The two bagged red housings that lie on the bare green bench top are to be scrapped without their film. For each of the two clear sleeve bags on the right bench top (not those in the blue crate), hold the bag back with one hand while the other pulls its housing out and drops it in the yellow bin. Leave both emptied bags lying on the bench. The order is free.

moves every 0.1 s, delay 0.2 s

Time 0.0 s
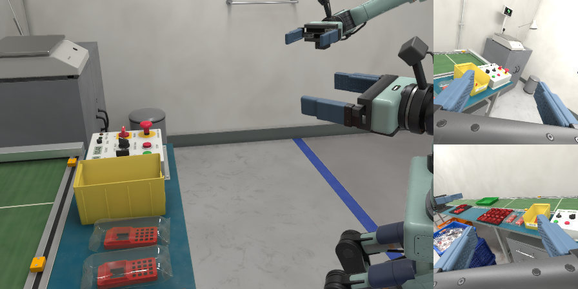C526 R560552513434507425425508566094e661517529 L544550400427507568567485573094e636511405

hold
R498503496501501499500 L496502499500498499500
R495507489502503497500 L490506498499496498500
R490514477505507494500 L479513497499491495500
R485522465507510490500 L467521495498486492500
R481528456510513487500 L458527494498482490500
R479533450511515485500 L453531492497479489500
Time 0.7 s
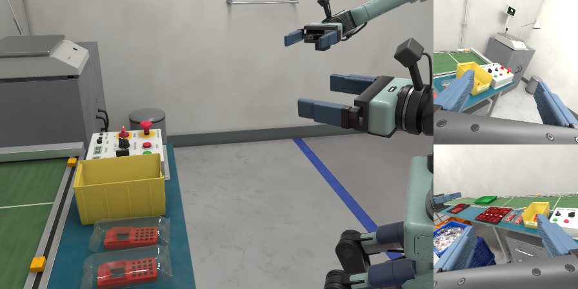C526 R559553511433510427427509568094e662517529 L542552400425508566564485575094e635511405

R478535447512517485500 L450533491497478488500
R478536446512517485500 L449534491497477487500
R478536445512517485500 L448535491497477487500
R477536444512517484500 L447536491496477487500
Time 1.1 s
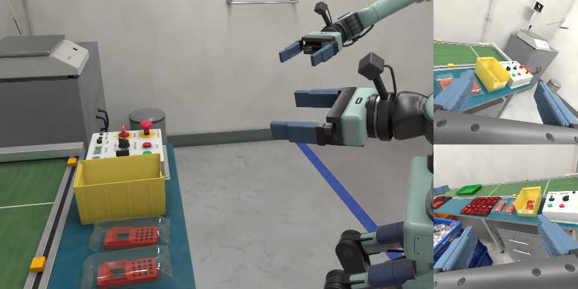C526 R553563497426527439439511579094e664516526 L529560398415518549546481587094e631511406

R481534449511515486500 L452533492496480488500
R485527458508512490500 L460528493497484489500
R488520468506509493500 L468522495498488491500
R490516474504507496500 L472518496498490493500
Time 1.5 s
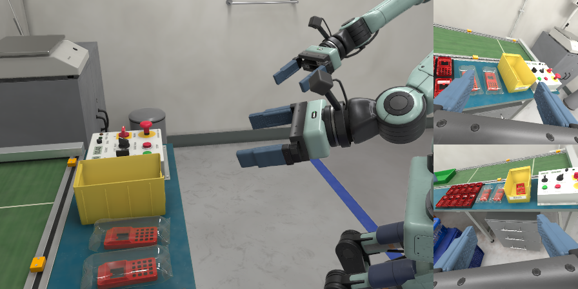C526 R546574480422546457455509589094e656516526 L513571395409532528522479595094e623511405

R490514476504506497500 L474517496498491494500
R488518469504506496500 L468522495497490492500
R484524459505508495495 L457529493496489490500
R480530448505508495500 L447536493496488487500
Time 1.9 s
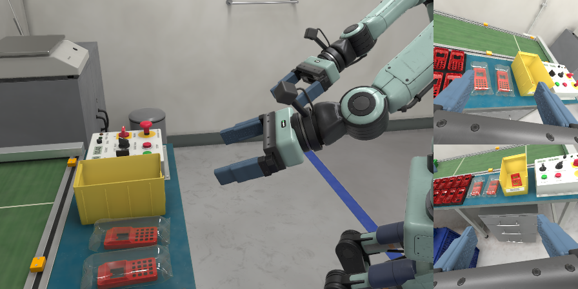C526 R543579471422553466463506593094e646518525 L504577394410539517510480597094e615512403

R477533441505509496496 L440541493496489485500
R480529447 L448537495497491487500
R486521460502505500500 L461527496497494490500
R491513474 L474518497498496494500
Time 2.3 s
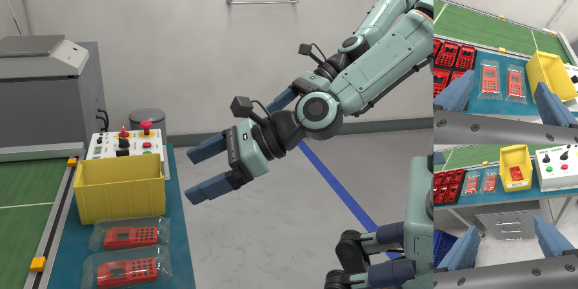C526 R537586459423558474471503596085e629523520 L491585392413549505497483599094e601516400

R494509482 L482512499498498496500e481513489
R494508485500501501500 L485510498499499497500e486513484
R494508486 L485509496499499497500e488513480
R494507486 L485507495499498497500
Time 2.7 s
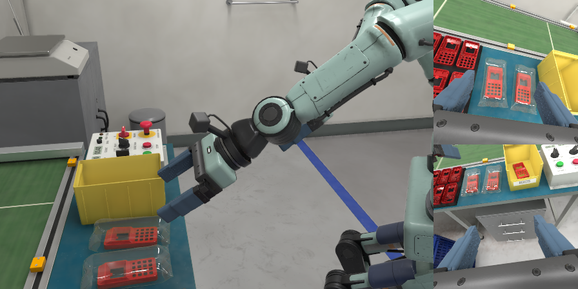C526 R533593446422559480476501597085e618527513 L478595391419559498488487598094e590522398

R495507486501501501500 L485507497500499497500
R494508485501501501495 L485508499499499496500
R490513474500501502500 L475517498499499494500
R484521459499501504494 L461527496498498491500
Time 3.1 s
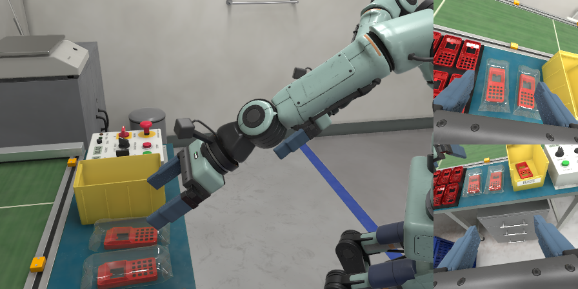C526 R531595442422559481477501597085e614530510 L474597390421561496486489598094e586526392

R479527446499501506500 L449538495497497488500
R476531438498501508495 L445546493497496486500
R475531437498500509500 L448551493496496486500
R474532438498500509497 L455554493497497487500
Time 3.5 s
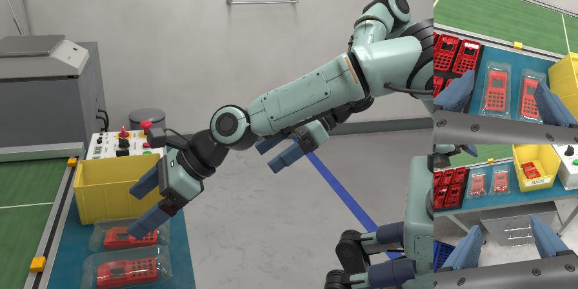C526 R528599434420557482478500597076e607535502 L466602389425566494484491598094e576537385

R471533440498500509500 L464550494497497489500
R467536444498500509500 L474542495498498492500
R461538453498500509500 L484528497498499495500
R456538465498500509500
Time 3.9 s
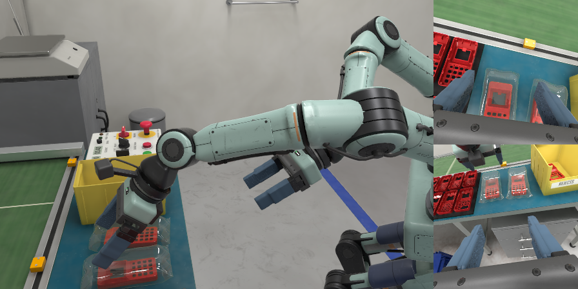C526 R519610412415549481478500598068e597549485 L449619386438577489479497598094e559561386

R458534477498500507500
R464527487499500506500
R476517493
R487509497
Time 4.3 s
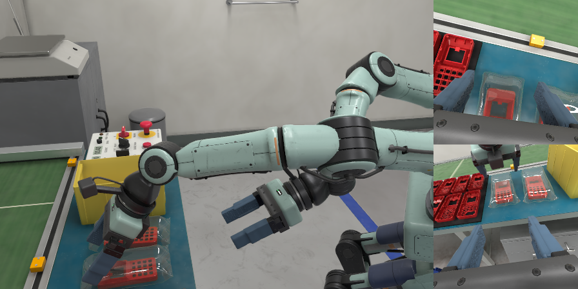C526 R506622400411541481479500598068e592567470 L445626386441580487479500598094e554570390

hold
hold
hold
hold
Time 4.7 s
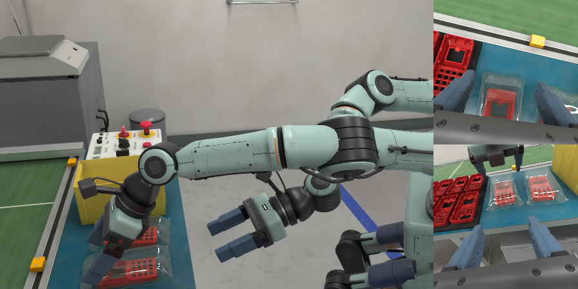C526 R501626398410538480479500598068e592574467 L445626385441580487478500598094e554570390

R499504500 L493505498500499500495
R498508500500499501497 L488511497
R497513499 L487517497
R496516499 L489521498
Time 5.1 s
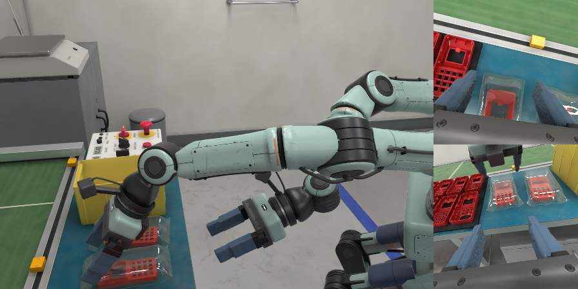C526 R500626398410538480478500598068e592574467 L444627385441580487478500598089e553571390

R497517499499500501500 L494521499
R497515499 L496520499
R498511500 L498514500
hold
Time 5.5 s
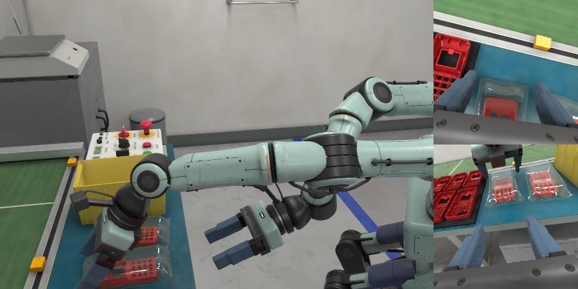C526 R499630397409537479478500597065e591578466 L441632384441580487478500597089e550579395

L500503500
L500501500500500500471
hold
hold
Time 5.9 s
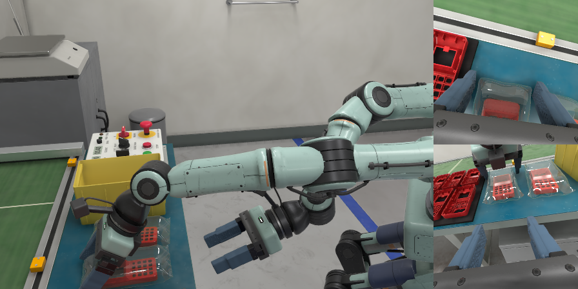C526 R499633397409536479478500598065e591580465 L441635384441580487478500597089e550582395

hold
L500500500500500500490
L500500500500500500490
L500500500500500500490
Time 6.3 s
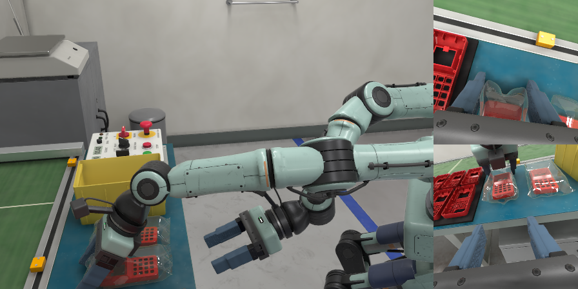C526 R499633397409536479478500598065e591580465 L441635384441580487478500597063e550582396

L500500500500500500490
L500500500500500500490
L500500500500500500490
L500500500500500500490
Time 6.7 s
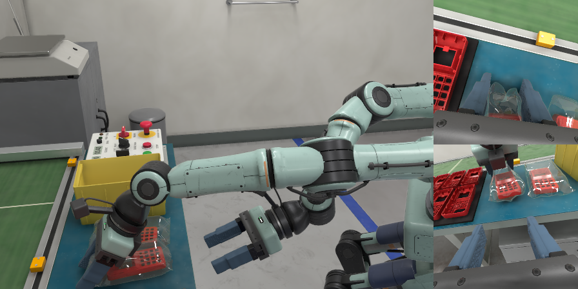C526 R499633397409536479478500598065e591580465 L441636384441580487478500597040e550582396

L500500500500500500490
L500500500500500500490
L500500500500500500490
L500500500500500500490
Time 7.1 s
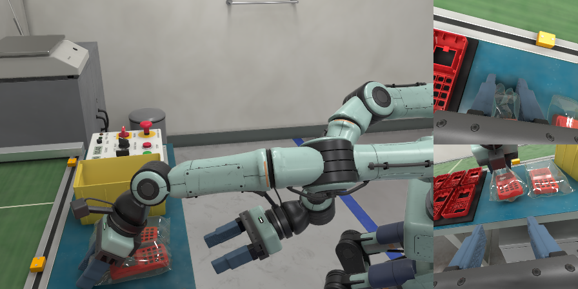C526 R499633397409536479478500598065e591580465 L441636384441580487478500597033e550582396

hold
L500501500500500500490
L500501500500500500490
L500501500500500500490
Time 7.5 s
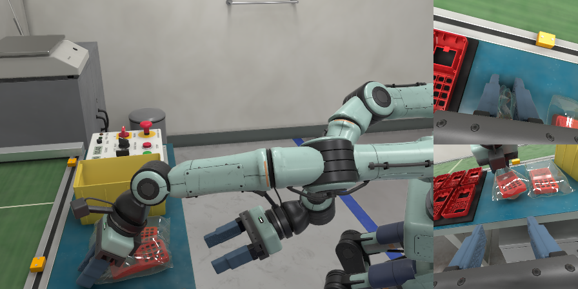C526 R499633397409536479478500598065e591580465 L441635384441580487478500597021e550582395

L500501500500500500490
L501501500500500500491
L506501501500500499492
L513501502500500499493
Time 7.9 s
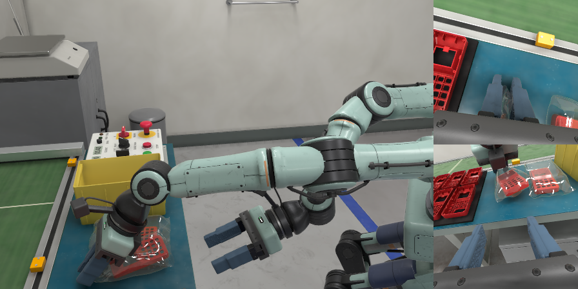C526 R499633397409536479478500598065e591580465 L440635385441580487478500597015e550582395

L520501504500500499494
L525501505500500500494
L528501506500500500495
L529501506500500500495
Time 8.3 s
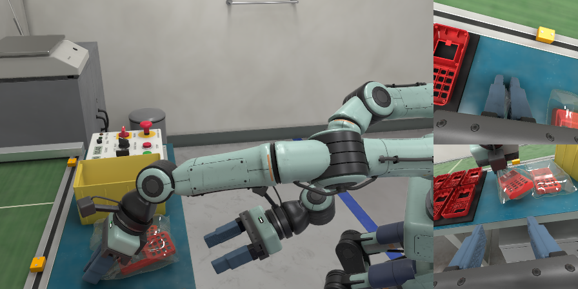C526 R499633397409536479478500598065e591580465 L444635385441580487478500597010e552577392

L528501506500500499495
L524501505
L517501504
hold
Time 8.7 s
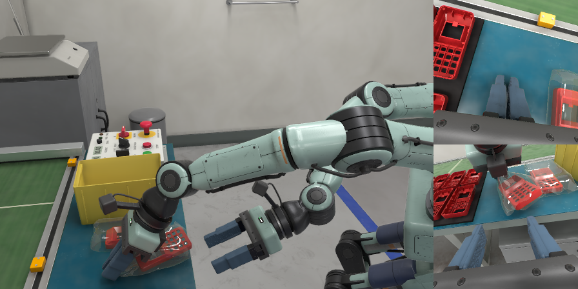C526 R499633397409536479478500598065e591580465 L452635387441580486478500597009e557565386

hold
hold
hold
hold
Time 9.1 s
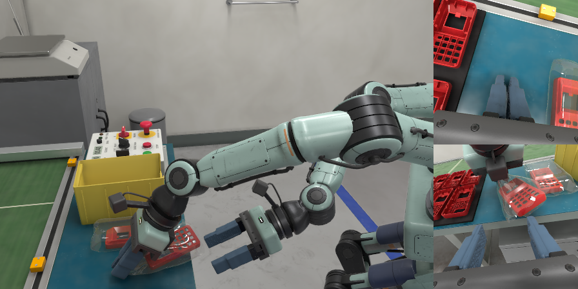C526 R499633397409536479478500598065e591580465 L456635388441580487478500597009e559561385

hold
R498499503503498500500
R497497508506495500505
R494494515510491500500
R493492520513488500508
R492490524515486501500
R491490525517485501511
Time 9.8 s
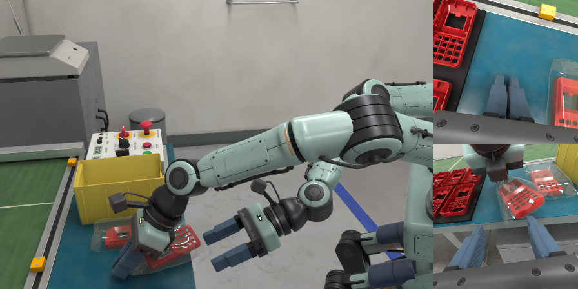C526 R498632399410537478474496597065e591578467 L456635388441580487478500597009e559561385

R491490525516485500500
R491492521514487500500
R489495512510490500500
R485499503
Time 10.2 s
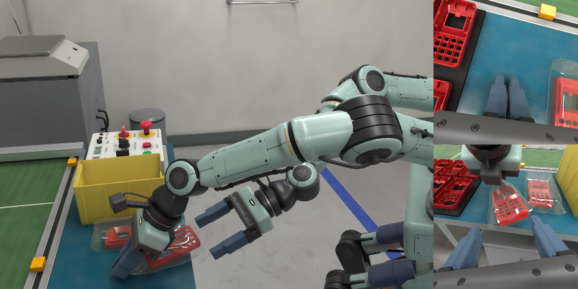C526 R496629406414541471460480590076e590572475 L456635388441580487478500597009e559561385

R482501495503497500500
R481503490
R481503490
R482502489
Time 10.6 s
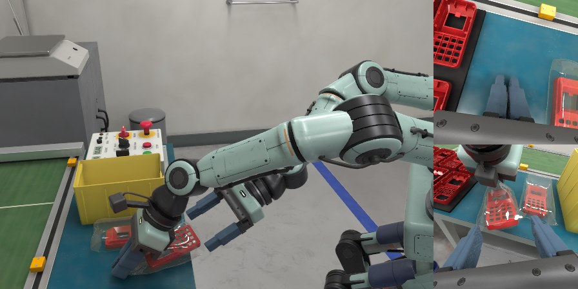C526 R492628409416543467453473584076e590571475 L456635388441580486478500597009e559561385

R487501493
hold
R495499499
hold
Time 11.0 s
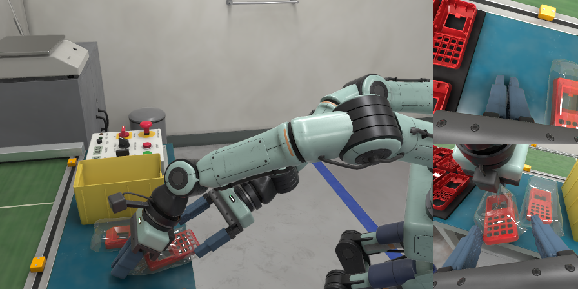C526 R487630406417544467452472583076e590577469 L455635388441580487478500597008e559561385

hold
hold
R499501499500502501486
R500502497500502501473
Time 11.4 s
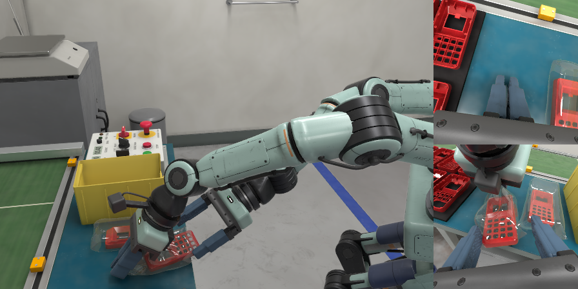C526 R486630405417544466451472583076e591578468 L455635388441580487478500597008e559561385

R502504495
R502504495
hold
R502503497499501500494
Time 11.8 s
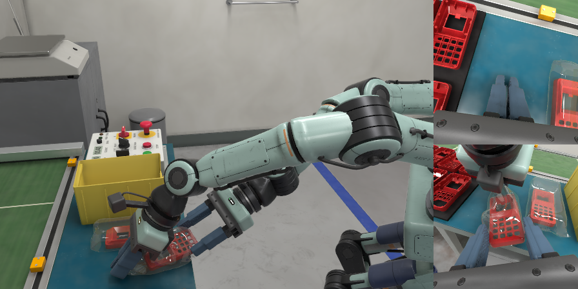C526 R487630405417544467452472583054e591578468 L455635388441580486478500597008e559561385

R505503501
R510502504
R516502508
R520502510
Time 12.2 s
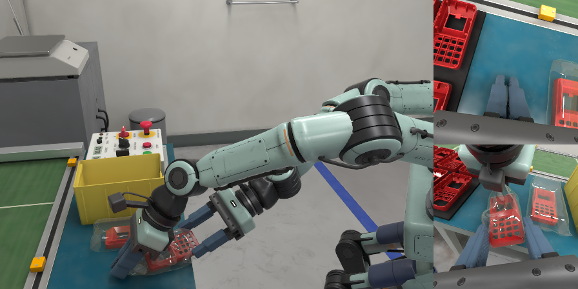C526 R488631404416543467453472584054e591578467 L455635388441580486478500597008e559561385

R522502511
R521502510
R516500508
Re501491505
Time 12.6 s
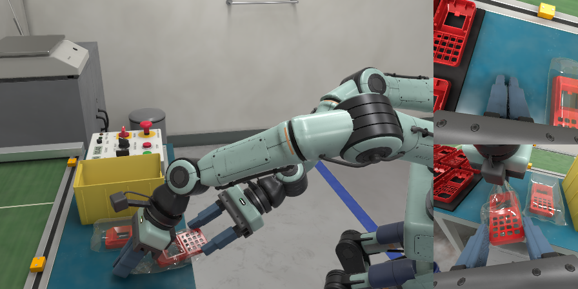C526 R493631407416543467453472584053e590573472 L456635388441580487478500597007e559561385

hold
hold
hold
hold
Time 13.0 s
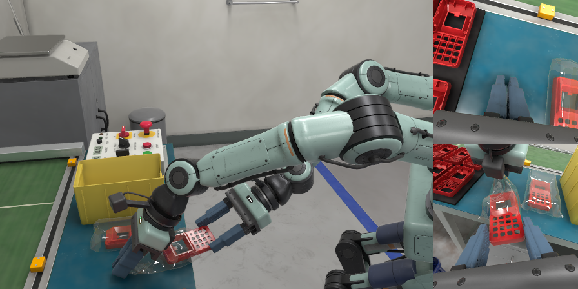C526 R496631408416544467453472584053e590570476 L456635388442580487478500597007e559561385

R504500502500500500490
R509499505500500501500
R516497509499500502500
R522494513 L499501499
R530491517498500504500 L494501498500503500500
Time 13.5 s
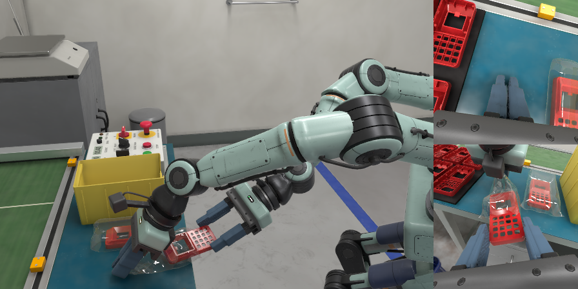C526 R497631409416544467453472584052e590569476 L456635388442580487478500597007e559561385

R535488521497500505500 L488501497500505500500
R531482526497500505500 L482501496500508500500
R520475529496500505500 L478501496500510501500
R497467531496501504500 L477501495500511501500
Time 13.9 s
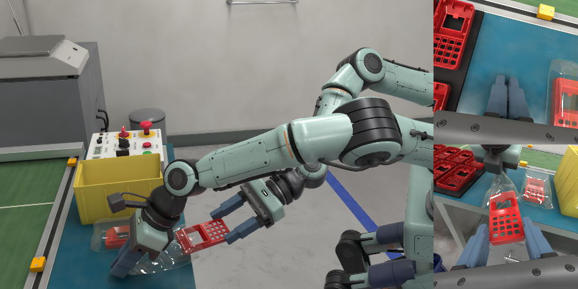C526 R505629413415540467454472584052e590564484 L455635388441580488480500598007e559563385

R475462532 L476501494500511501500
R458458532497502502500 L477500494500510500500
R450456532497502501500e505489510 L479501495500509500500
R446457533496503502500e503494505
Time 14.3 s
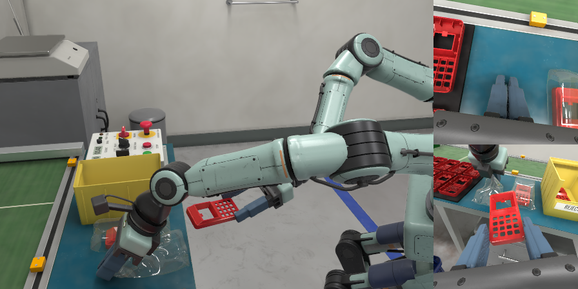C526 R509622421413535466455473585052e592557495 L449635387440580494489500599007e556571384

R444459533495504502500e500500501 L492502498
R441464533494505503500e495511498
R439471534491507504500e490522494 L498501499
R436481534489509505500e485536489
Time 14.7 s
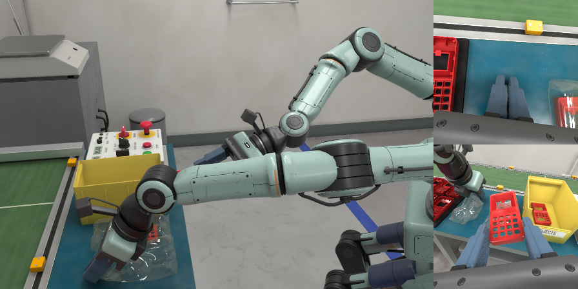C526 R492607432411533467458476588052e593555497 L443635385440580499498499600007e553580388

R437491531486511506500
R445505524484513506500
R455518517484513507500
R469524510486512506500
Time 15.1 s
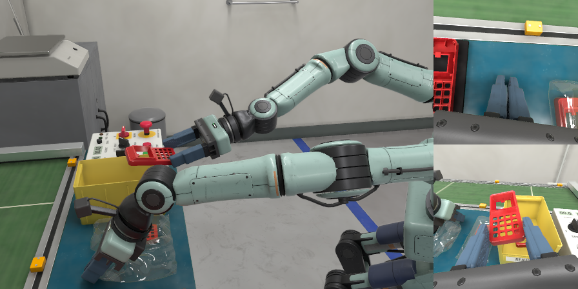C526 R473600442408526471467484593052e589563494 L443635385440580499498499600007e552580388

R480524506489510505500
R489518503492507503500
hold
hold
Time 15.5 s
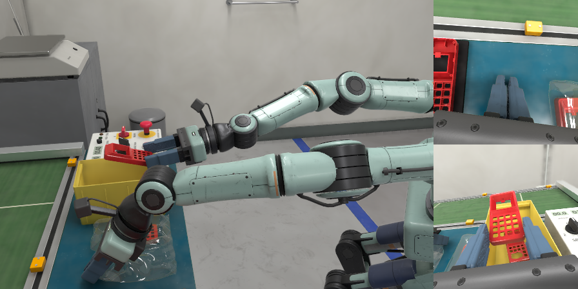C526 R461605446403516480479497598052e586582487 L443635385440580499498499600007e552580388

hold
hold
hold
R500500500500500500516 L500501500500500500521
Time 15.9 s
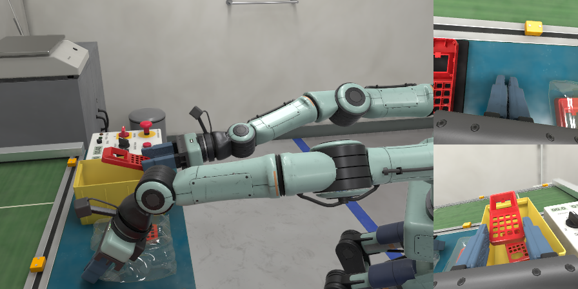C526 R460607447403514482482500598052e586587484 L443635385440580499498499600007e552580388

hold
hold
R500500500
L499499499499500501527
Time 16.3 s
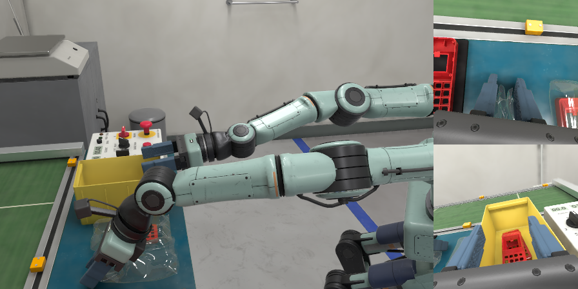C526 R460607447403514482482500598068e586587484 L443635385440580499498499600028e552580388

hold
hold
L500500500500500500500
R504498501501500499500 L501496500
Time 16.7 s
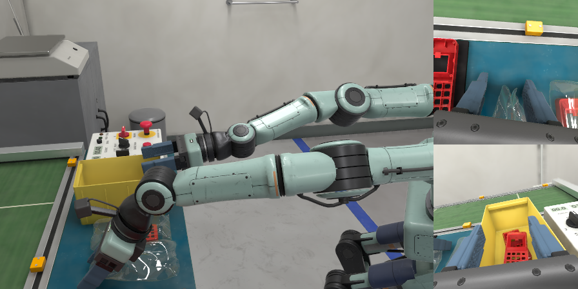C526 R460607447403514482482500598068e586587484 L443635385440580499498500600055e552580388

R512493502501501496500 L502488500
R524488497501502494500 L504476500500500500507
R537486485501503491500 L506464501
R546487469501503490500 L506458507500500500512
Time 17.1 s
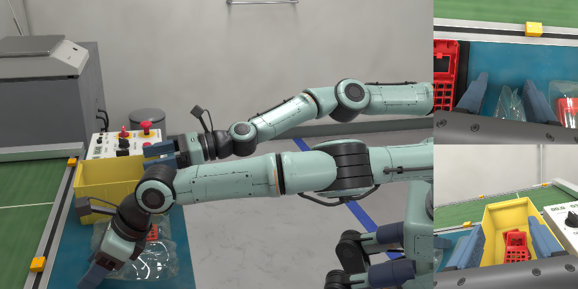C526 R461606447403516483483500598068e586585486 L443634385440580499498500600057e553579388

R549490455502503490500 L504459518501498501500
R549493445502503491497e514464477 L500469532501496502516
R548495441502503491500 L495484547501494502500
R545505442501503492500 L492499554501494502504
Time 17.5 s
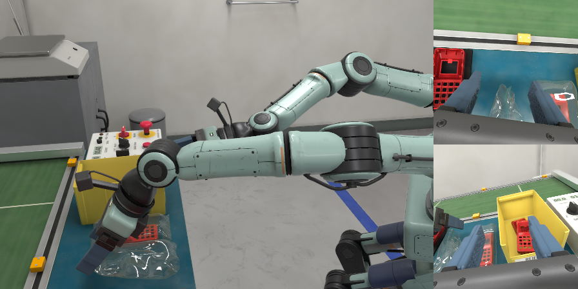C526 R472602440404524486485501599068e588569490 L444623387440580499498500600074e555572387

R539522449501503492500 L490510552501495502500
R529541462501502493500 L492516545
R518558477501502494500 L493519534
R509560489 L496516524500499501500
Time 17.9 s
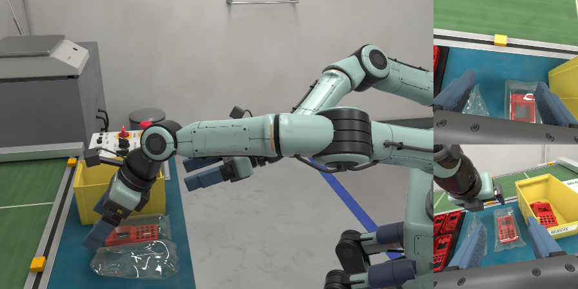C526 R487604421406533489489500599065e591562480 L442621403438578496491498600094e553568394

R503553497
R501538499500500499500 L499506506
R500522500500500499500
hold
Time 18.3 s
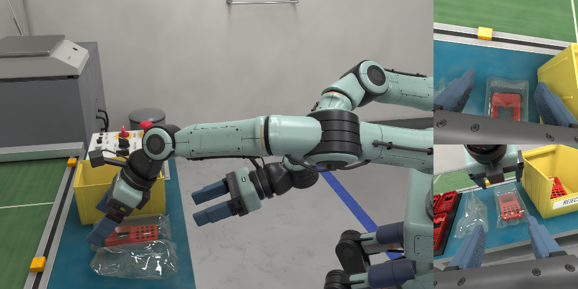C526 R491620417407537491490500600065e590570475 L441625410437578495490498600094e551571399

hold
hold
hold
R499505503500499500500 L497503500500498499500
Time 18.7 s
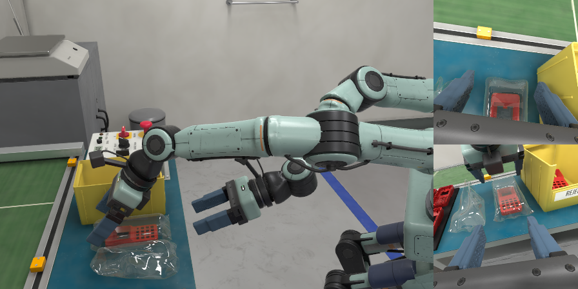C526 R491625417408538491490500600065e589573474 L441626411437578495490498600094e551571399

R498510506500497501500 L495506500499496499497
R497515509500495501500 L492511501499493498500
R497517510500494501500 L492515501499493498500
R497517510500494501500 L493517501499494499500
R497516510500495501500 L495519500
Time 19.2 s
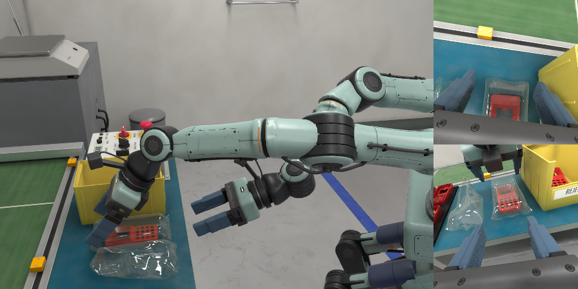C526 R490628418408537489488500599065e589574476 L440627411438578493487499599091e549574402

R498512507 L497518500
L498517500
L499512500
hold
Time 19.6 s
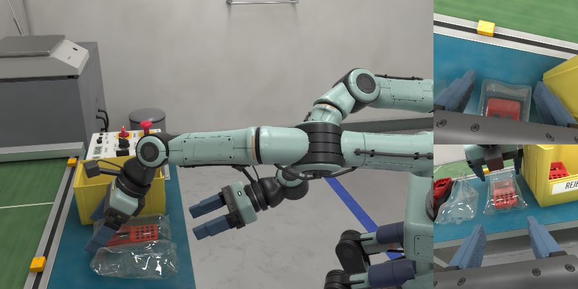C526 R489632421408536484483500599065e587577480 L438632411439579489482500598091e547580407

hold
L500501500500500500469
hold
hold
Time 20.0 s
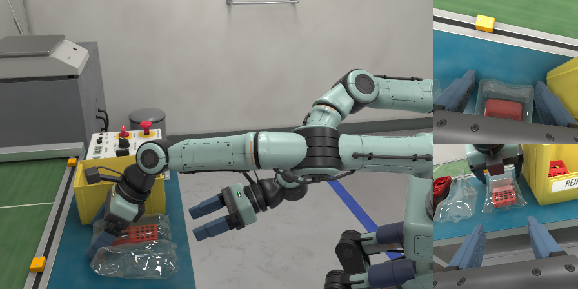C526 R489633421408536483482500598065e587577480 L437635411439579489482500598091e547582408

hold
L500500500500500500490
L500500500500500500490
L500500500500500500490
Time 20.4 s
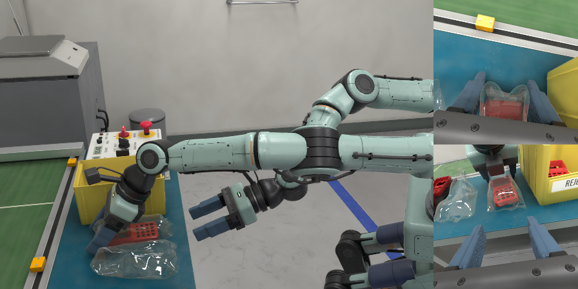C526 R489633421408536483482500598065e587577480 L437635411439579489482500598062e547582408

L500500500500500500490
L500502500500500499490
L500502500500500499490
L501502500500500499490
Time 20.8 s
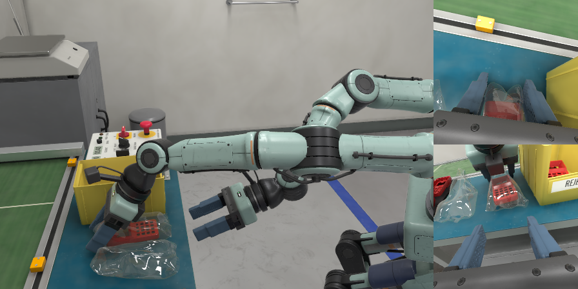C526 R489633421408536483482500598065e587577480 L437635411439578489482500598054e547582408

L508501501500500500490
L516501503500500500490
L523501503500500500490
L526501504500500500490
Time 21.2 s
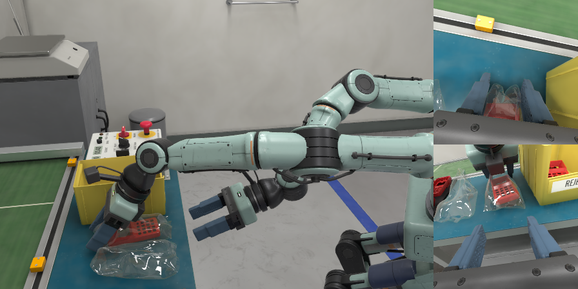C526 R489633421408536483482500598065e587577480 L438635411439579489482500598048e547582408

L521502503500500499490
L513502502500500499490
hold
L502502500500500500490
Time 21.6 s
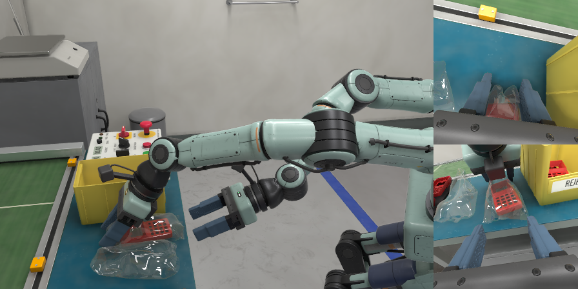C526 R489633421408536483482500598065e587577480 L444635412439578489482500598044e550571400

L500502500500500500490
L500501499500500500490
L500501499500500500490
L500502499500500500490
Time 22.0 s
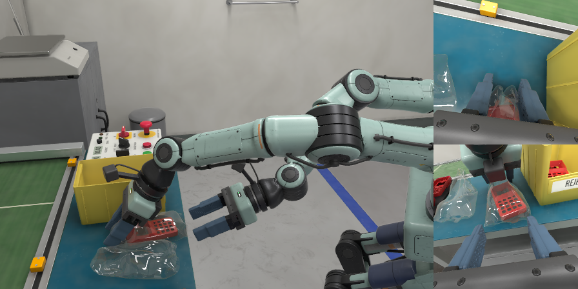C526 R489633421408536483482500598065e587577480 L446635413439579489482500598040e551569399

L500502500500500500490
L499502500500500500490
L499502500500500500490
L499502500500500500490
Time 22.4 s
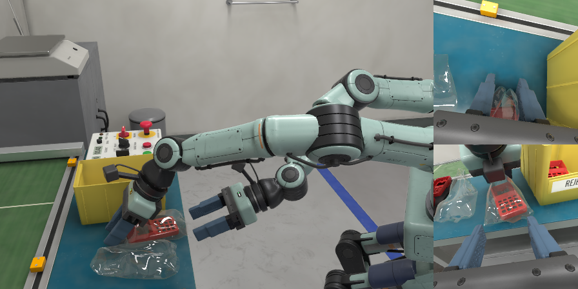C526 R489633421408536483482500598065e587577480 L446635412439579489482500598034e551569399

L500501500500500500490
L500501500500500500490
L500501500500500500490
L499502500500500500490
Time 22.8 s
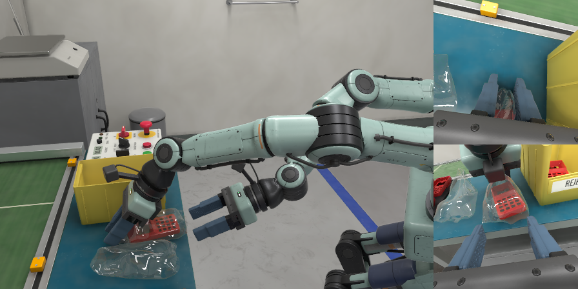C526 R489633421408536483482500598065e587577480 L446635412439579489482499598027e551569399

L499502500500500500490
L499502500500500500490
hold
R501500501 L500501500
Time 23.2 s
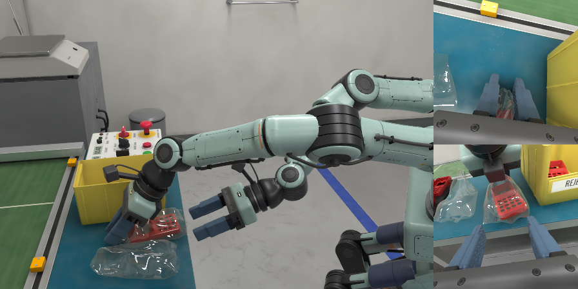C526 R489633421408536483482500598065e587577480 L446635412439579489482499598024e551569399

R506500501 L504501501
R510500502 L508501501
R510500502 L512501502
L513501502499500500540
L510501501500500500540
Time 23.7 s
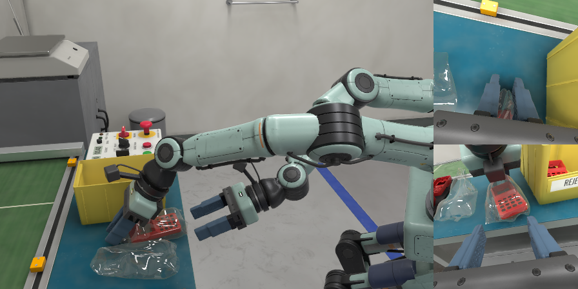C526 R491633422408536484482500598065e587576481 L447635413439579489482499598022e552568399

L505502501500500500540
L501499500500500500512
L500500500500500499509
L499500500500500496500
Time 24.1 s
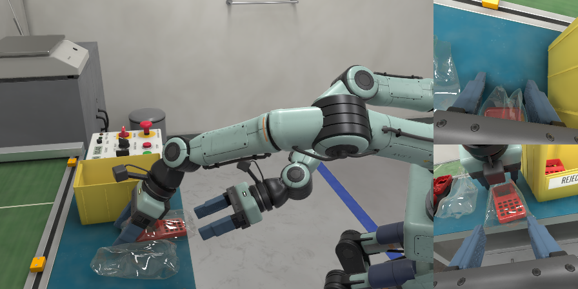C526 R492633422408536483482500598065e587575482 L450635413439579489482500598062e553565398

L499500500501500493511
L498500500502500488500
L498501500503500484506
L499501500503500484500
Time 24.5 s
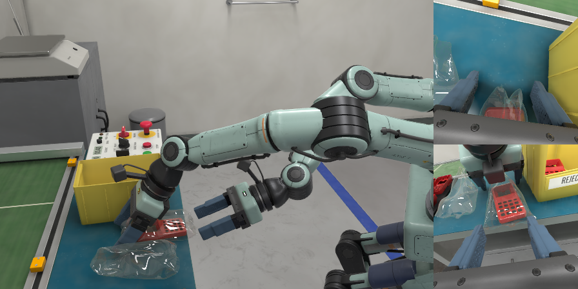C526 R492633422408536483482500598065e587575482 L450635413441580489482500598082e553566398

L501502501503500486500
hold
hold
hold
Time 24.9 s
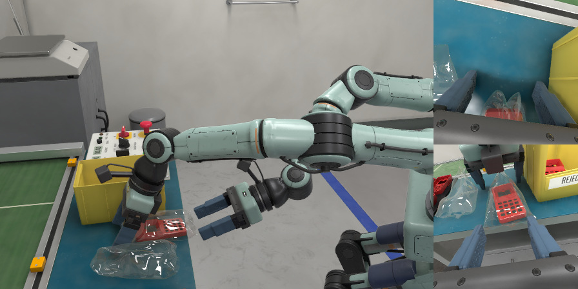C526 R492633422408536483482500598065e587575482 L450635413455589491481500598088e549574403

hold
hold
R500500500500499500500 L500500500500500500493
R499500502500497499500 L502501500500499499500
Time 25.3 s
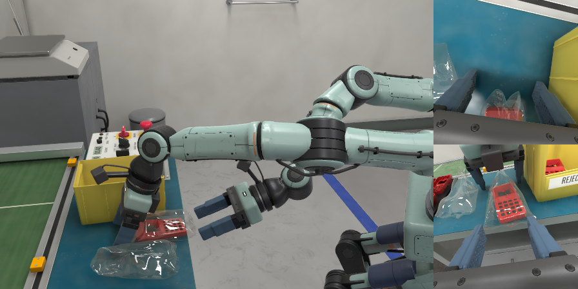C526 R492633422408536483482500598065e587575482 L450636413458590492481500598088e548577406

R498500505500495498503 L504501501500497499493
R497500509500493497500 L506502502501496498500
R497500510501491497500 L506501502501496499475
R498500511501490497500 L505501501500497499500
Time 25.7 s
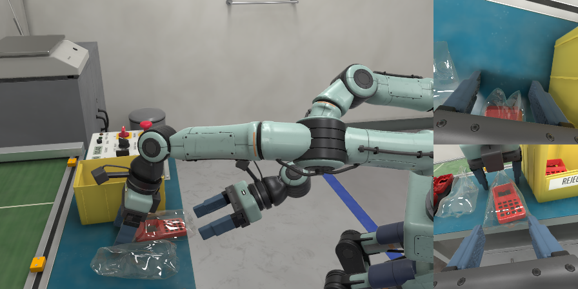C526 R492633423409537481479500598068e587575483 L451636413459591492480500598076e548577406

R498500509501491497500
R499501507
R499500504500497498503
hold
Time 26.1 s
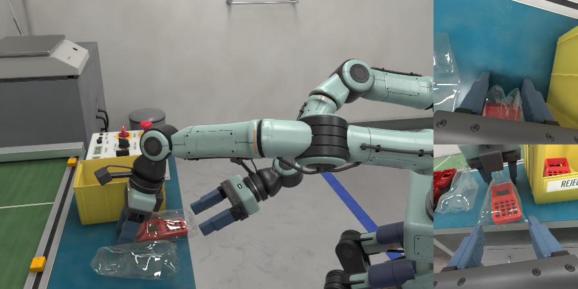C526 R491633425412540473471500596068e587573489 L452636414460591491477500597051e549575405

L500500500500500500490
R500500500 L500500500500500500490
L500500500500500500490
L500500500500500500490
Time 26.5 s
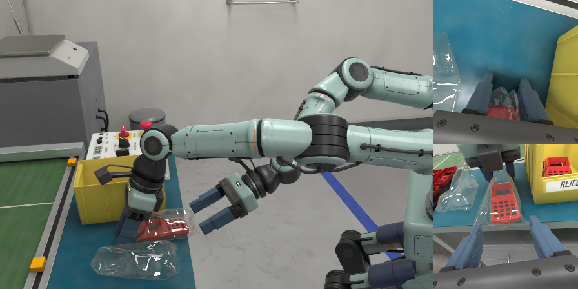C526 R491633427414541471468500595071e587572491 L452636414460591490477500597041e549575405

L500500500500500500490
hold
L500501500500500500495
hold
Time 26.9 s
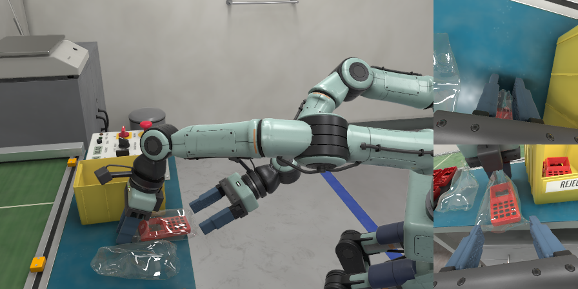C526 R491633426414541471468500595071e587572491 L452636414460591490477500597024e549575405

L500501500500500500490
L500501500500500500490
L500501500500500500491
L500501500501500500491
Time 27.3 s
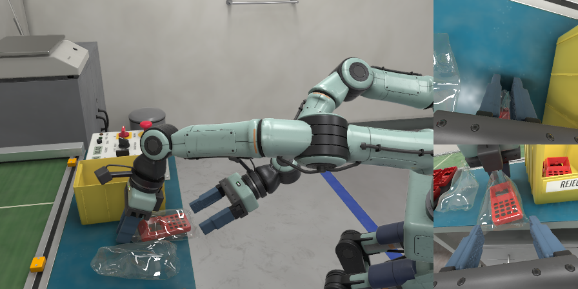C526 R491633426414541471468500595071e587572491 L452636414460591490477500597019e549575405

L500501500501500500492
L500501500500500500493
L500502500500500500494
L499502500500500500494
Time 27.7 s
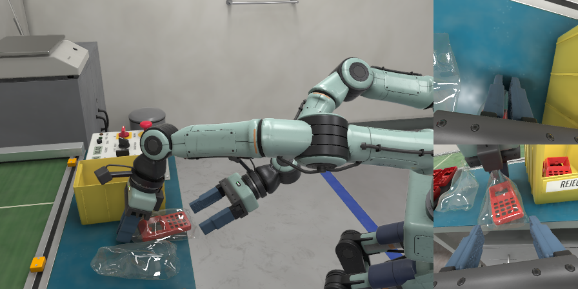C526 R491633426414541471468500595071e587572491 L452636414460591491477500597012e549575405

L499502500500500500495
hold
hold
hold
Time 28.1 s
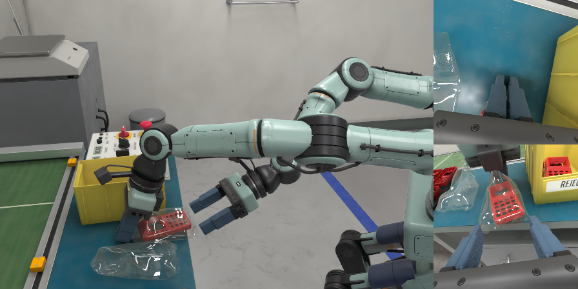C526 R491633426414541471468500595071e587572491 L452636414461591491477500597008e548575405

R499500502502498500500
R499500504505496500503
R498499507508493500500
R497499508510491500500
R494499506510491500500
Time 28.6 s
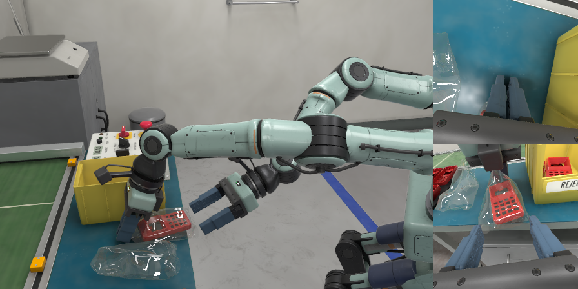C526 R491633427414542470467499594074e587572491 L452636414461591491477500597008e548576405

R491499502508493500500
R487499497
R484499494
R482500493
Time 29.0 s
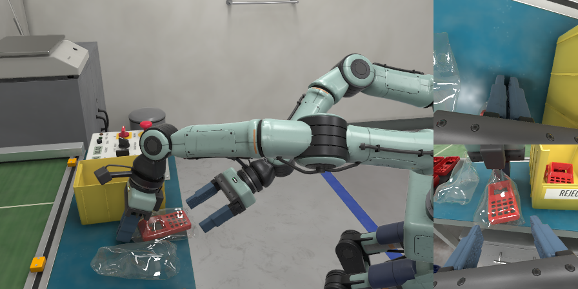C526 R489633429417545467459489591074e588570491 L452636414461591491477500597008e548576405

R481500492500499500500
R481501492 L500501500
R483500492
R486499495
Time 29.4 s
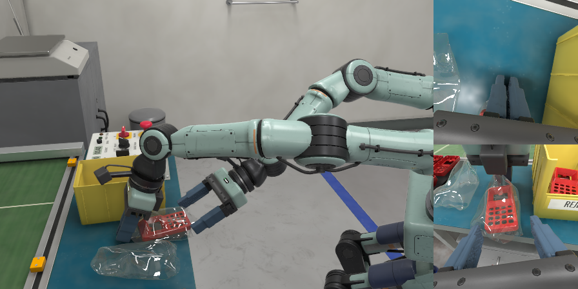C526 R485633427417545467457488590074e588572485 L452636414461591491477500597008e548576406

hold
hold
hold
hold
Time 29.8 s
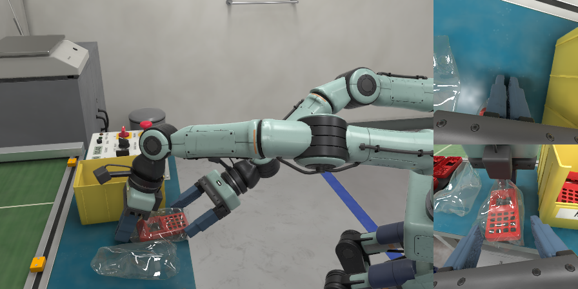C526 R481633424419546464455489588075e588575480 L451636414460591491477500597008e548576406

hold
R497500501500503501487
R497500500500503501474
R498500499
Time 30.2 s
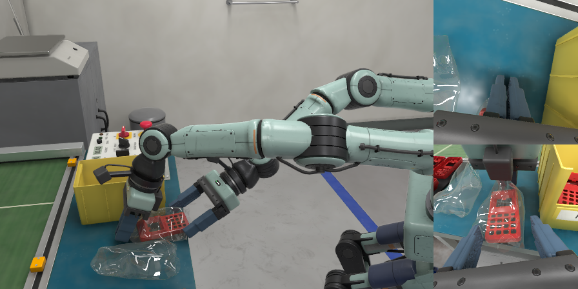C526 R481633424419546464455489588075e588575479 L451636414460591491477500597008e548576406

R498499498
hold
R499500499
R503500503500501501490
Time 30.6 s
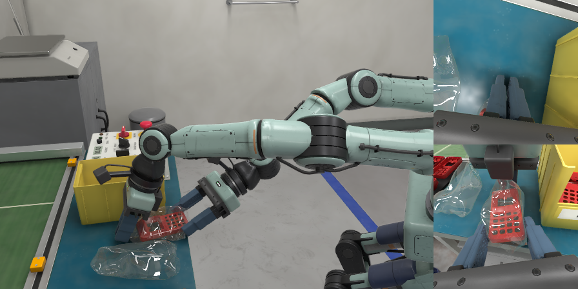C526 R481633423418546465456488589057e588575479 L451636414460591491477500597008e548576406

R509500505e500491514
R515500508
R521500509
R523501509
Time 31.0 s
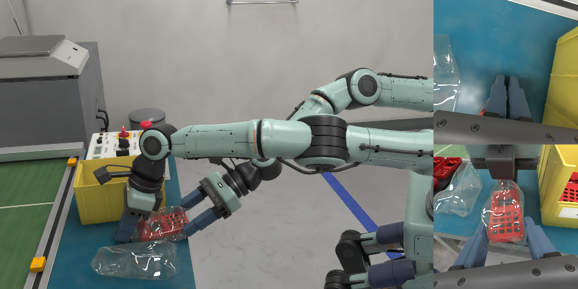C526 R482633423418545466457488589057e588575480 L452636414460591491477500597008e548576406

R523501508
R519502506
R514502503
hold
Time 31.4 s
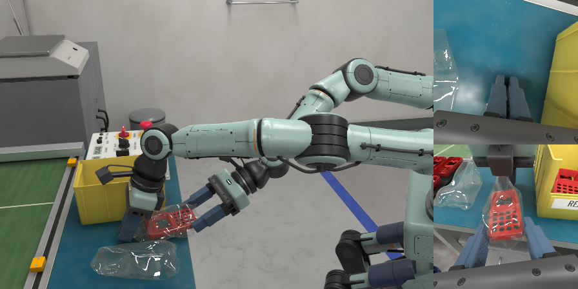C526 R487632426417544467458488590055e588571487 L453636415461592491477500597008e549575405

hold
hold
hold
R503501500500499499510
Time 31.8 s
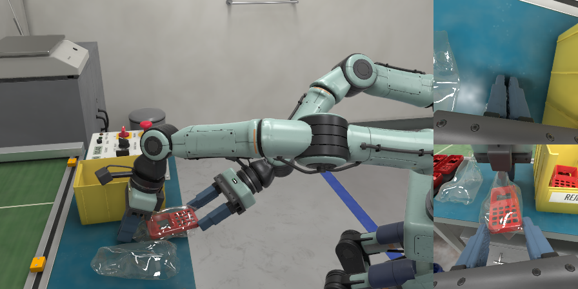C526 R490633427417545467458488590053e588569489 L453636414461592491477500597008e549575405

hold
R501500500500500500500
R500500500500500500504
R500500499
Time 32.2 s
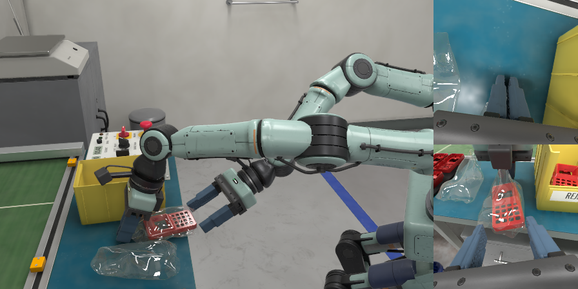C526 R490633427417545466457488589063e588569489 L452636414460591491477500597008e549575405

R501500500
R504500501
R507500503
hold
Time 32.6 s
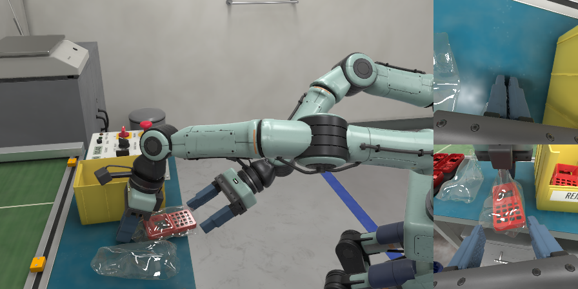C526 R491633427417545466457488589067e588569489 L452636414460591491477500597008e548575405

hold
R502500501
R501500500
hold
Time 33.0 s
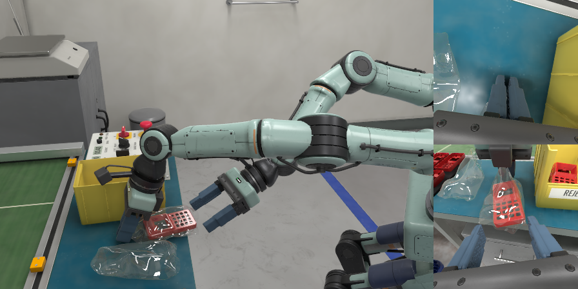C526 R492633428417545466457488589067e588568491 L452636414460591491477500597008e548575405

hold
R497499504502500501505
R493499507504500502500
R488499506
R484499500
R483500495
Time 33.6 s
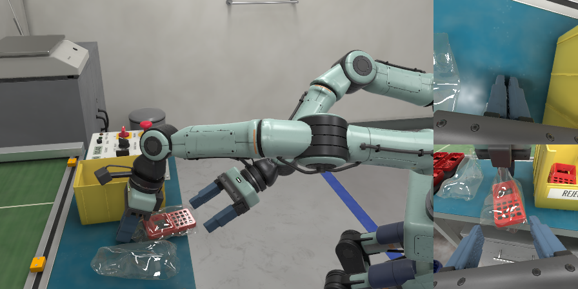C526 R492633428417545467457487589072e588568491 L452636414460591491477500597008e548575405

R482499493
R483499492
R483499493
R488499493
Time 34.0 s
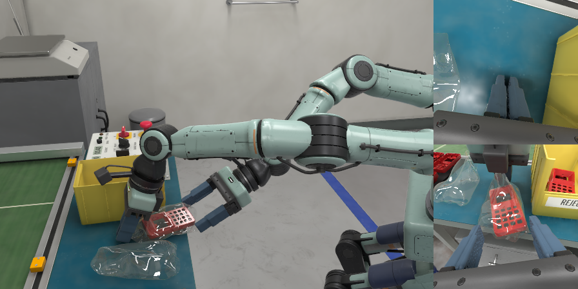C526 R488632428417545468457484589072e588570487 L452636414460591491477500597007e548575405

hold
hold
hold
hold
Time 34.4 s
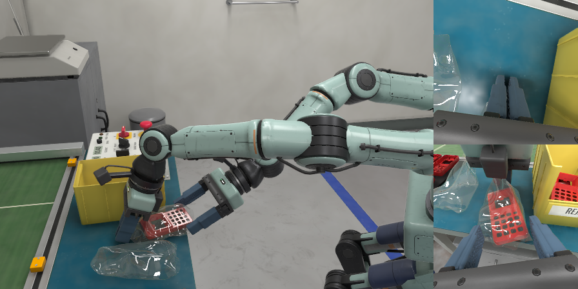C526 R483632426417545468457484589072e588573482 L452636413460591490477500597008e548575405

R496500499500500500490
R494501499500500500490
R493501500500500500490
R495500500500500501490
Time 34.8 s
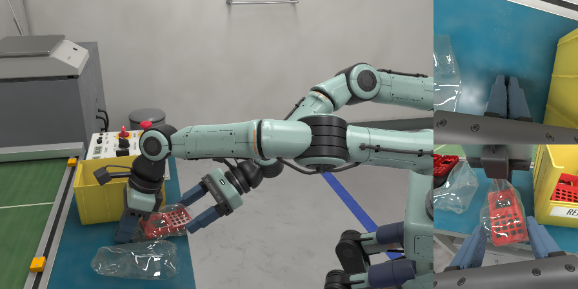C526 R483632426417545468457484589064e588573481 L452636413460591490477500597007e548576405

R496499501500500501490
hold
hold
hold
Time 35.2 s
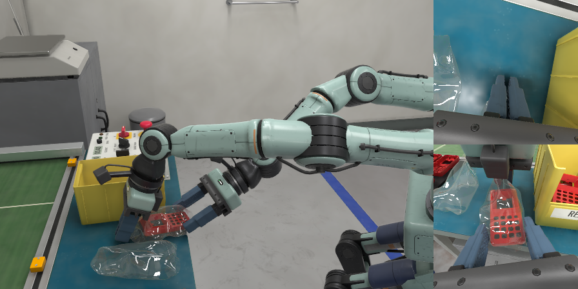C526 R482633426417545467456484589056e588574480 L452636413460591490477500597008e548576405

R497500500500501501492
R498500501
R502500503
R508500505
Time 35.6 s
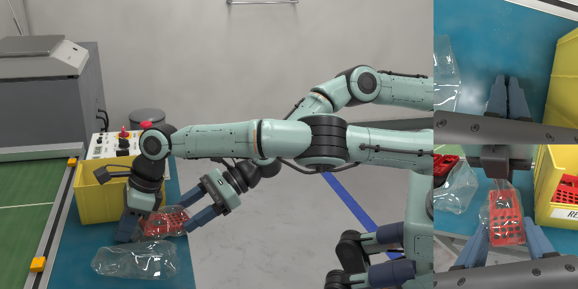C526 R482633426417545467456484589055e588574481 L452636413460591490477500597008e548576405

R513500508
R517499510500501500500
R519500510500501500504
R518500509
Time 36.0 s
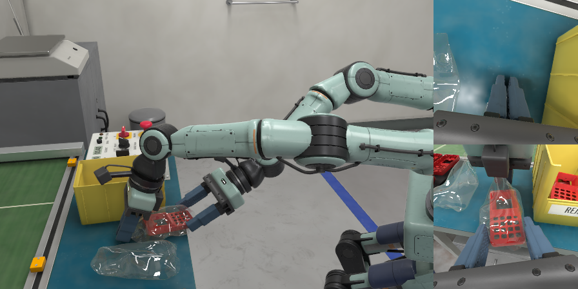C526 R484633427417545468457484589055e588572484 L452636414460591491477500597007e548575405

R514501507
R510502505
R506503503501500499504
hold
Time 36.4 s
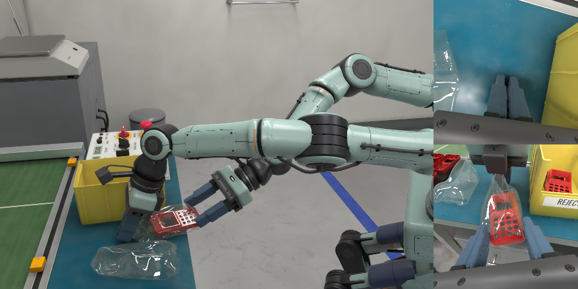C526 R488632429416544468458484589053e588569490 L452636414461591491477500597007e549575405

hold
hold
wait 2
R504503501500500498490
hold
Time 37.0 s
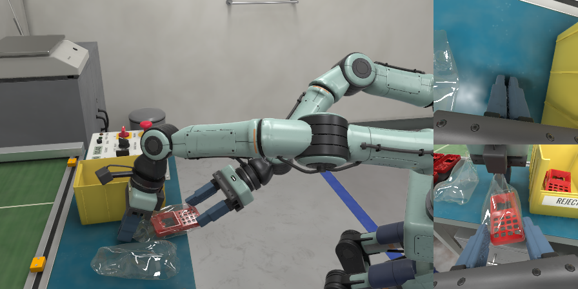C526 R489632430416544468457484589053e588569490 L453636414461592491477500597007e549575405

R503503501500500499510
R502502502
R502501502501501499511
hold
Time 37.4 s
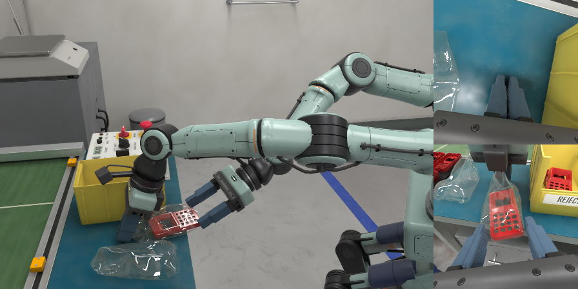C526 R489633430417545467457484589063e588569491 L452636414460591490477500597007e549575405

hold
R500500500500500500500
hold
hold
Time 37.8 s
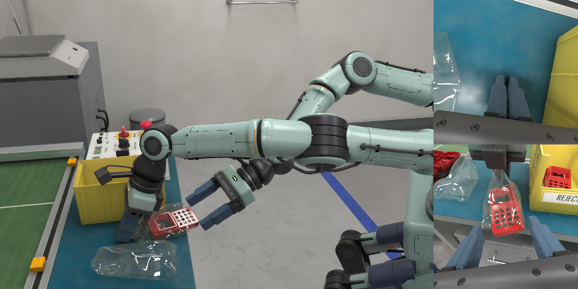C526 R490633430417545468457484589071e588568490 L452636414460591491477500597007e548575405

hold
hold
R499504501500497501497
R498507503500495502500
R494509502500494502500
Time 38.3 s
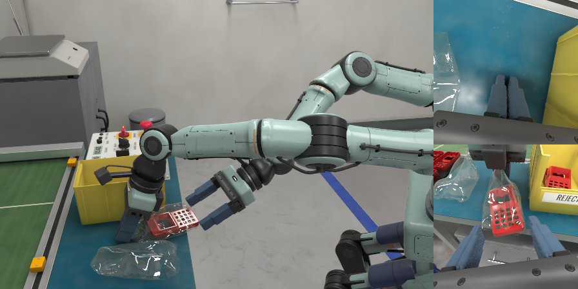C526 R490633430417545468457484589071e588568491 L452636414460591491477500597007e548575405

R490507498500495502500
R486505494
R485503492500498500500
R488501494
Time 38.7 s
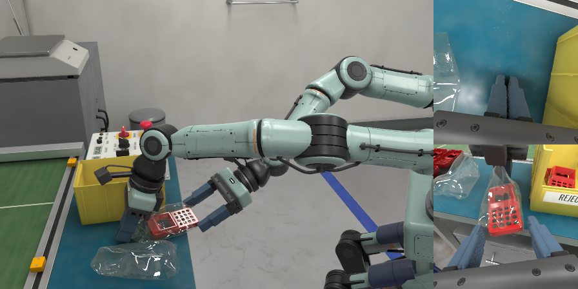C526 R488635430418543464453483587068e587572493 L452636414460591491477500597007e548575405

hold
hold
R499500499500500500491
hold
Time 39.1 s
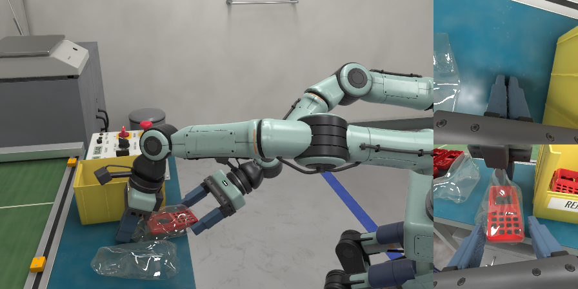C526 R485635428418544462452483586068e586575490 L452636414460591491477500597007e548575405

hold
R499500500500500500490
hold
hold
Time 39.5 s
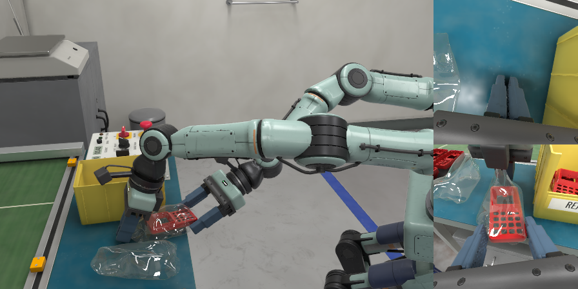C526 R484635428418544462451483586055e586575490 L452636414460591491477500597007e548575405

hold
R499500500500500500493
R499500500500500500504
R502501501
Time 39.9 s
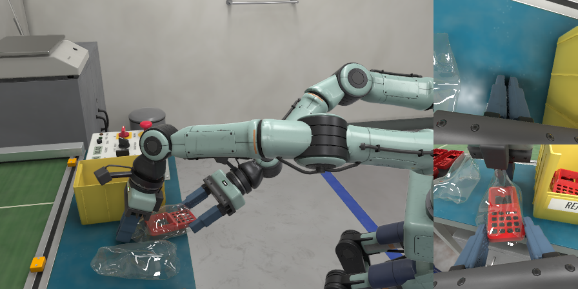C526 R484635428418544462451483586054e586575490 L452636414460591491477500597007e548575405

R508501504
R514500507
R519500510
R521500512500500500504
R521501513
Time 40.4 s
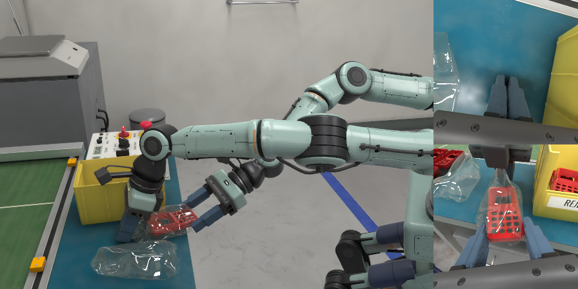C526 R486635429418544462451483586054e586574492 L452636414461591491477500597007e548575405

R519501511
hold
hold
hold
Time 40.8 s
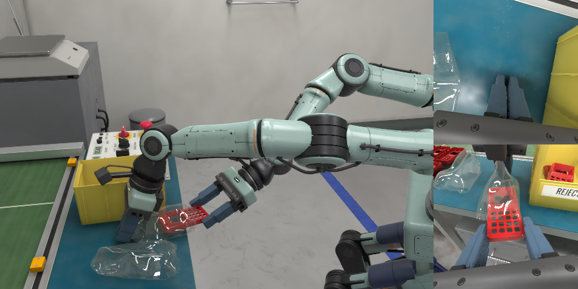C526 R492635433418544462451483586053e587571499 L452636414461591491477500597007e548575405

hold
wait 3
R505500503500501501490e502495502
R510498506
R517496510499501502500
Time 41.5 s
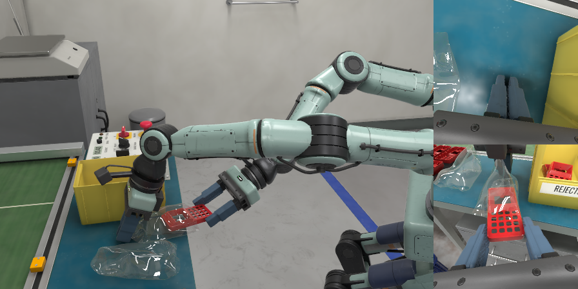C526 R493635433418544462451483586053e587571500 L452636414460591491477500597007e548575405

R522492514499500502500 L499500499
R530489518498500503500 L495500499500501502500
R536486522497500504500 L490500498499502505500
R539481523497500505500 L485499498499503507500
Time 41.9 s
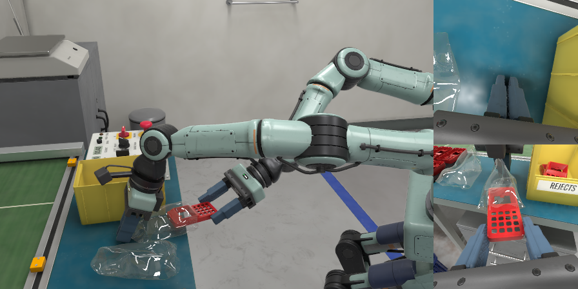C526 R497634436417542462452483586053e588568503 L452636414460591491477500597007e549575405

R536474523497500505500 L482499497498504509500
R522460520497501504500 L479499495498504510500
R506447515497502503500 L479500496498505511500
R486439511496504503500 L480499496498504510500
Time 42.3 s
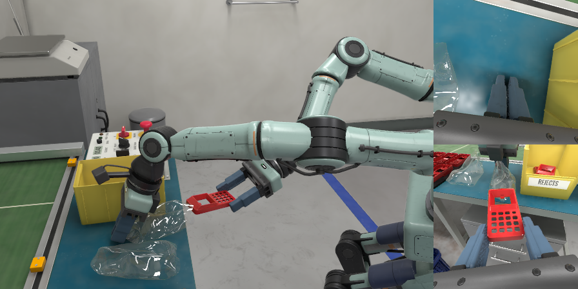C526 R508629442416538461453483587053e592563515 L449636413455589491479500598007e548577405

R470439509496505502500 L482500496498504509500
R454448508495506503500e504485486 L487500498
R441459508495507503500
R432473508494507503500
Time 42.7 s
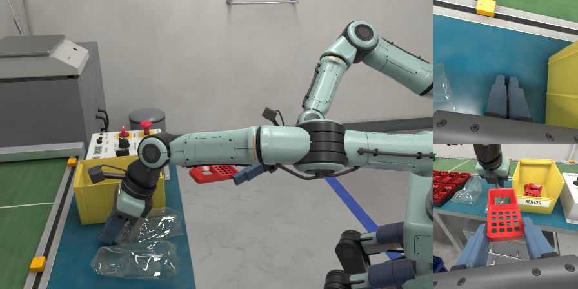C526 R507613447413534463456485589053e598553518 L443635412446584491484500599007e548579405

R428483508494508503500
R428492507493508504500 L499502500
R432498505493509504500
R438507502492510504500
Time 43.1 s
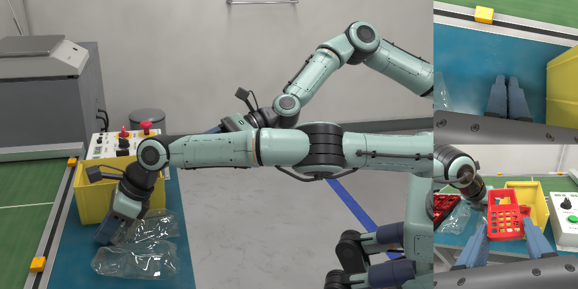C526 R488602449410529467463489592053e595555511 L441635412444582491485500599007e548580406

R445513498492510504500
R454518497493510504500
R464517496494508504500
R478512497
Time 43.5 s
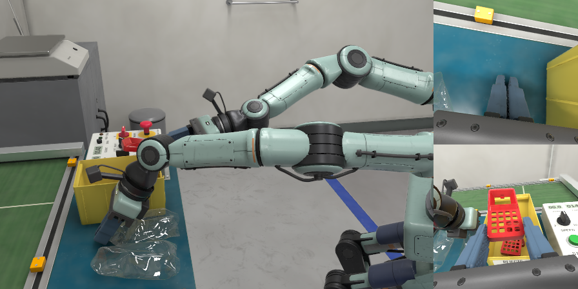C526 R469602450406524474472495596053e588569499 L441635412444582491485500599007e548580406

R489506497498503502500
hold
hold
hold
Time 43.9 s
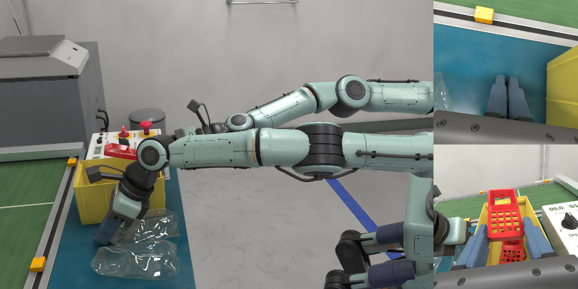C526 R460606449404519479479500598053e586583486 L441635412444582491485500599007e548580406

hold
hold
hold
R500501500500500500516 L500502500500500501521
hold
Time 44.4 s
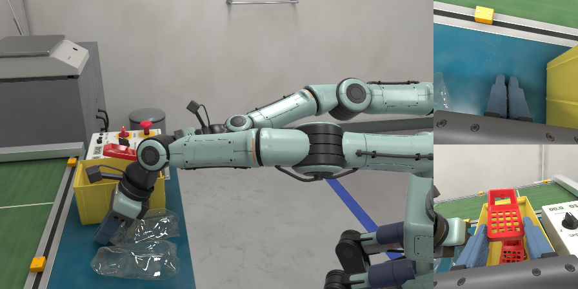C526 R459606449404519480480500598053e586584485 L441635411444582491485500599007e548580406

hold
hold
L500499500500500500527
hold
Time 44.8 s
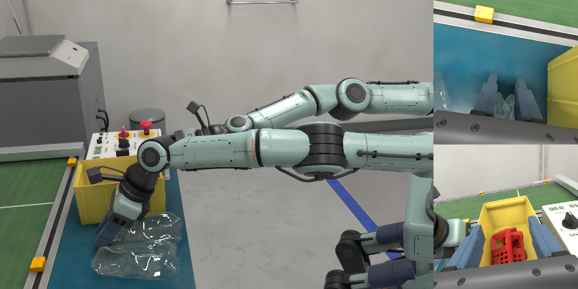C526 R459607449404519480480500598069e586584485 L441635411443582491485500599028e548579405

hold
L500500501
R503500502500500499500 L500496501
R510499503 L501489501
R521496505 L502478501500500500505
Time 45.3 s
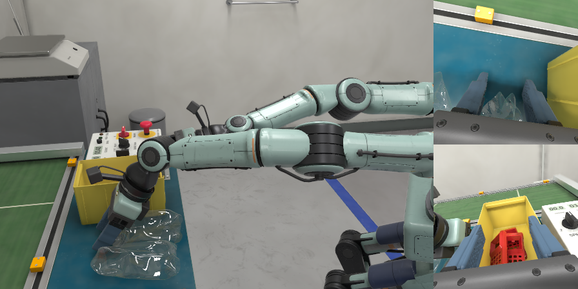C526 R459607449404519480480500598069e586584485 L441635411443582491485500599055e548579405

R534492507 L504467501
R545489508e511452552 L505459501500500500505
R552487509e515452550 L506455500
R552488509e517457542 L506455500
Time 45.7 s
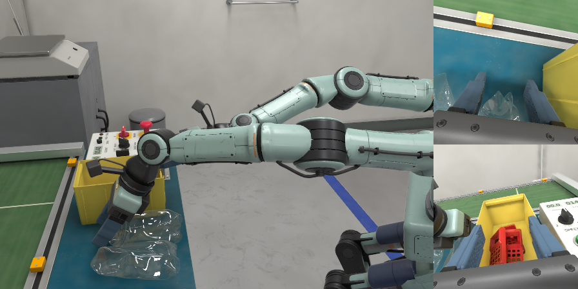C526 R464606451404520480480500598069e586577494 L441630412443582491485500599060e548576405

R544491508e515467532 L505461501
R532494506 L504471501
R518497504500500500500
R508499502 L501492500500500500503
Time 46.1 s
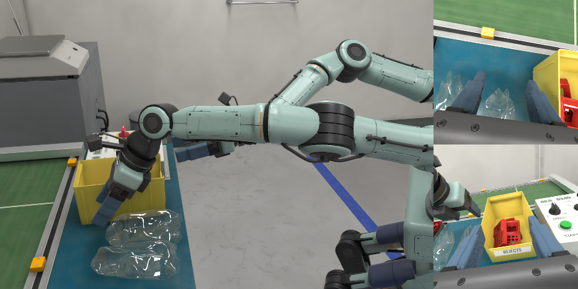C526 R477603453404519480480500598069e590563508 L443618412443582491485500599063e550569404

hold
hold
hold
hold
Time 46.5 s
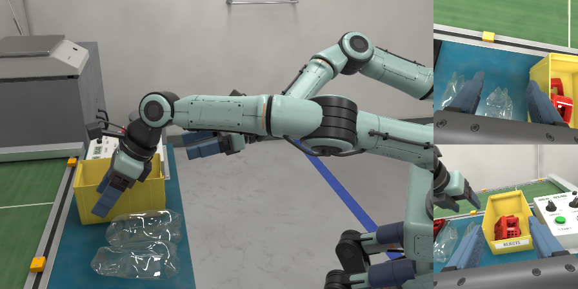C526 R484602454404519480480500598069e592560511 L444613412443582491485500599066e551567405

hold
hold
hold
hold
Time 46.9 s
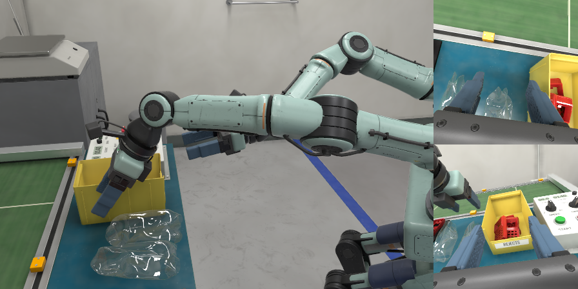C526 R484602454404519480480500598069e592560511 L444612412443582491485500599066e551567404

hold
hold
hold
hold
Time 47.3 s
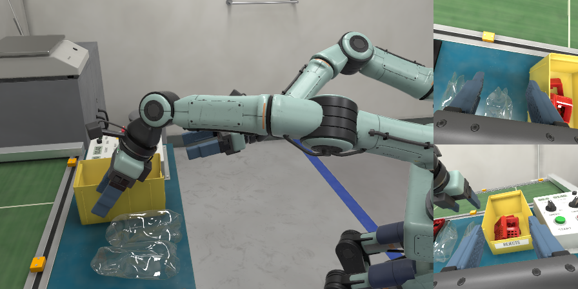C526 R484602454404519480480500598069e592560511 L444613412443582491485500599066e551567404

done
